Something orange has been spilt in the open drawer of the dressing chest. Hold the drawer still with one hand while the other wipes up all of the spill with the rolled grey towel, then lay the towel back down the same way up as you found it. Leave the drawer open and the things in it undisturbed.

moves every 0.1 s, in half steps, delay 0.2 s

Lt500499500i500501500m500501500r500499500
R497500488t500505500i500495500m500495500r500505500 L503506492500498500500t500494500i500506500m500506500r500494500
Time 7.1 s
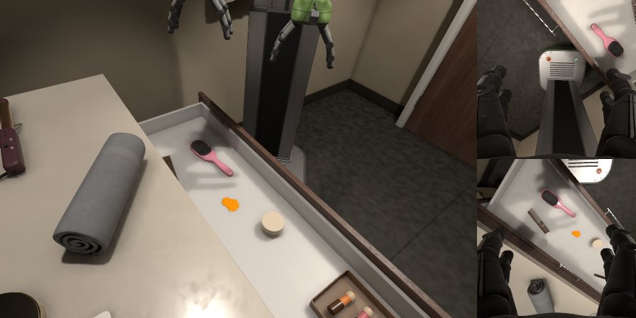C545 R477566432500600500598500482126t518426647i518574647m482574647r482426647e494531502 L544579424500600500402500518126t518574647i518426647m482426647r482574647e593537479

R487500469498498501500 L508516480500492500500t500488500i500512500m500512500r500488500
R477502442496498500500t500504500i500496500m500496500r500504500 L513528463500486500500t500489500i500511500m500511500r500489500
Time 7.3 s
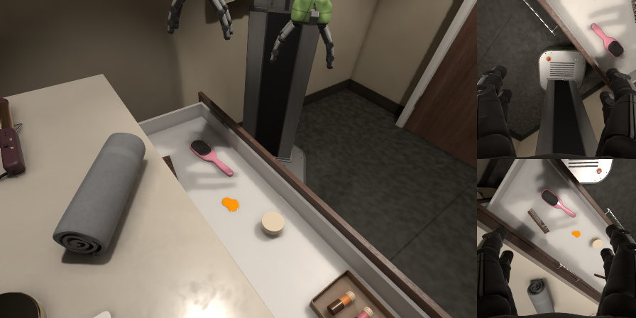C545 R477566432500600500598500482126t518428647i518572647m482572647r482428647e493531501 L544579423500600500402500517126t518572647i518428647m482428647r482572647e592537479

R468502420494496501500t500503500i500496500m500496500r500504500 L517540447500482500500t500491500i500511500m500511500r500489500
R463502405492496502500t500503500i500496500m500496500r500504500 L520548437500480500500t500494500i500511500m500511500r500489500
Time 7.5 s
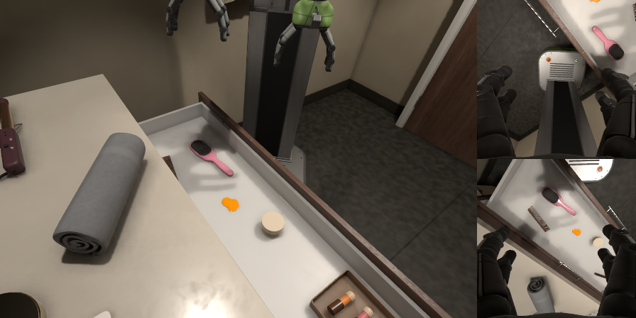C545 R475566428500600499599500483122t518431647i518569647m482569647r482431647e493531499 L545581421500600500401500514113t518565647i518435647m482435647r482565647e592538479

R460502399490496503500t500503500 L523552433500478500500t500495500i500511500m500511500r500489500
R462504398489496501500t500501501i500497501m500497501r500503501 L525552432498478501500t500495500i500511500m500511500r500489500
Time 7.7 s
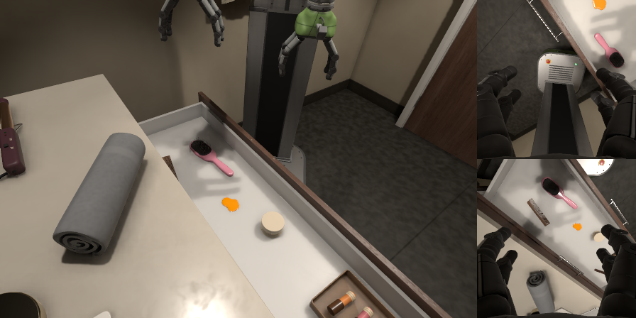C545 R472566419500600497599500484117t518433647i518566647m482566647r482434647e491532492 L547585415500600501400500508101t518559647i518442647m482442647r482559647e590540477

R460502399489496501500t500508502i500486502m500486502r500514502e472502416 L525552432497476499500t500493500i500511500m500511500r500489500
R461500401492496502500t500501500i500499500m500499500r500501500e472490420 L525552432497476499500t500492500i500511500m500511500r500489500e490514478
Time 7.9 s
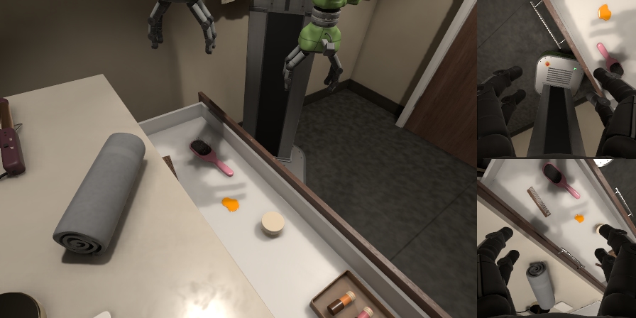C545 R467567406500600494599499486113t518435647i518564647m482564647r482436647e487535478 L550592406500600501400500498089t518555647i518450647m482450647r482550647e587544472

R462500403490496503500t500506500i500491501m500491501r500509501 L525552432498476501500t500492500i500504500m500504500r500496500
R461500401489494501500t500497498i500507498m500507498r500493498 L523552433498478501500t500491500i500505500m500505500r500495500
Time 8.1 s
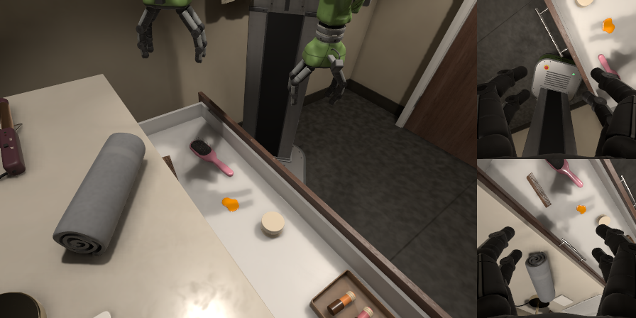C545 R463567396500600492599499488102t518439648i518557648m482557648r482443648e484533469 L552598399500600501401500489077t518550647i518457647m482457647r482543647e585546468

R461502401489494501500 L523554433497478499500t500491500
R461502401489496501500t500496499 L523552433497476499500t500501499i500505499m500505499r500495499
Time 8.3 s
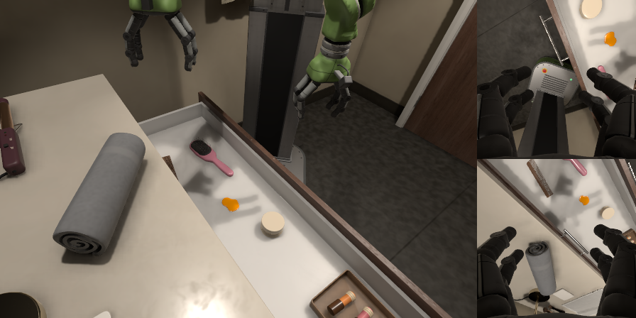C545 R460568388499599490599499489101t518440648i518557648m482557648r482443648e483533465 L554602394500600501401500483071t518546647i518459647m482459647r482541647e584546466

R461502401490496503500 L525552432498476501500t500491499i500518497m500518497r500481497
R461502401490496503500 L525552432498476501500t500498500i500502500m500502500r500498500
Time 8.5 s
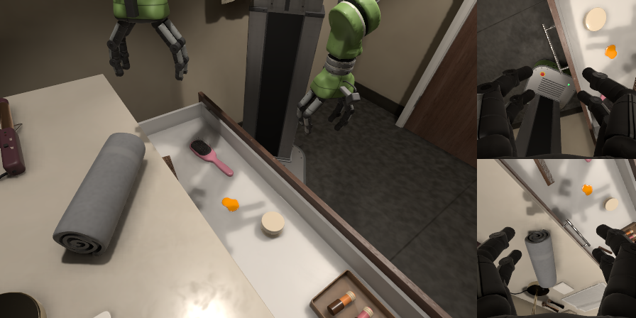C545 R455568375500599487600499491110t518436646i518563647m482563647r482437647e478532452 L557609385500600501404500473063t518541647i518462647m482462647r482538647e582548458

R462500403488496503500i500501500m500501500r500499500 L524552435497478499500t500489499i500509499m500509499r500492499
R462502403487496502500 L523552433497478499500t500501500i500491501m500491501r500509501
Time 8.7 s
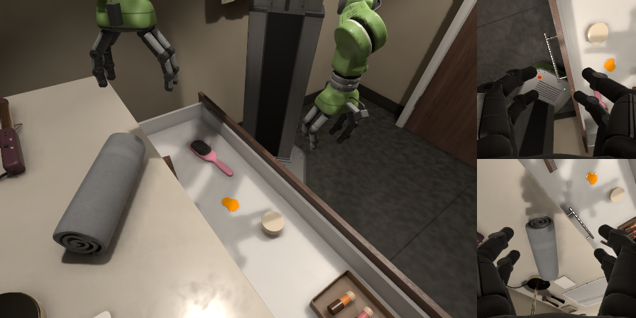C545 R451568365500599484600499493112t518436647i518564647m482564647r482436647e475530444 L560615378500600501406500465050t518537646i518471645m482471645r482529645e582549451

R462502403489496501500 L524552435498476501500
R463502405489496501500 L523548438498478501500
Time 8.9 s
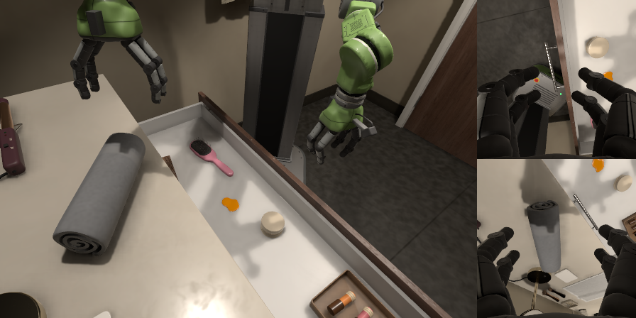C545 R448569357499598482600500494112t518436647i518564647m482564647r482436647e473529440 L562619373500600501409501460047t518534646i518471646m482471646r482530646e581549448

R464500407490496503500 L520544441497480499500
R470500424490496503500 L517536452497484499500i500499500m500499500
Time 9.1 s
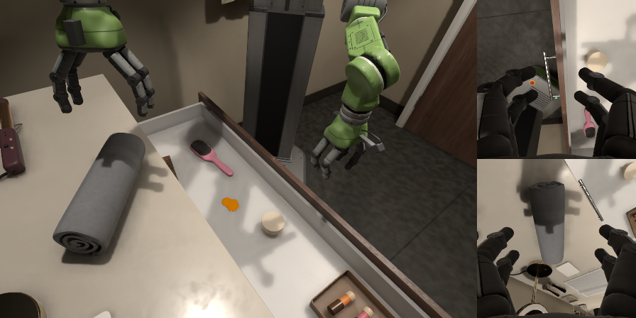C545 R443569344500598479600499496113t518436647i518565647m482565647r482435647e469521429 L564626364500600501413500450058t518538646i518463646m482463646r482537646e581549438

R477498444 L513526467497488499500
R488500470 L508514485
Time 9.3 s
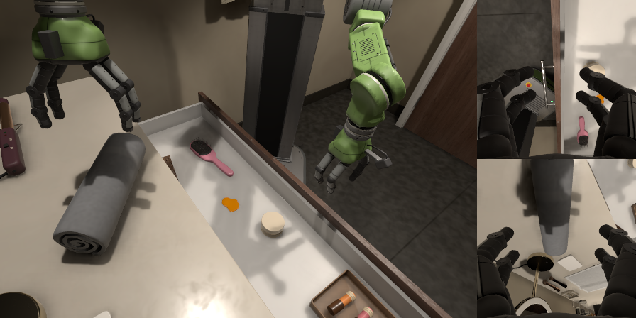C545 R439569335500597477600500498113t518436647i518565647m482565647r482435647e466515423 L566630358500600501416501445059t518538646i518462646m482462646r482537646e580547432

L505502496498498501500
R502498504 L502498504498498501500
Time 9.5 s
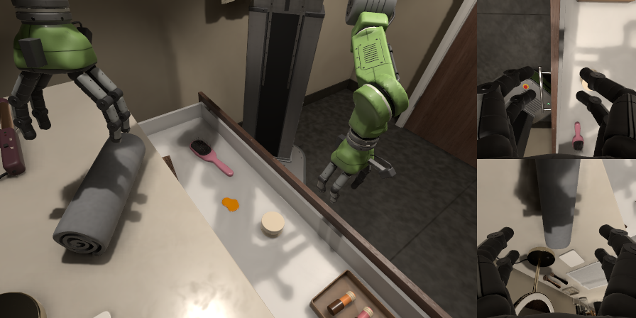C545 R438570331500597476600500498113t518436647i518565647m482565647r482435647e465510420 L567632356500600501418501443060t518538646i518462646m482462646r482538646e580546429

hold
R504498503498500501500
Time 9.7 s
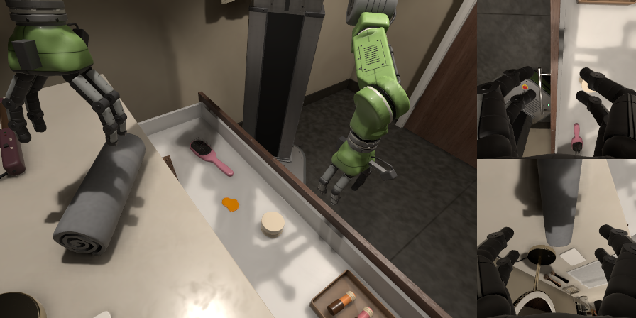C545 R437570331500597475600500498113t518436647i518565647m482565647r482435647e465510420 L567632356500600500418500442060t518538646i518462646m482462646r482538646e580547429

L500500500
hold
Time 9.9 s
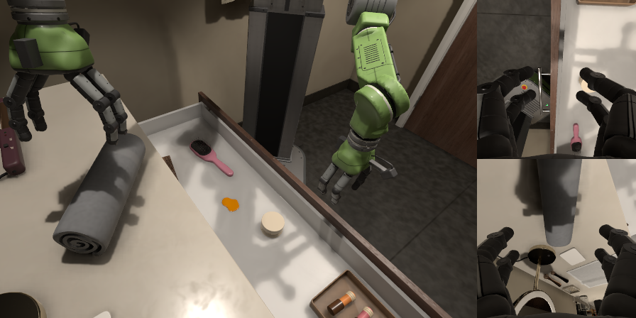C545 R438570331499597475600500498113t518436647i518565647m482565647r482435647e465511420 L567631356500600500418500442060t518538646i518462646m482462646r482538646e580547429

hold
hold
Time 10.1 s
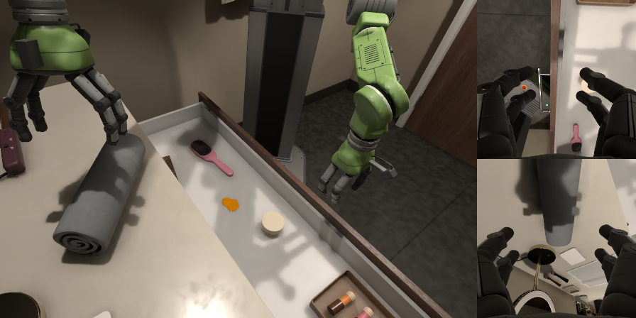C545 R438570331499597475600500498113t518436647i518565647m482565647r482435647e465511420 L567632356500600500418500442060t518538646i518462646m482462646r482538646e580547429

R501496506
R502494508 L503496505
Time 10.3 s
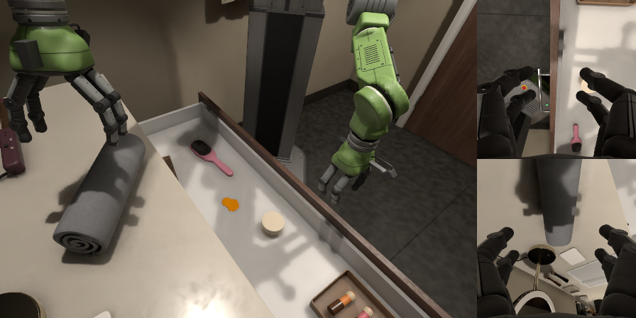C545 R438570331499597475600500498113t518436647i518565647m482565647r482435647e465511420 L567632356500600500418500442060t518538646i518462646m482462646r482538646e580547429

hold
R503498507
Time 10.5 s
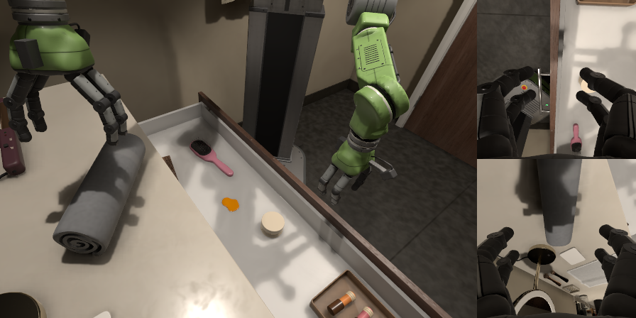C545 R438569331499597474600500498113t518436647i518565647m482565647r482435647e465511420 L567632356500600500418500442060t518538646i518462646m482462646r482538646e580547429

L501498502
hold
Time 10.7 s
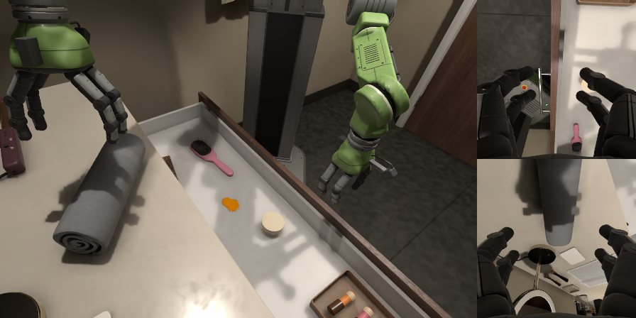C545 R438569331499597474600500498113t518436647i518565647m482565647r482435647e465511420 L567631356500600500418500442060t518538646i518462646m482462646r482538646e580547430

hold
R502502504 L501502502e500506496
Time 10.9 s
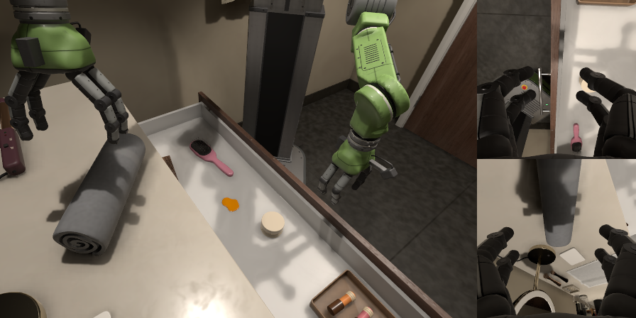C545 R438569331499597475600500498113t518436647i518565647m482565647r482435647e465512421 L567631356500600500418500442060t518538646i518462646m482462646r482538646e580547430

R502512504e498506496 L502514504e500518496
R502526504e498520496 L502528504e500532496
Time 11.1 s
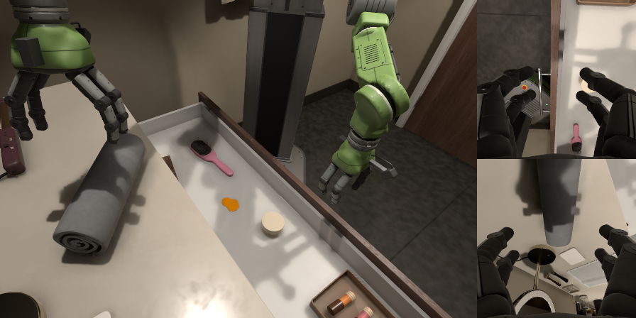C545 R438569331499597475600500498113t518436647i518565647m482565647r482435647e465512421 L567631356500600500418500442060t518538646i518462646m482462646r482538646e580547430

R502538504e498534496 L501540502e499542494
R502554504e499548498 L501552502e498548492
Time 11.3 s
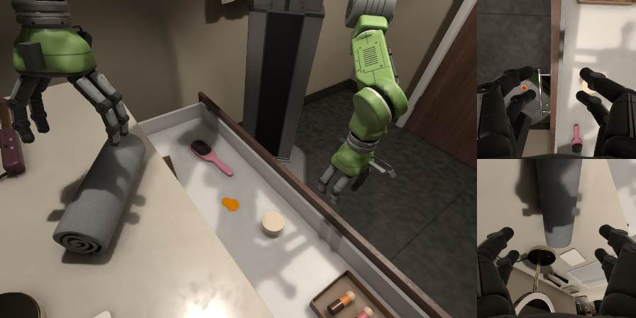C545 R438572331499597474600500498113t518436647i518565647m482565647r482435647e465514420 L567634356500600500418500442060t518538646i518462646m482462646r482538646e580550430

R502560504e499550498 L501560502e498548492
R502558504e499548498 L501558502e498548492
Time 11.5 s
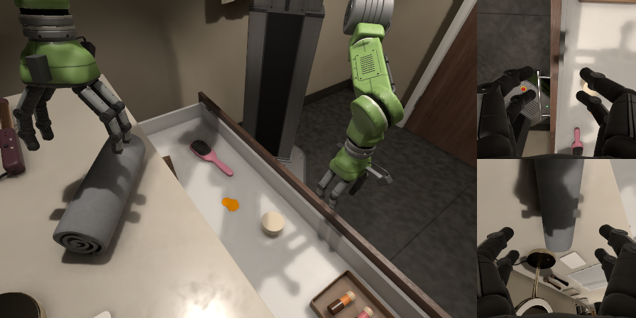C545 R438578331499597475600500498113t518436647i518565647m482565647r482435647e465519421 L567640356500600500418500442060t518538646i518462646m482462646r482538646e580555430

R502550504e498546496 L500550500e499546494
R502544504e498544496 L501544502e500546496
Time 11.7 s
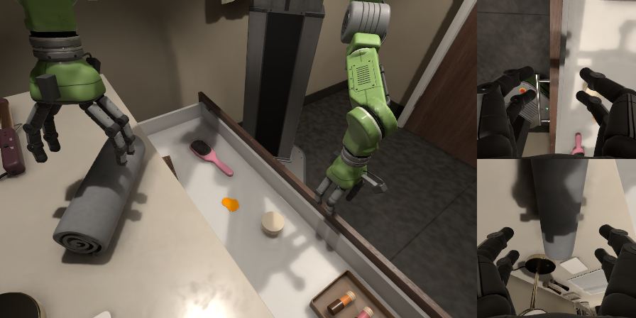C545 R438584331499597475600500498113t518436647i518565647m482565647r482435647e465525421 L567646356500600500418500442060t518538646i518462646m482462646r482538646e580560429

R502542504e498544496 L500544504e498546496
R502542504e498542496 L501544502e500546496
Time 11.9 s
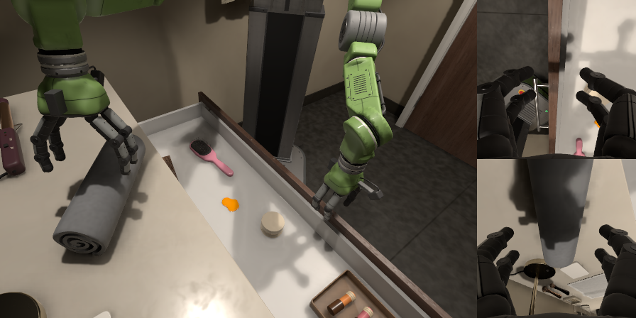C545 R438589331499597475600500498113t518436647i518565647m482565647r482435647e465530421 L567651356500600500418500442060t518538646i518462646m482462646r482538646e580565429

R502546504e498544496 L501546502e499546494
R502544504e498542496 L501544502e499546494
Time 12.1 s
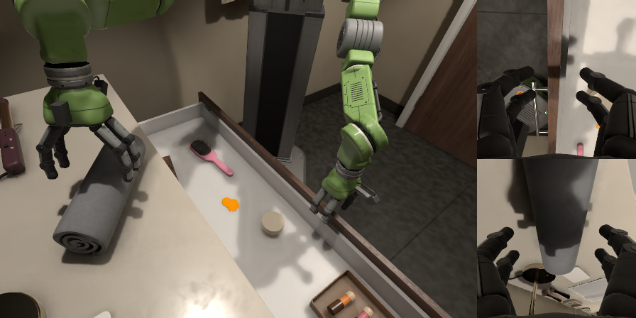C545 R438594331499597475600500498113t518436647i518565647m482565647r482435647e465535421 L567656356500600500418500442060t518538646i518462646m482462646r482538646e580570429

R501540502e498540496 L501542502e498544496
R502534504e499540498 L501536502e499544498
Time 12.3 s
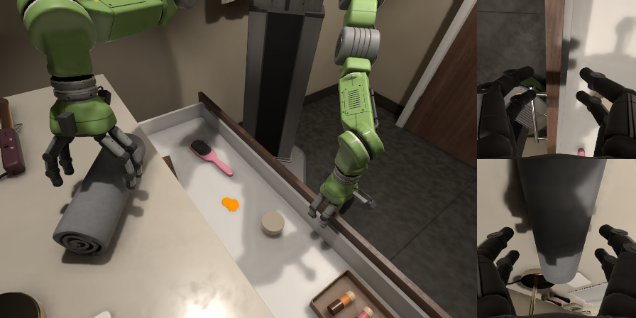C545 R438599331499597475600500498113t518436647i518565647m482565647r482435647e465539421 L567661356500600500418500442060t518538646i518462646m482462646r482538646e580575429

R502524504e499530498 L501524502e499536498
hold
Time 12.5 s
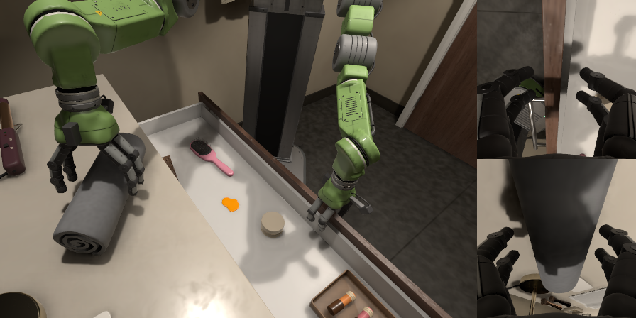C545 R438602331499597475600500498113t518436647i518565647m482565647r482435647e465542420 L567664356500600500418500442060t518538646i518462646m482462646r482538646e580578429

L501500502
hold
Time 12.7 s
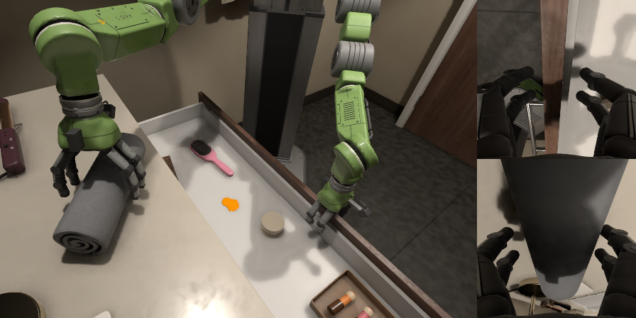C545 R438604331499597474600500498113t518436647i518565647m482565647r482435647e465546421 L567666356500600500418500442060t518538646i518462646m482462646r482538646e580582430

hold
hold
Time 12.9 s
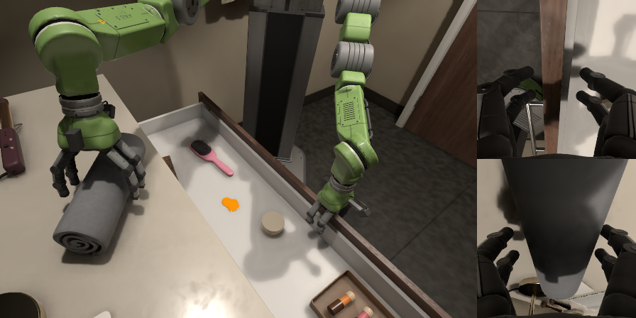C545 R438604331499597474600500498113t518436647i518565647m482565647r482435647e465546420 L567666356500600500418500442060t518538646i518462646m482462646r482538646e580582430

Rt500503500i500497500m500497500r500503500 Lt500497500i500503500m500503500r500497500
Rt500506500i500495500m500495500r500505500 Lt500495500i500505500m500505500r500495500
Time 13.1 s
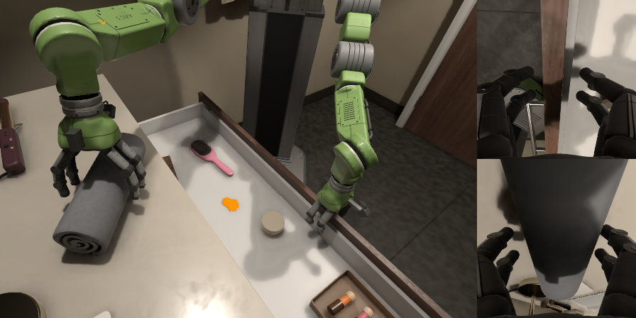C545 R438604331499597475600500498113t518436647i518565647m482565647r482435647e465546420 L567666356500600500418500442060t518538646i518462646m482462646r482538646e580582430

Rt500505500i500495500m500495500r500505500
Ri500495500m500495500r500505500 L501498502t500495500i500505500m500505500r500495500
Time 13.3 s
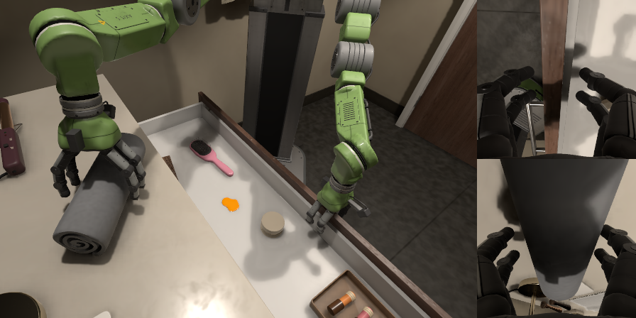C545 R438604331499597475600500498107t518439647i518562647m482562647r482438647e465546420 L567667356500600500418500442055t518535646i518464646m482464646r482535647e580582430

Rt500501500i500495500m500495500r500505500 Lt500495500i500505500m500505500r500495500
Rt500502500i500495500m500495500r500505500 Lt500495500i500505500m500505500r500495500
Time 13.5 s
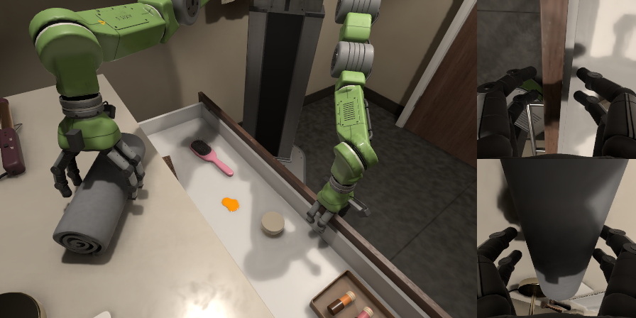C545 R438604331499597475600500498102t518441647i518559647m482559647r482441647e465546420 L567666356500600500418500442050t518533646i518467647m482467647r482533647e580582430

Rt500503500i500495500m500495500r500505500 Lt500495500i500505500m500505500r500495500
Rt500503500i500495500m500499500r500505500 Lt500495500i500505500m500505500r500495500
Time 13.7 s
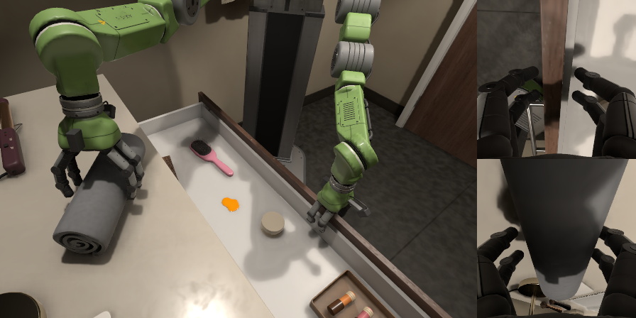C545 R438604331499597475600500498098t518442647i518556646m482557646r482444646e465546420 L567666356500600500418500442043t518529646i518470647m482470647r482530647e580582430

Rt500503500i500495500m500501500r500505500 Lt500495500i500505500m500505500r500495500
Rt500504500i500499500r500501500 Lt500495500i500505500m500505500r500495500
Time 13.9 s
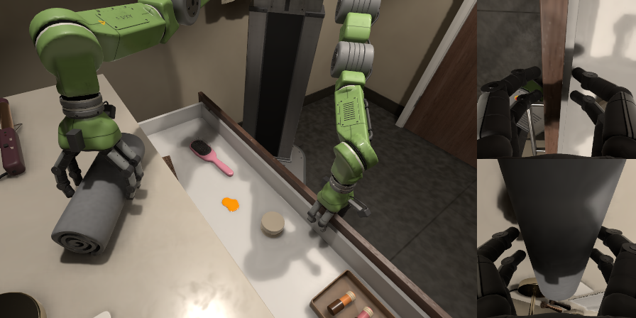C545 R438604331499597475600500498095t518444647i518554646m482555646r482446646e465546420 L567666356500600500418500442039t518527646i518472647m482472647r482528647e580582430

Rt500504500 Lt500495500i500505500m500505500r500495500
Rt500504500 Lt500501500i500505500m500505500r500495500
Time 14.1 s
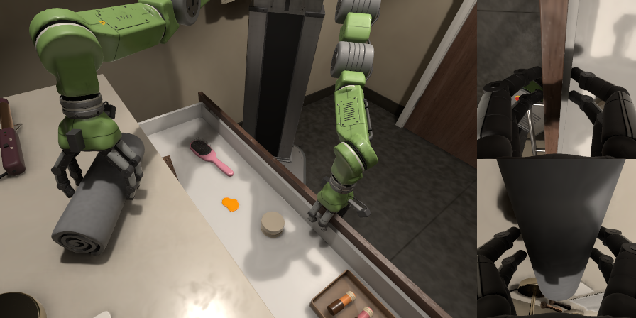C545 R438604331499597475600500498091t518446647i518554646m482556646r482447646e465546420 L567666356500600500418500442031t518524647i518476647m482476647r482524647e580582430

Rt500503500 Li500505500m500505500r500500499
Ri500493501m500494501r500507501 Lt500499500i500501500m500501500r500499500
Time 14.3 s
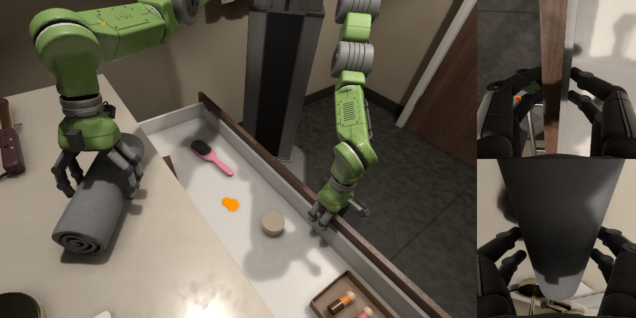C545 R438604331499597475600500498090t518448646i518554646m482556646r482446646e465546420 L567666356500600500418500442028t518523647i518479647m482478647r482522647e580582430

R502498504t500511500i500478500m500479500r500521500 Lt500489497i500512496m500512496r500486496
Rt500521499i500465497m500466498r500534497 Lt500481493i500523490m500523490r500474490
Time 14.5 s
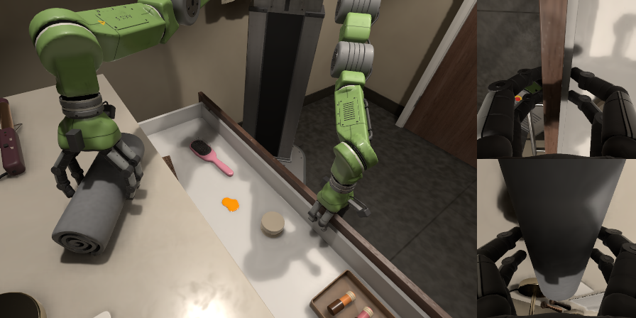C545 R438604331499597475600500498089t518449646i518554646m482556646r482447646e465546420 L567666356500600500418500442028t518524647i518480647m482479647r482523647e580582430

Rt500524498i500462495m500463496r500538495 Lt500476490i500531484m500532484r500466484
Rm500466496r500537494
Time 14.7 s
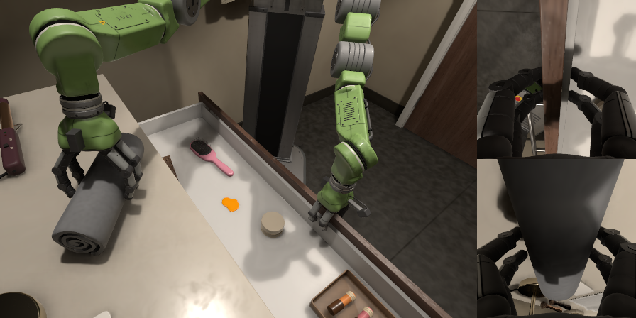C545 R438604331499597474600500498082t518451647i518550647m482551647r482450647e465546420 L567666356500600500418500442025t518522646i518481646m482481646r482521646e580582430

Ri500467495
hold
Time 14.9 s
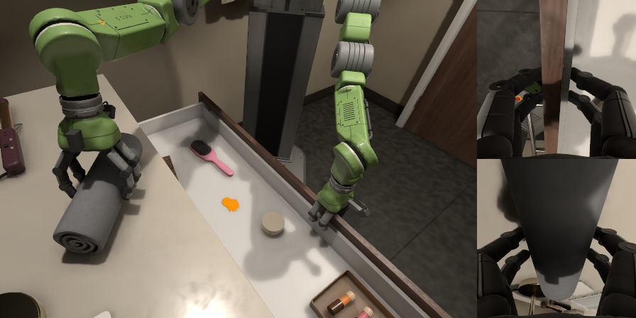C545 R438604331499597475600500498073t518456647i518545647m482546647r482454647e465546420 L567667356500600500418500442024t518521646i518481646m482481646r482521646e580582430

R502494504i500472495 Li500530485
R502472504
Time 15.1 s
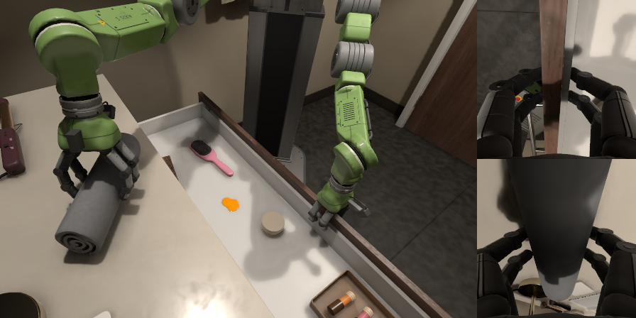C545 R438604331499597475600500498066t518459646i518541647m482542647r482458647e465546420 L567667356500600500418500442024t518521646i518481646m482481646r482521646e580582430

R504446505497500499500
R523428515497506499500i500478496m500479497
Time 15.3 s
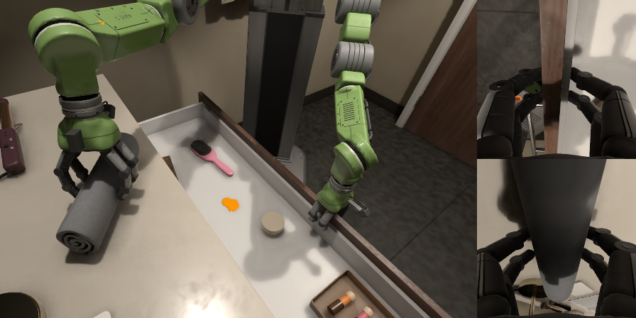C545 R438603331499597475600500498061t518461646i518538647m482539647r482460647e465545420 L567667356500600500418500442023t518521646i518481646m482481646r482521646e580582430

R548426530498514501500m500481497
R577450545500524500500r500525495
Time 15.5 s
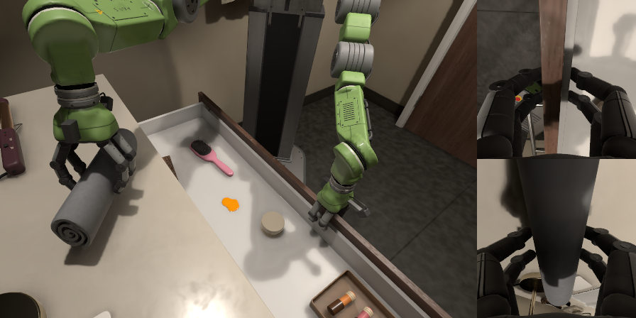C545 R439596332499597474600500496057t518462646i518536647m482537647r482462647e466545421 L567667356500600500418500442023t518521646i518481646m482481646r482521646e580582430

R598480555500530500500
R605500560500532500500r500523495
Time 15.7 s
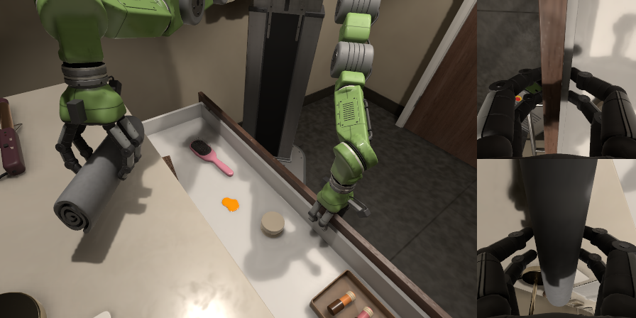C545 R446590336497596474599500489055t518464646i518535647m482536647r482463647e470549425 L567667356500600500418500442023t518521646i518481646m482481646r482521646e580582430

R608502561500532500500
R607502559502532499500
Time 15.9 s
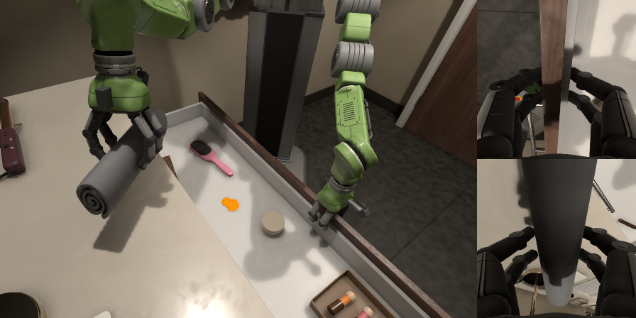C545 R456590342494596474597500477054t518465646i518535647m482536647r482464647e477555430 L567667356500600500418500442023t518521646i518481646m482481646r482521646e580582430

R607504559502532499500
R606504562502532499500
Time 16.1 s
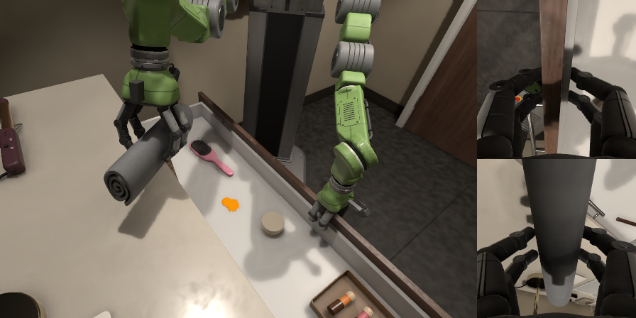C545 R467591348491596474594500467053t518465646i518534647m482535647r482464647e483560435 L567667356500600500418500442023t518521646i518481646m482481646r482521646e580582430

R606504562502532499500
R607506559502532499500
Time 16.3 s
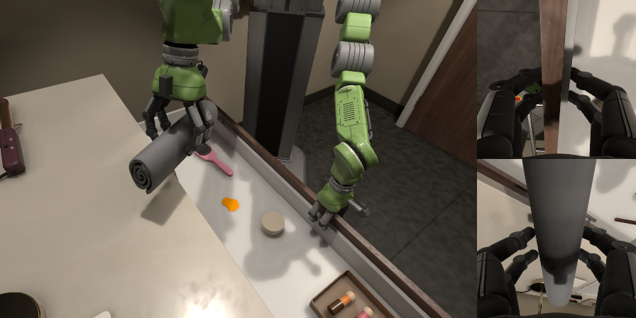C545 R477591354488596475590500456053t518465646i518534647m482535647r482465647e488563440 L567667356500600500418500442023t518521646i518481646m482481646r482521646e580582430

R606514558502532499500
R596536551502532499500
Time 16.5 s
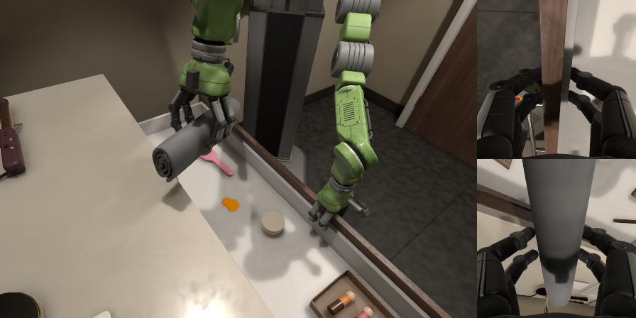C545 R488592360486596477584500447053t518465646i518534647m482535647r482465647e493565444 L567667356500600500418500442023t518521646i518481646m482481646r482521646e580582430

R584562541502530499500
R561590524502526499500t500508499
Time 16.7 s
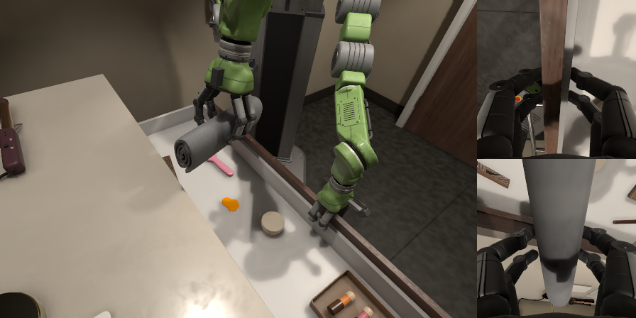C545 R495593364484596478580499440053t518465646i518534647m482535647r482465647e496566446 L567667356500600500418500442023t518521646i518481646m482481646r482521646e580582430

R535604508500520500500
R516612497500514500500e505542506
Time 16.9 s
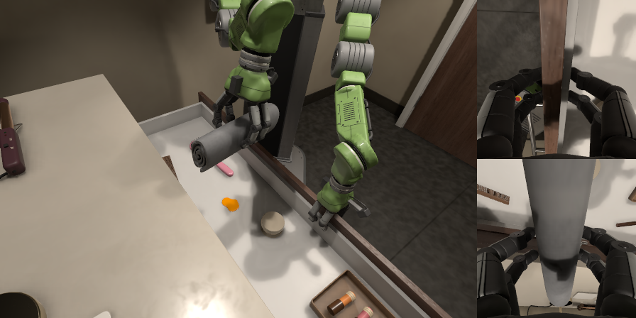C545 R504604368481596481571500430053t518465646i518534647m482535647r482465647e501573450 L567667356500600500418500442023t518521646i518481646m482481646r482521646e580582430

R510614493499510498500e501532506
R509614491499510498500
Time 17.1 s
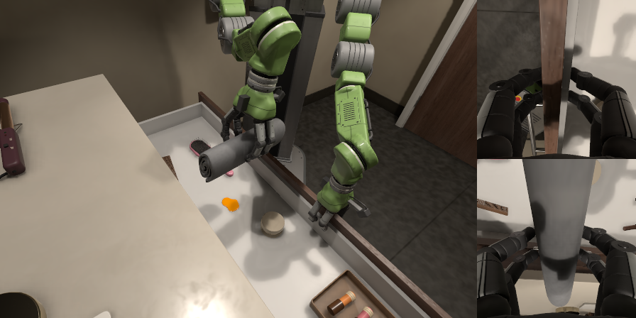C545 R506615368480596483567501426052t518465646i518534647m482535647r482465647e501577451 L567667356500600500418500442023t518521646i518481646m482481646r482521646e580582430

R509612491499512498500
R508614489497512499500
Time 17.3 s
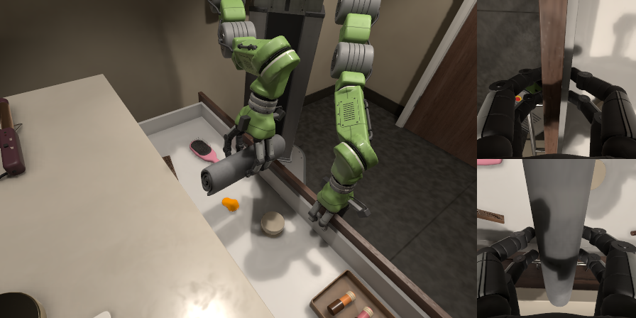C545 R507627367480597484565501424052t518465646i518534647m482535647r482465647e502580451 L567667356500600500418500442023t518521646i518481646m482481646r482521646e580583430

R506614490497510499500
R501610488497506499500
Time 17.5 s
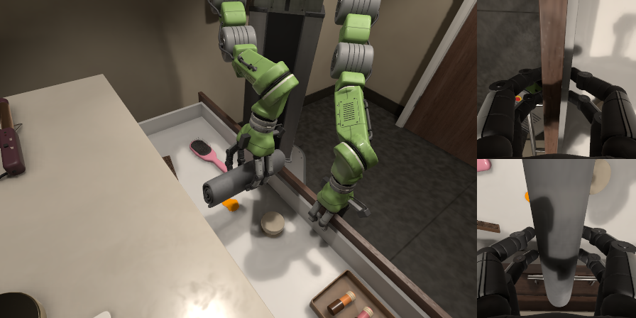C545 R508639365479597485561501421052t518465646i518534647m482535647r482465647e502583450 L567667356500600500418500442023t518521646i518481646m482481646r482521646e580583430

R495602489499504498500
R489590492
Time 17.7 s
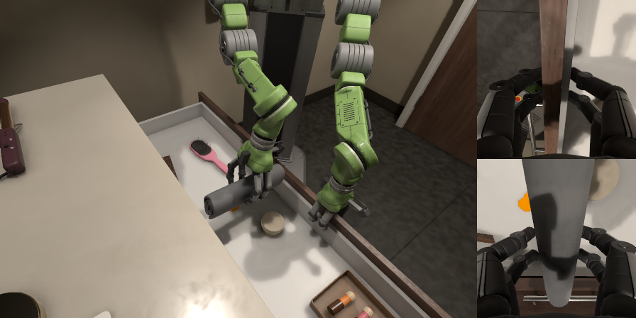C545 R508651364478596485559501419052t518465646i518534647m482535647r482465647e503584448 L567667356500600500418500442023t518521646i518481646m482481646r482521646e580583430

R490572494
R492556497497500499500
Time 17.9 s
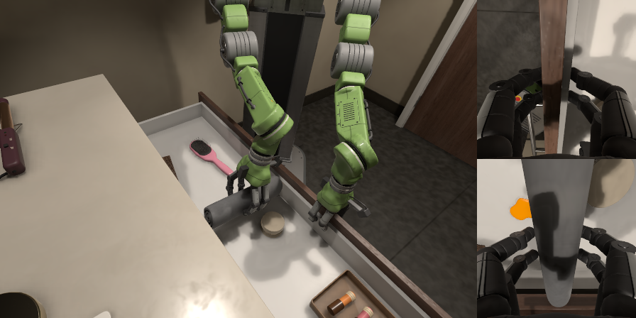C545 R508661363478597486558501418052t518465646i518534647m482535647r482465647e503584446 L567667356500600500418500442023t518521646i518481646m482481646r482521646e580583430

R496542500
R498522501
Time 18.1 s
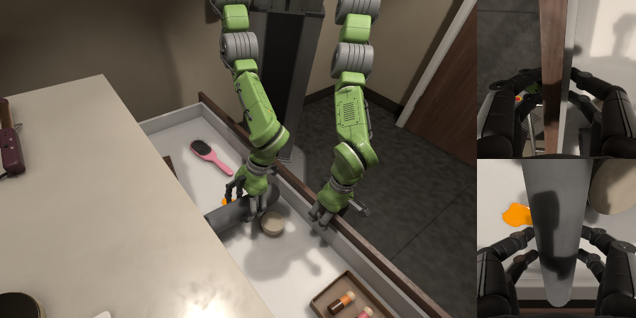C545 R507666363478597486558501418052t518465646i518534647m482535647r482465647e503584445 L567667356500600500418500442023t518521646i518481646m482481646r482521646e580583430

hold
hold
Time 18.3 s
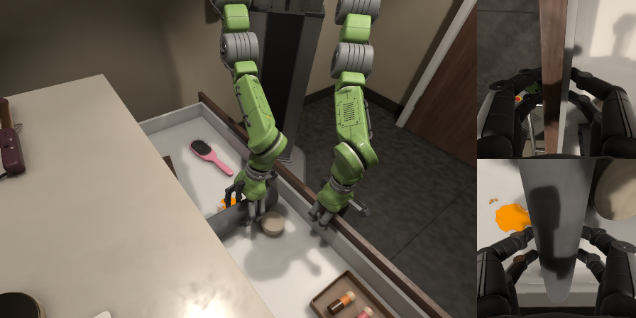C545 R507670362479597485557500418052t518466646i518533646m482534647r482465647e503583442 L567667356500600500418500442023t518521646i518481646m482481646r482521646e580583430

hold
hold
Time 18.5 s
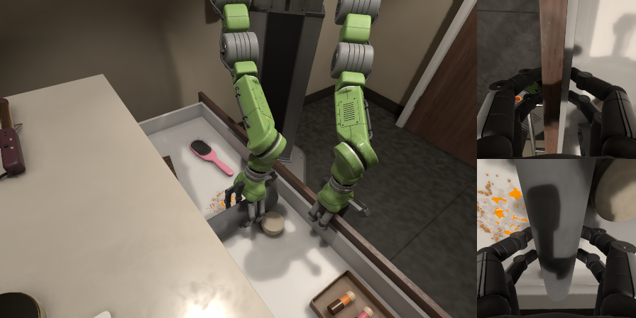C545 R507670362479597485557500418052t518466646i518533646m482534647r482465647e503583442 L567667356500600500418500442023t518521646i518481646m482481646r482521646e580583430

hold
hold
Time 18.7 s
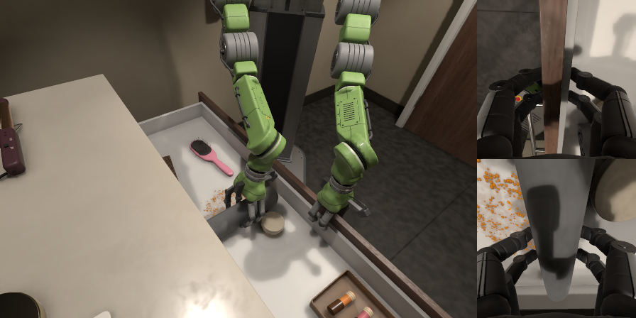C545 R507670362479597485557500418052t518466646i518533646m482534647r482465647e503583442 L567667356500600500418500442023t518521646i518481646m482481646r482521646e580583430

hold
Rm499485497
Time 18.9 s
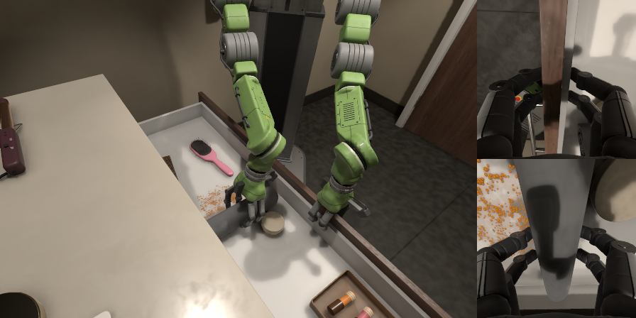C545 R507670362480597485557500418052t518466646i518533646m482534647r482465647e503583443 L567667356500600500418500442023t518521646i518481646m482481646r482521646e580583430

Rm499485497r499522494
Ri499482496m499485497r499522494
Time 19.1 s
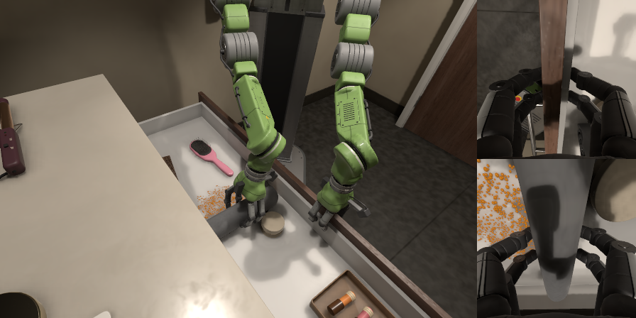C545 R507670362479597485557500418052t518466646i518533646m482534647r482465647e503583443 L567667356500600500418500442023t518521646i518481646m482481646r482521646e580583430

Ri499482496m499485497r499522494
Ri499482496m499485497r499522494
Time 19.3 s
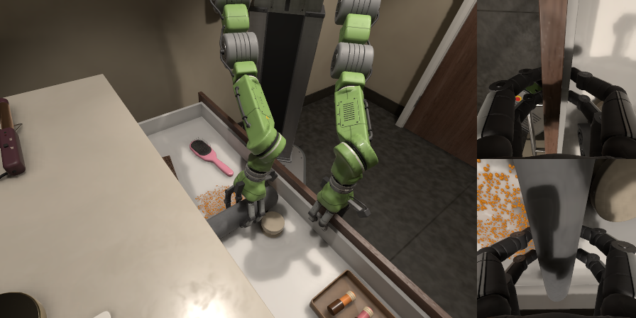C545 R507670362479597485557500418052t518466646i518533646m482534647r482465647e503583443 L567667356500600500418500442023t518521646i518481646m482481646r482521646e580583430

Ri499482496m499485497r499522494
Ri499483496m499485497r499522494 Li500529486m500530485r500467483
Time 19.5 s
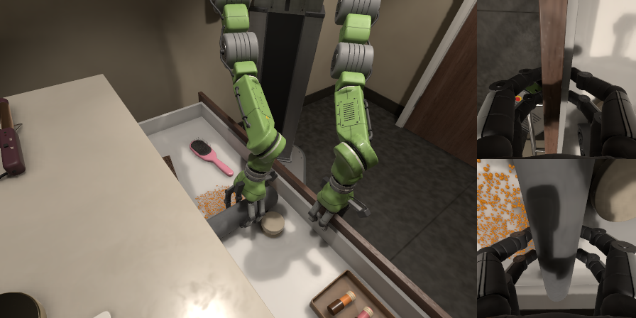C545 R507670362479597485557500418052t518466646i518533646m482534647r482465647e503583443 L567667356500600500418500442023t518521646i518481646m482481646r482521646e580583430

Ri499483496m499485497r499522494
R499500503i499482496m499485497r499522494
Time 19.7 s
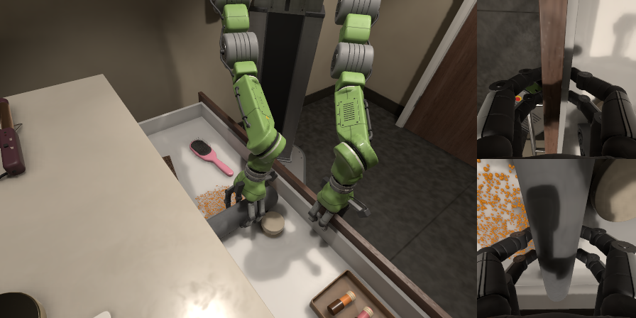C545 R507670362479597485557500418052t518466646i518533646m482534647r482465647e503583443 L567667356500600500418500442023t518521646i518481646m482481646r482521646e580583430

R488500517t501507500m499485497
R477500536i499482497m499485497
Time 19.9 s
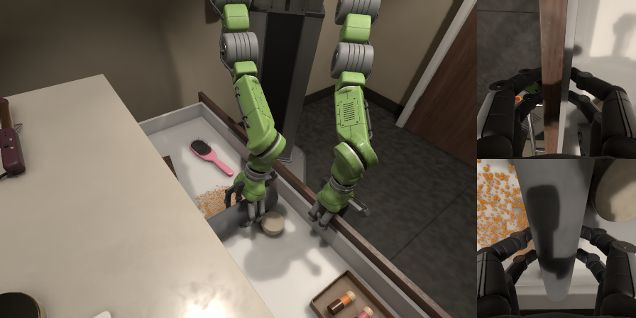C545 R507670362479597485557500418052t518466646i518533646m482534647r482465647e503583443 L567667356500600500418500442024t518521646i518481646m482481646r482521646e580583430

R465500552i499482497m499485497
R461500557i499482496m499485497r499522494
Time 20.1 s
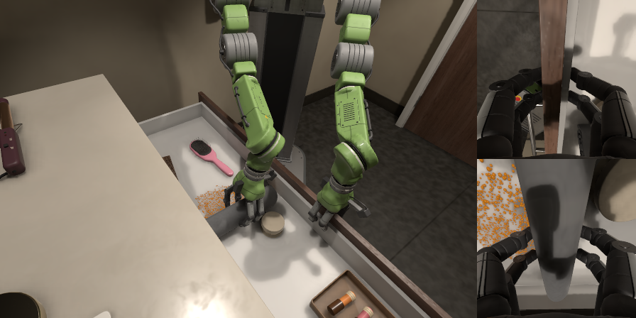C545 R505670364479597485557500418051t519466646i518534646m482534647r482465647e503584444 L567667356500600500418500442023t518521646i518481646m482481646r482521646e580583430

R459500558i499481496m499485497r499522494
R459502558i499482496m499485497r499522494
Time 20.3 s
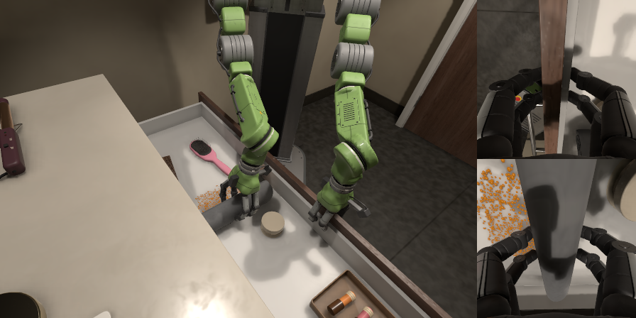C545 R501670371480597485557499418051t519466646i518534646m482534647r482465647e499590454 L567667356500600500418500442024t518521646i518481646m482481646r482521646e580583430

R460502559i499482496m499485497r499522494
R460502559i499482496m499485497r499522494
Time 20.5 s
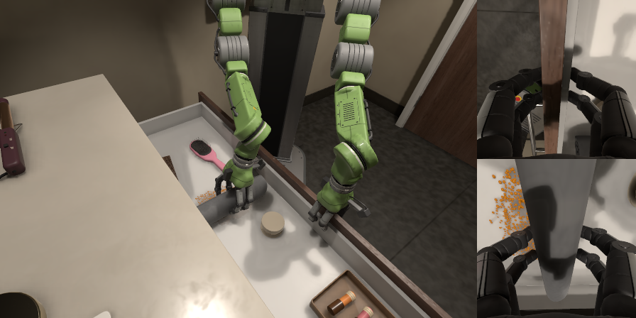C545 R497670376480597485557499418051t519466646i518534646m482534647r482465647e497592460 L567667356500600500418500442023t518521646i518481646m482481646r482521646e580583430

R466502559500508504500i499482496m499485497r499522494
R477502553500522504500i499482496m499485497r499522494
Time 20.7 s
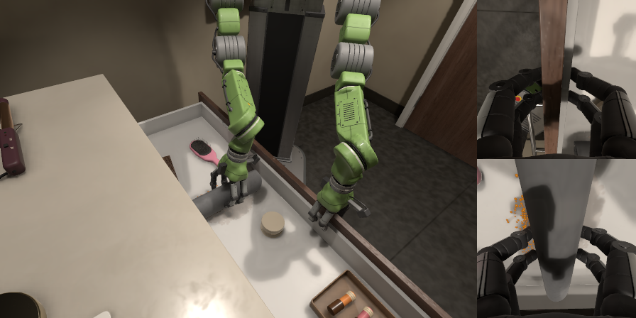C545 R494670380480597485557499418051t519466646i518534646m482534647r482465647e496593463 L567667356500600500418500442023t518521646i518481646m482481646r482521646e580583430

R488502544501530502500
R497502535501534502500i499482497
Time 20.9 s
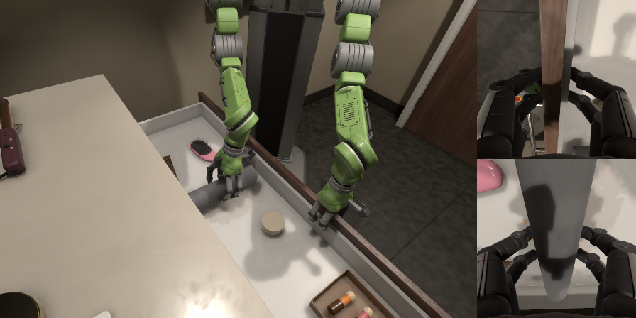C545 R491670386479597485554499416051t519466646i518534646m482534647r482465647e494595469 L567667356500600500418500442024t518521646i518481646m482481646r482521646e580583430

R501502530501538502500
R503502530501538502500
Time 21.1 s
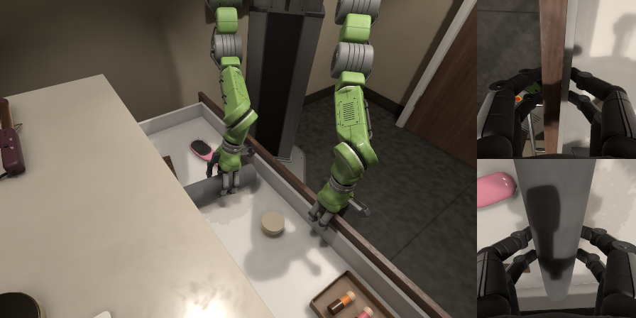C545 R490671390477597488544499410051t519466647i518534646m482534647r482465647e494596472 L567667356500600500418500442024t518521646i518481646m482481646r482521646e580583430

R503502530501538502500
R504500527501538502500
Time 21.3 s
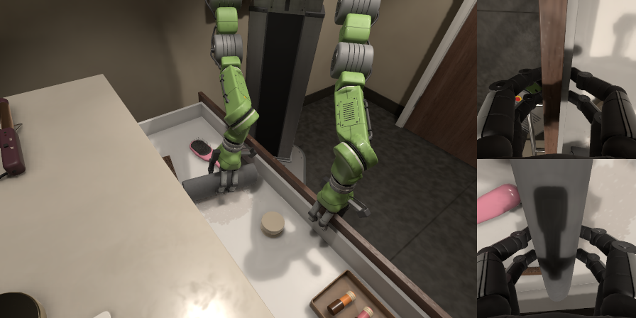C545 R490671393476597491532499405051t519466647i518533646m482534647r482465647e494596473 L567667356500600500418500442024t518521646i518481646m482481646r482521646e580583430

R504500522501532502500
R502500517501524502500
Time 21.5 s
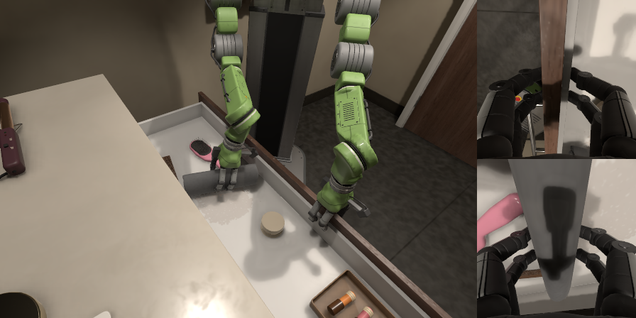C545 R490670396474597495517500402051t519466647i518533646m482534647r482465647e494596474 L567667356500600500418500442024t518521646i518481646m482481646r482521646e580583430

R503500510501514502500
hold
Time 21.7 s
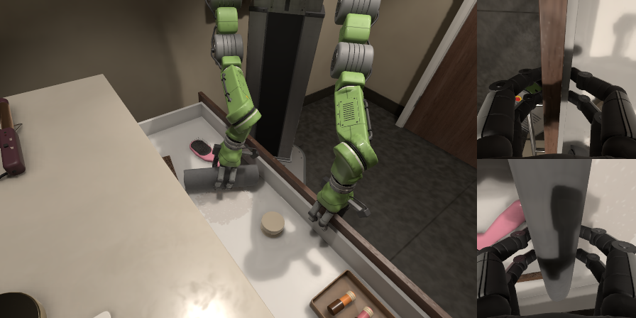C545 R490670398474597498509500400051t519466647i518533646m482534647r482465647e494596474 L567667356500600500418500442024t518521646i518481646m482481646r482521646e580583430

R501500502498504501500
hold
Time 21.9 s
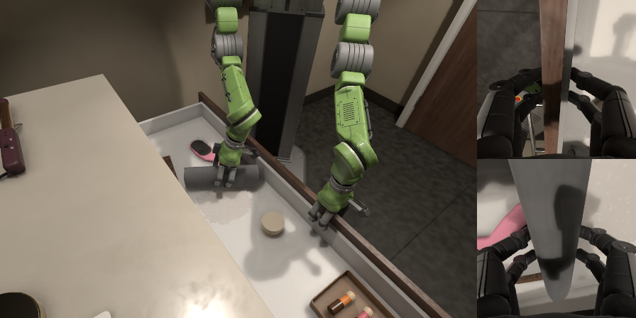C545 R490670398474597499507500400051t519466647i518533646m482534647r482465647e494596474 L567667356500600500418500442024t518521646i518481646m482481646r482521646e580583430

Ri500483497
hold
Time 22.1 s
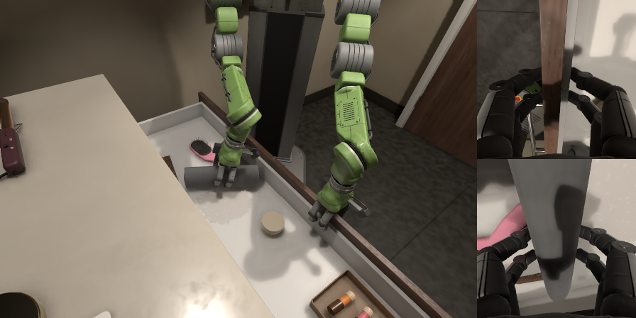C545 R490670398474597498507500400051t519466647i518533646m482534647r482465647e494596474 L567667356500600500418500442024t518521646i518481646m482481646r482521646e580583430

hold
R502482499
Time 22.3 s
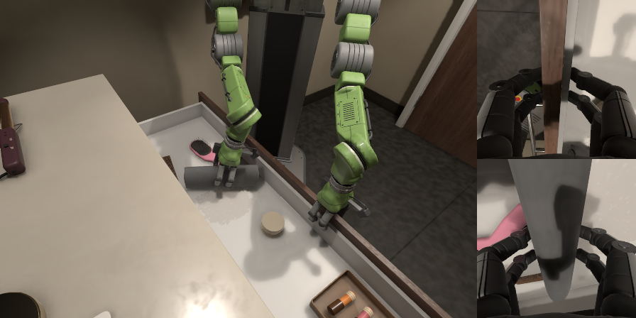C545 R490670398474597498507500400051t519466647i518533646m482534647r482465647e494596475 L567667356500600500418500442024t518521646i518481646m482481646r482521646e580583430

R502458499501502502500
R501424497
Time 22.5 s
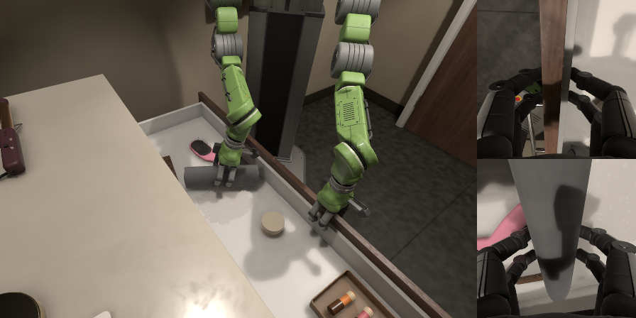C545 R490670399474597498507500400051t519466647i518533646m482534647r482465647e494596475 L567667356500600500418500442023t518521646i518481646m482481646r482521646e580583430

R501402497500498500500
R504392489500488500500
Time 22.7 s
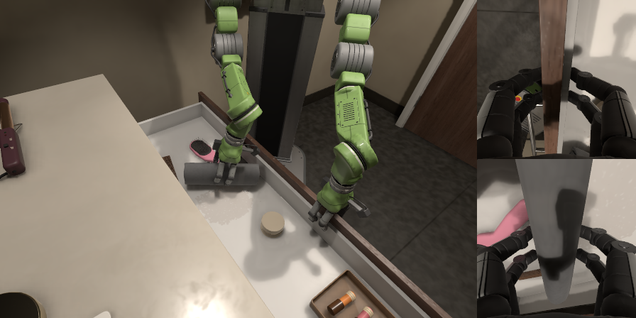C545 R491665398474596499506500400052t519466647i518534646m482534647r482465647e494596475 L567667356500600500418500442023t518521646i518481646m482481646r482521646e580583430

R507390477500478500500
R509390469501470502500
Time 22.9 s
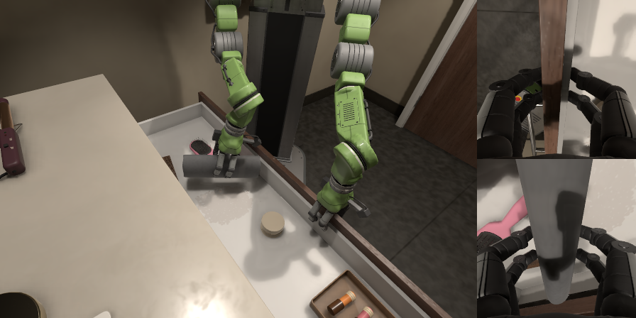C545 R491652398474597498509500400052t519466647i518534646m482534647r482465646e494594475 L567667356500600500418500442024t518521646i518481646m482481646r482521646e580583430

R509390464501468502500
R509392464500466500500
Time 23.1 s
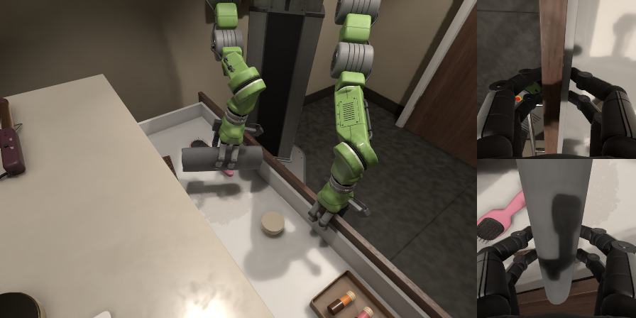C545 R491644395474597496517500401052t519466647i518534646m482534647r482465646e494593475 L567667356500600500418500442023t518521646i518481646m482481646r482521646e580583430

R509392464500466500500
R510392466500466500500
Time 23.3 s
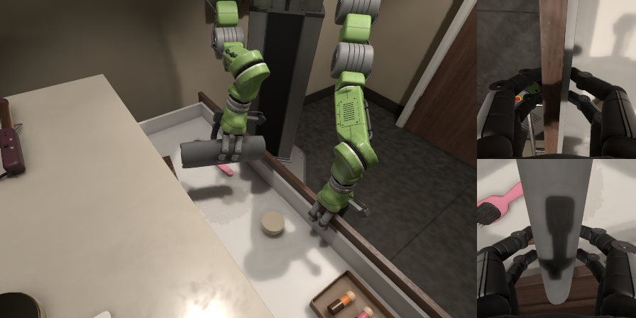C545 R493631390475596492531500405052t519466647i518534646m482534647r482465646e495588470 L567667356500600500418500442023t518521646i518481646m482481646r482521646e580583430

R510392466500466500500e506444462 Le501500497
R505396464500464500500e503440461 Le501502497
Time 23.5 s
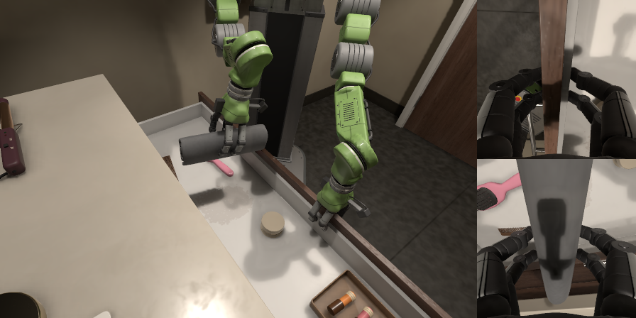C545 R493620387476596489543500409052t519466647i518534646m482534647r482465646e496584466 L567667356500600500418500442023t518521646i518481646m482481646r482521646e580583430

R496398460500464500500e501466475 Le499492494
R482412453500462500500
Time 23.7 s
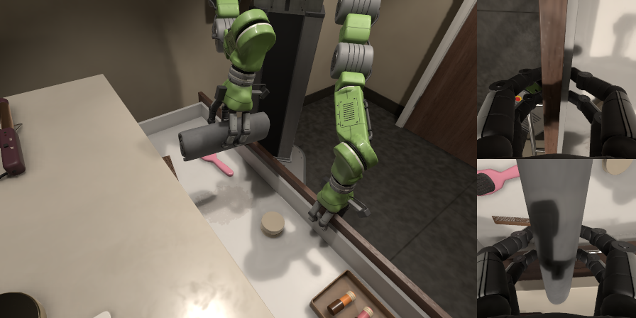C545 R494609383478597486554500416052t519466647i518534646m482534647r482465646e496578463 L567667356500600500418500442023t518521646i518481646m482481646r482521646e580583430

R465426446500462500500
R444450440501462502500
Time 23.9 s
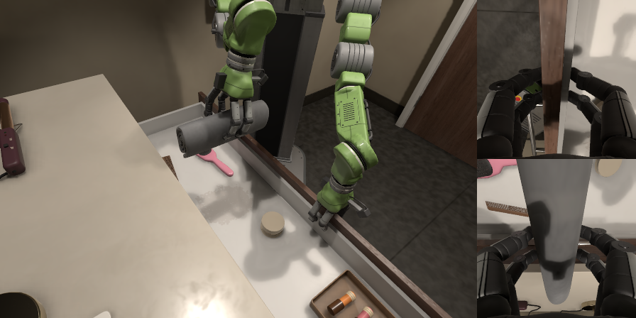C545 R493600378480596483564500423052t519466647i518534646m482534647r482465646e496574458 L567667356500600500418500442024t518521646i518481646m482481646r482521646e580582430

R429466437498462501500
R418482436500464500500
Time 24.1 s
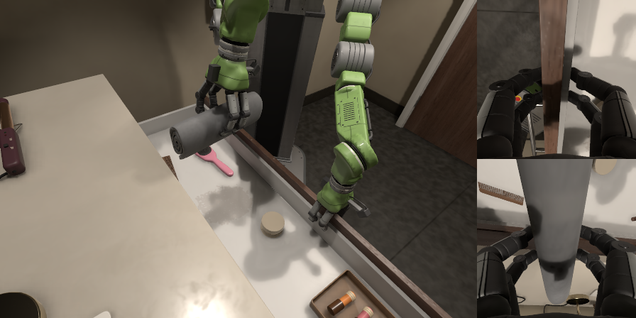C545 R488595372482596481574500433052t519466647i518534646m482534647r482465646e494570452 L567667356500600500418500442024t518521646i518481646m482481646r482521646e580582430

R412488434500464500500
R412492434498466501500
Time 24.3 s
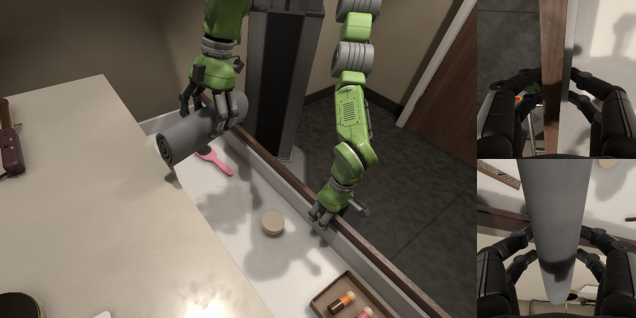C545 R480593365485597479582500443052t519466647i518534646m482534647r482465646e490568447 L567667356500600500418500442024t518521646i518481646m482481646r482521646e580582430

R412492434497466499500
R412492434497466499500
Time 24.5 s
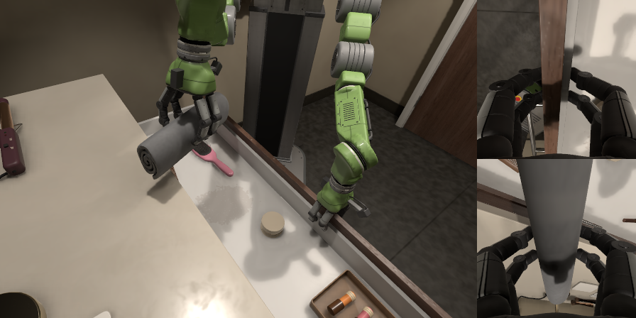C545 R471592357488597478589501454052t519466647i518534646m482534647r482465646e486565441 L567667356500600500418500442023t518521646i518481646m482481646r482521646e580582430

R412492434498466501500
R412492434496466502500t499507499
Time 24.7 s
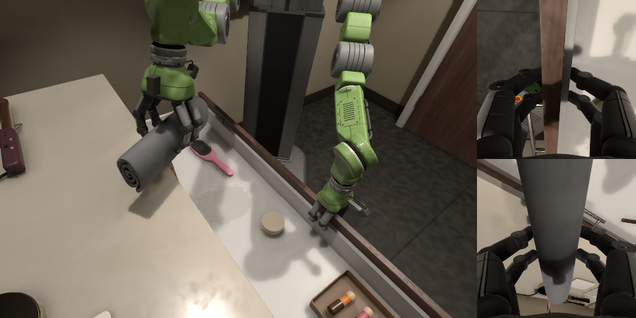C545 R462592350491597477594500465052t519466647i518534646m482534647r482465646e481561435 L567667356500600500418500442023t518521646i518481646m482481646r482521646e580582430

R413494435496466502500
R419508439497468499500e446426453 Le500500496
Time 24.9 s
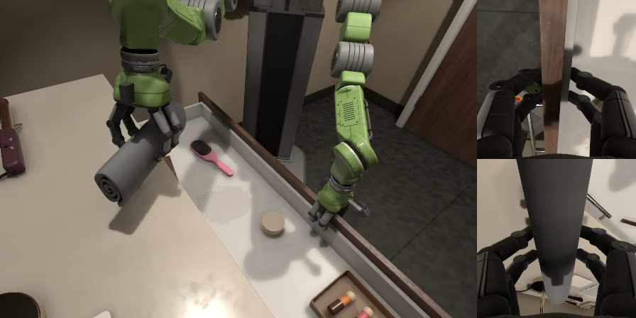C545 R455592345493597476596500473052t519466647i518534646m482534647r482465646e478559432 L567667356500600500418500442023t518521646i518481646m482481646r482521646e580583430

R429526446497472499500r500521495
R451544464496480502500
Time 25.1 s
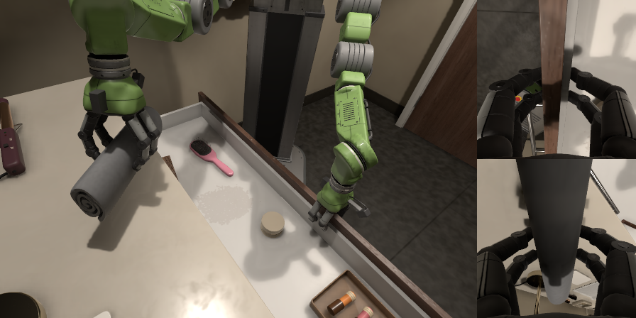C545 R446591338496597475599500485052t518466647i518534646m482534647r482465646e472553427 L567667356500600500418500442023t518521646i518481646m482481646r482520646e580583430

R477554485496490502500
R496554497
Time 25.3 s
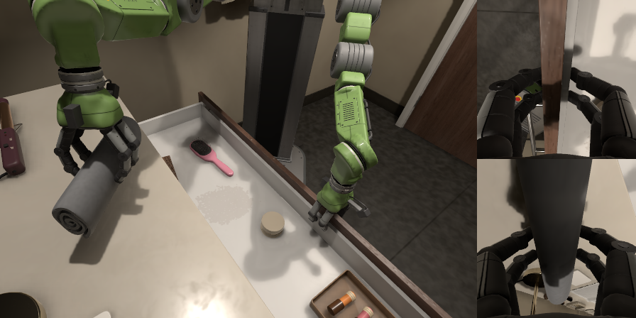C545 R438596332499597474600500496052t518466647i518534646m482534647r482465646e465543421 L567667356500600500418500442023t518521646i518481646m482481646r482520646e580583430

R503540501
R504522505
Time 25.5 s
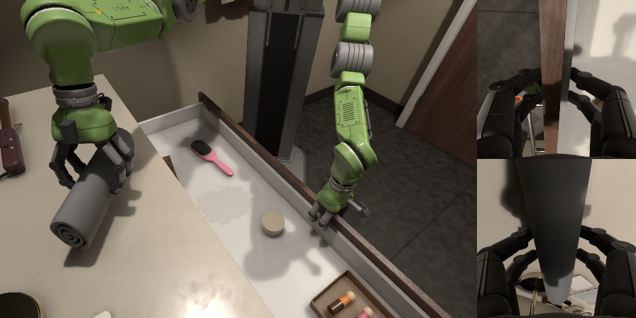C545 R437601331500597474600500498052t518466647i518534646m482534647r482465646e465544420 L567667356500600500418500442023t518521646i518481646m482481646r482520646e580583430

hold
Rm500484497
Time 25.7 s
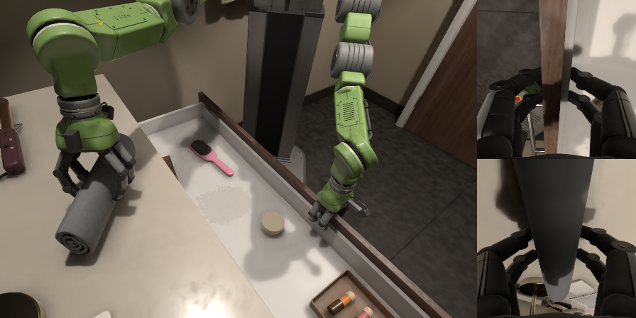C545 R437605331499596474600500497051t518466647i518533646m482534647r482465646e465545420 L567667356500600500418500442023t518521646i518481646m482481646r482520646e580583430

hold
R502496504
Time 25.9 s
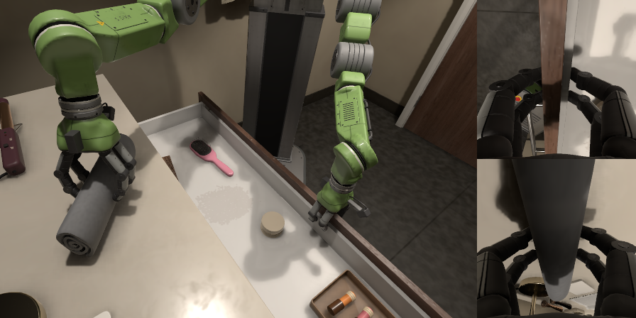C545 R437605331499596474600500497051t518466647i518533646m482534647r482465647e465545420 L567667356500600500418500442023t518521646i518481646m482481646r482520646e580583430

hold
Rm500484496 Lt500477490i500529487m500530486
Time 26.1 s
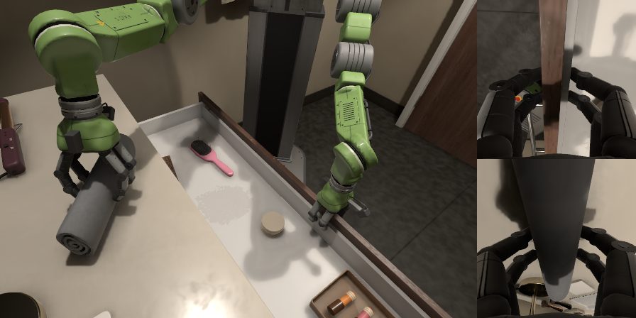C545 R437605331499596474600500497051t518466647i518533646m482534647r482465647e465545420 L567667356500600500418500442023t518521646i518481646m482481646r482520646e580583430

hold
hold
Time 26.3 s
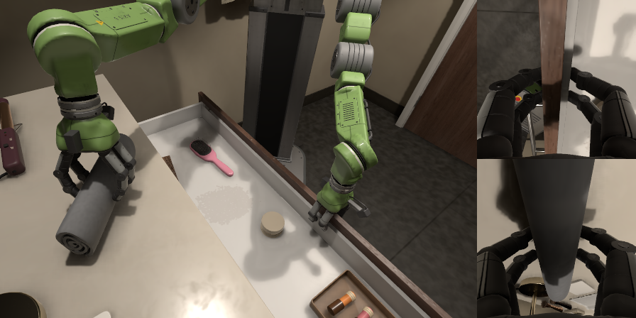C545 R437605331499597474600500497051t518466647i518533646m482534647r482465647e465545420 L567667356500600500418500442023t518521646i518481646m482481646r482520646e580583430

R503496505500500500500
hold
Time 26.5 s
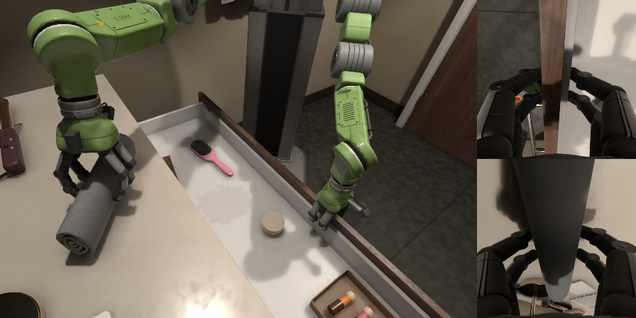C545 R437604331499597474600500497051t518466647i518533646m482534647r482465647e465545420 L567667356500600500418500442023t518521646i518481646m482481646r482520646e580583430

R502496504
hold
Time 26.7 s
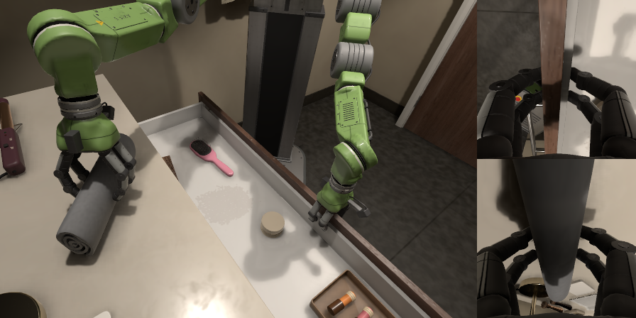C545 R437604331499597475600500497051t518466647i518533646m482534647r482465647e465545420 L567667356500600500418500442023t518521646i518481646m482481646r482520646e580583430

Rt500506499i500485497m500487497r500518496 Lt500480492i500525490m500526489r500471486
Rt500502500i500494499m500494499r500508499 Lt500492498i500511497m500511497r500487496
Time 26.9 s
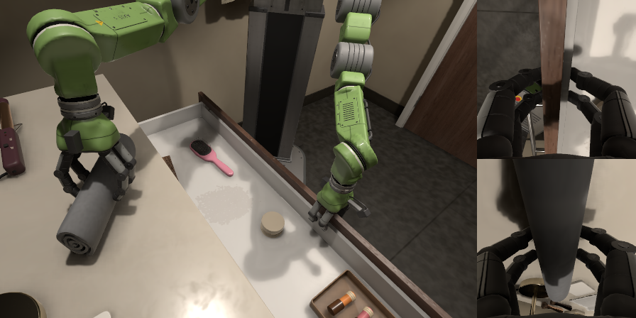C545 R437604331499597475600500497051t518466647i518533646m482534647r482465647e465545420 L567667356500600500418500442023t518521646i518481646m482481646r482520646e580583430

Rt500499500i500501500m500501500r500499500 Lt500501500i500500501m500500501r500500501
R502498504t500499500m500501500r500499500 Lt500501500i500499500m500499500r500501500
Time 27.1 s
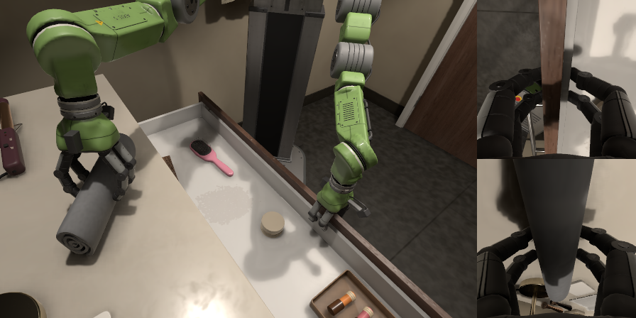C545 R437604331499597475600500497052t518465647i518534646m482534647r482465647e465545420 L567667356500600500418500442024t518521646i518481646m482480646r482521646e580583430

Rt500499500i500501500m500501500r500499500 Lt500501499i500499499m500499499r500501499
Rt500498500i500501500m500501500r500499500 Lt500501499i500498499m500498499r500501499
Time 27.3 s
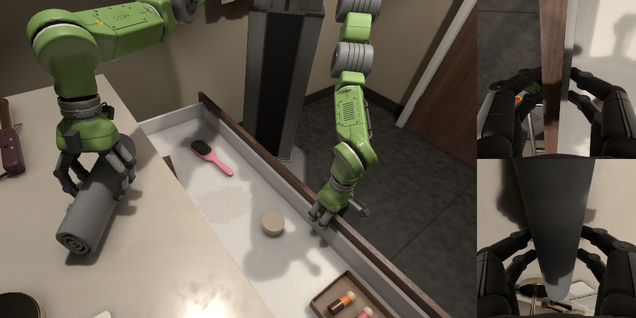C545 R437604331499597474600500497056t518464647i518536646m482536647r482462647e465545420 L567666356500600500418500442027t518523647i518479647m482479647r482523647e580583430

Rt500496500i500504500m500504500r500497500 Lt500504500i500495500m500495500r500503500
Rt500490499i500510500m500510499r500491499 Lt500511500i500489500m500489500r500510500
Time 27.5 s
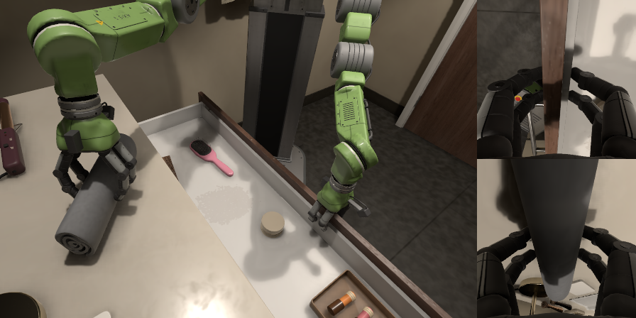C545 R437604331499597474600500497058t518463647i518537646m482537647r482461647e465545420 L567666356500600500418500442029t518524646i518479646m482479646r482523646e580583430

Rt500486499i500515500m500515499r500484499 Lt500515500i500484500m500484500r500515500
Rt500484500i500517500m500517500r500483500 Lt500512500i500485500m500486500r500514500
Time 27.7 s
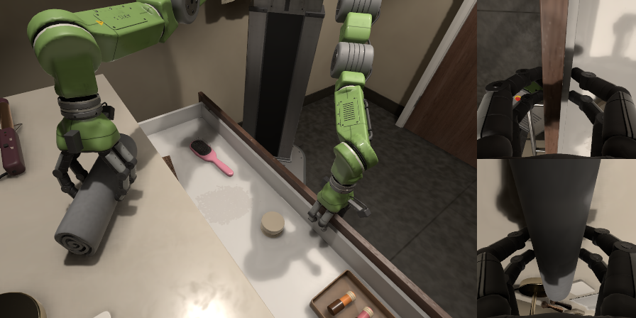C545 R437604331499597474600500497066t518458647i518541647m482541647r482458647e465545420 L567667356500600500418500442038t518528646i518474646m482474646r482527646e580583430

Rt500486500i500515500m500515500r500485500 Lm500491500
Rr500492500
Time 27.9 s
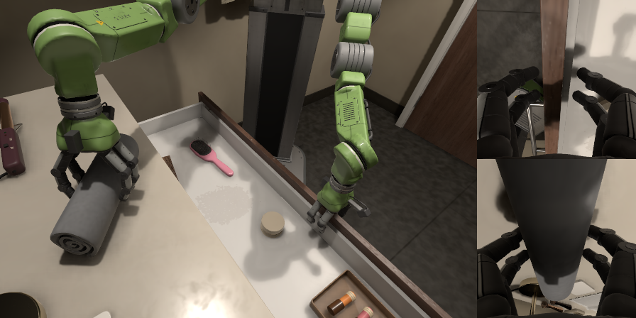C545 R437604331499597474600500497088t518448646i518551647m482552647r482446647e465545420 L567666356500600500418500442058t518538646i518464646m482464646r482537646e580583430

Rr500497500
hold
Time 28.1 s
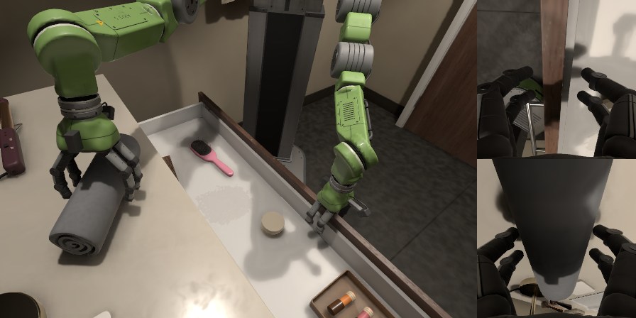C545 R437604331499597474600500497103t518440646i518559647m482559647r482439647e465545420 L567666356500600500418500442064t518540646i518460646m482461646r482540646e580583430

hold
hold
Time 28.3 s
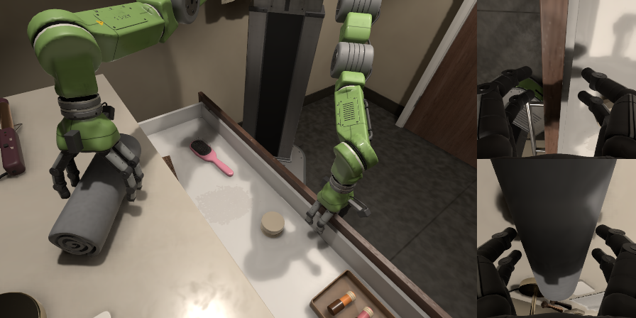C545 R437604331499597474600500497105t518439646i518560647m482560647r482439647e465545420 L567667356500600500418500442064t518540646i518460646m482460646r482540646e580583430

R502496504
R502482504 L501482502
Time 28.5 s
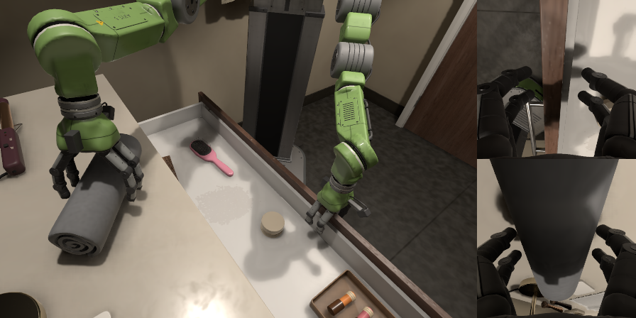C545 R437604331499597474600500497105t518439646i518560647m482560647r482439647e465545420 L567666356500600500418500442064t518540646i518460646m482460646r482540646e580583430

R502464504498500501500 L501462502
R504434509 L501436502
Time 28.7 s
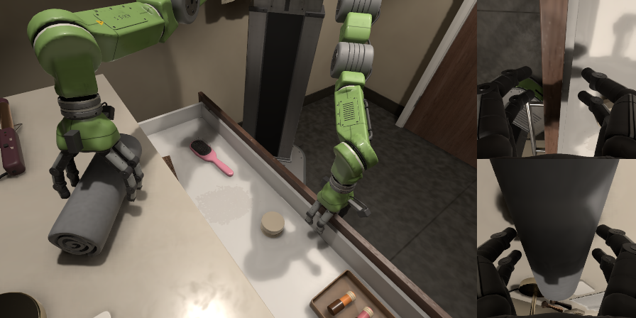C545 R437604331499597474600500497105t518439646i518560647m482560647r482439647e465545420 L567666356500600500418500442064t518540646i518460646m482460646r482540646e580583430

R508412516 L504418505
R514404538 L512408510
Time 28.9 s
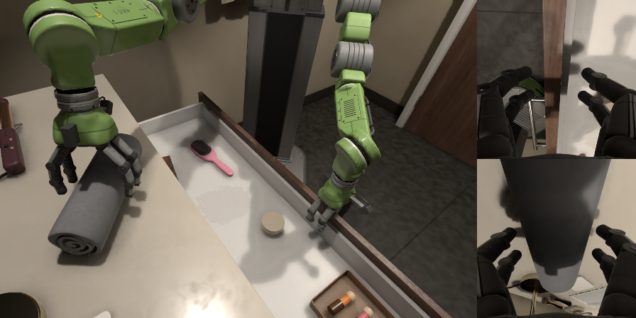C545 R438598331499596473600500497105t518439646i518560647m482560647r482439647e465544421 L567660356500600500418500442064t518540646i518460646m482460646r482540646e581583432

R522416563 L521406516
R528430580 L530412521
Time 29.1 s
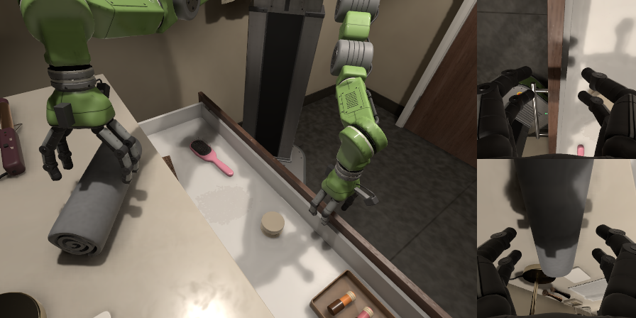C545 R438588334499596473600501497105t518439646i518560647m482560647r482439647e466543422 L568651357500600499418500442064t518540646i518460646m482460646r482540646e581582434

R529438582 L534418524
R524452568 L530436521
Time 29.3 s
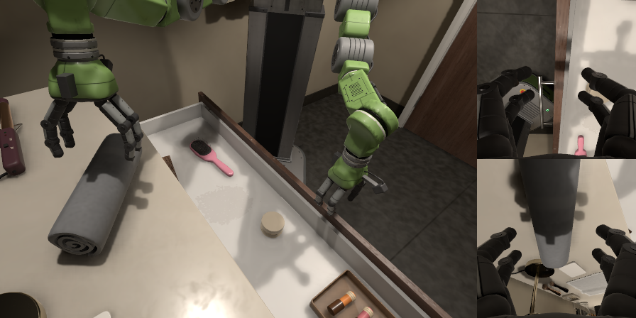C545 R441581341499596472600501497105t518439646i518560647m482560647r482439647e467546427 L571641359500600499418499442064t518540646i518460646m482460646r482540646e583581436

R517466549 L520456515
R510480529 L512478507
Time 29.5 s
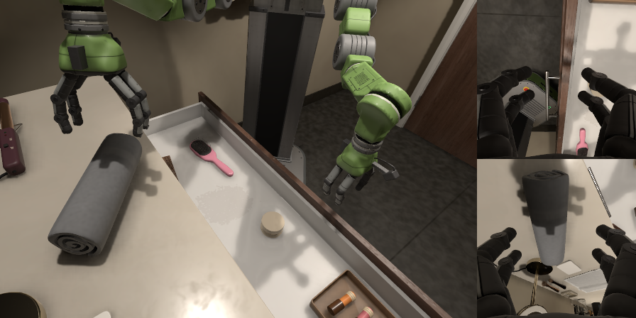C545 R443576347499596472600501497105t518439646i518560647m482560647r482439647e468547430 L573636361500600499418499442064t518540646i518460646m482460646r482540646e583580437

hold
L501498502
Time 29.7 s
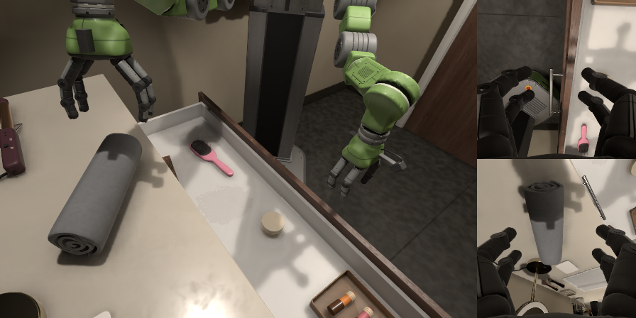C545 R445573352499596473600501497105t518439646i518560647m482560647r482439647e470547434 L575632362500600499418499442064t518540646i518460646m482460646r482540646e584579438

hold
hold
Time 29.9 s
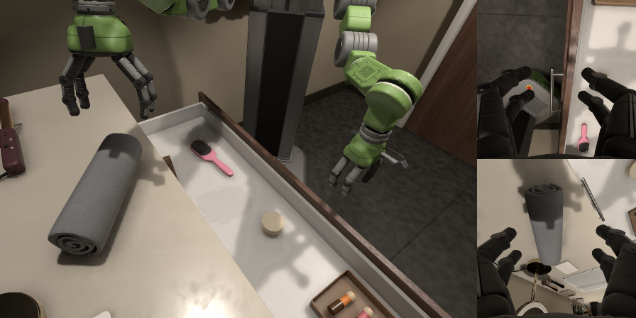C545 R445573352499596473600500497105t518439646i518560647m482560647r482439647e470547434 L575632362500600500418500442064t518540646i518460646m482460646r482540646e584579438

hold
hold
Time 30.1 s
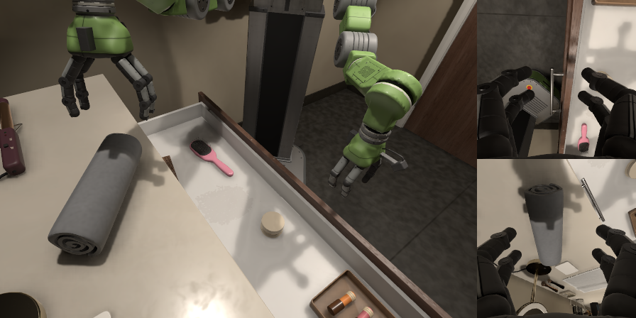C545 R445573352499596473600500497105t518439646i518560647m482560647r482439647e469547434 L575632362500600500418500442064t518540646i518460646m482460646r482540646e584579438

hold
hold
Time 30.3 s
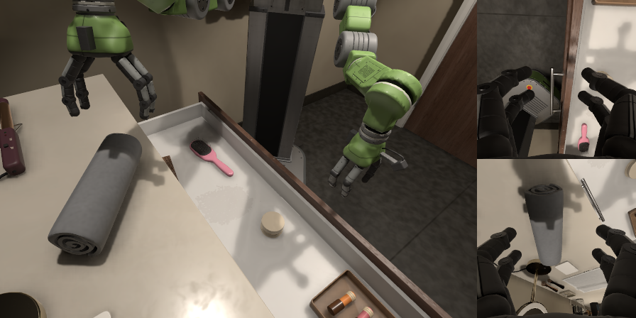C545 R445573352499596473600500497105t518439646i518560647m482560647r482439647e469547434 L575631362500600500418500442064t518540646i518460646m482460646r482540646e584579438

hold
hold
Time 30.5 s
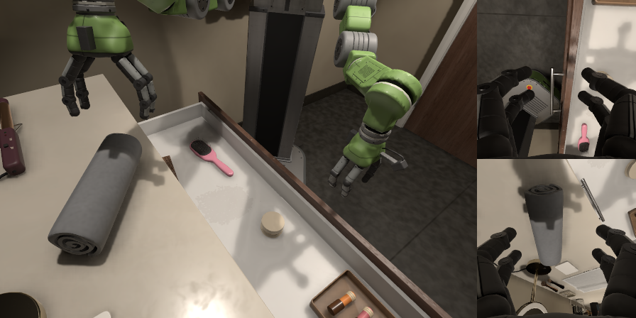C545 R445573352499596474600500497105t518439646i518560647m482560647r482439647e469547434 L575632362500600500418500442064t518540646i518460646m482460646r482540646e584579438

hold
hold
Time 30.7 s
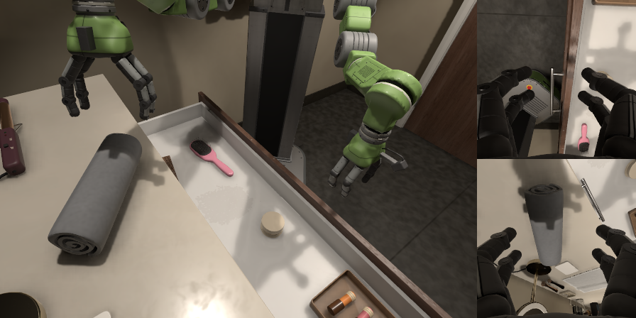C545 R445573352499596474600500497105t518439646i518560647m482560647r482439647e469547434 L575632362500600500418500442064t518540646i518460646m482460646r482540646e584579438

hold
hold
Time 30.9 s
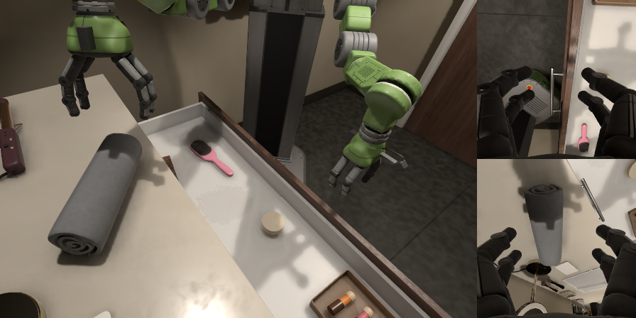C545 R445573352499596473600500497105t518439646i518560647m482560647r482439647e469547434 L575632362500600500418500442064t518540646i518460646m482460646r482540646e584579438

L501498502
hold
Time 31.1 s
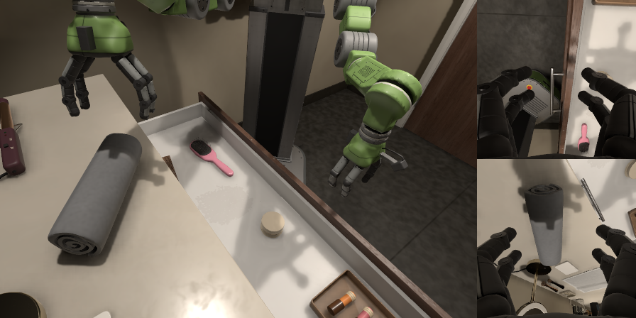C545 R445573352499596473600500497105t518439646i518560647m482560647r482439647e469547434 L575632362500600500418500442064t518540646i518460646m482460646r482540646e584579438

hold
hold
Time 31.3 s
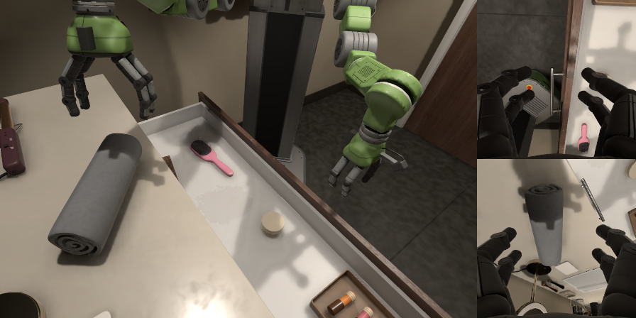C545 R445573352499596474600500497105t518439646i518560647m482560647r482439647e469547434 L575631362500600500418500442064t518540646i518460646m482460646r482540646e584578438

done
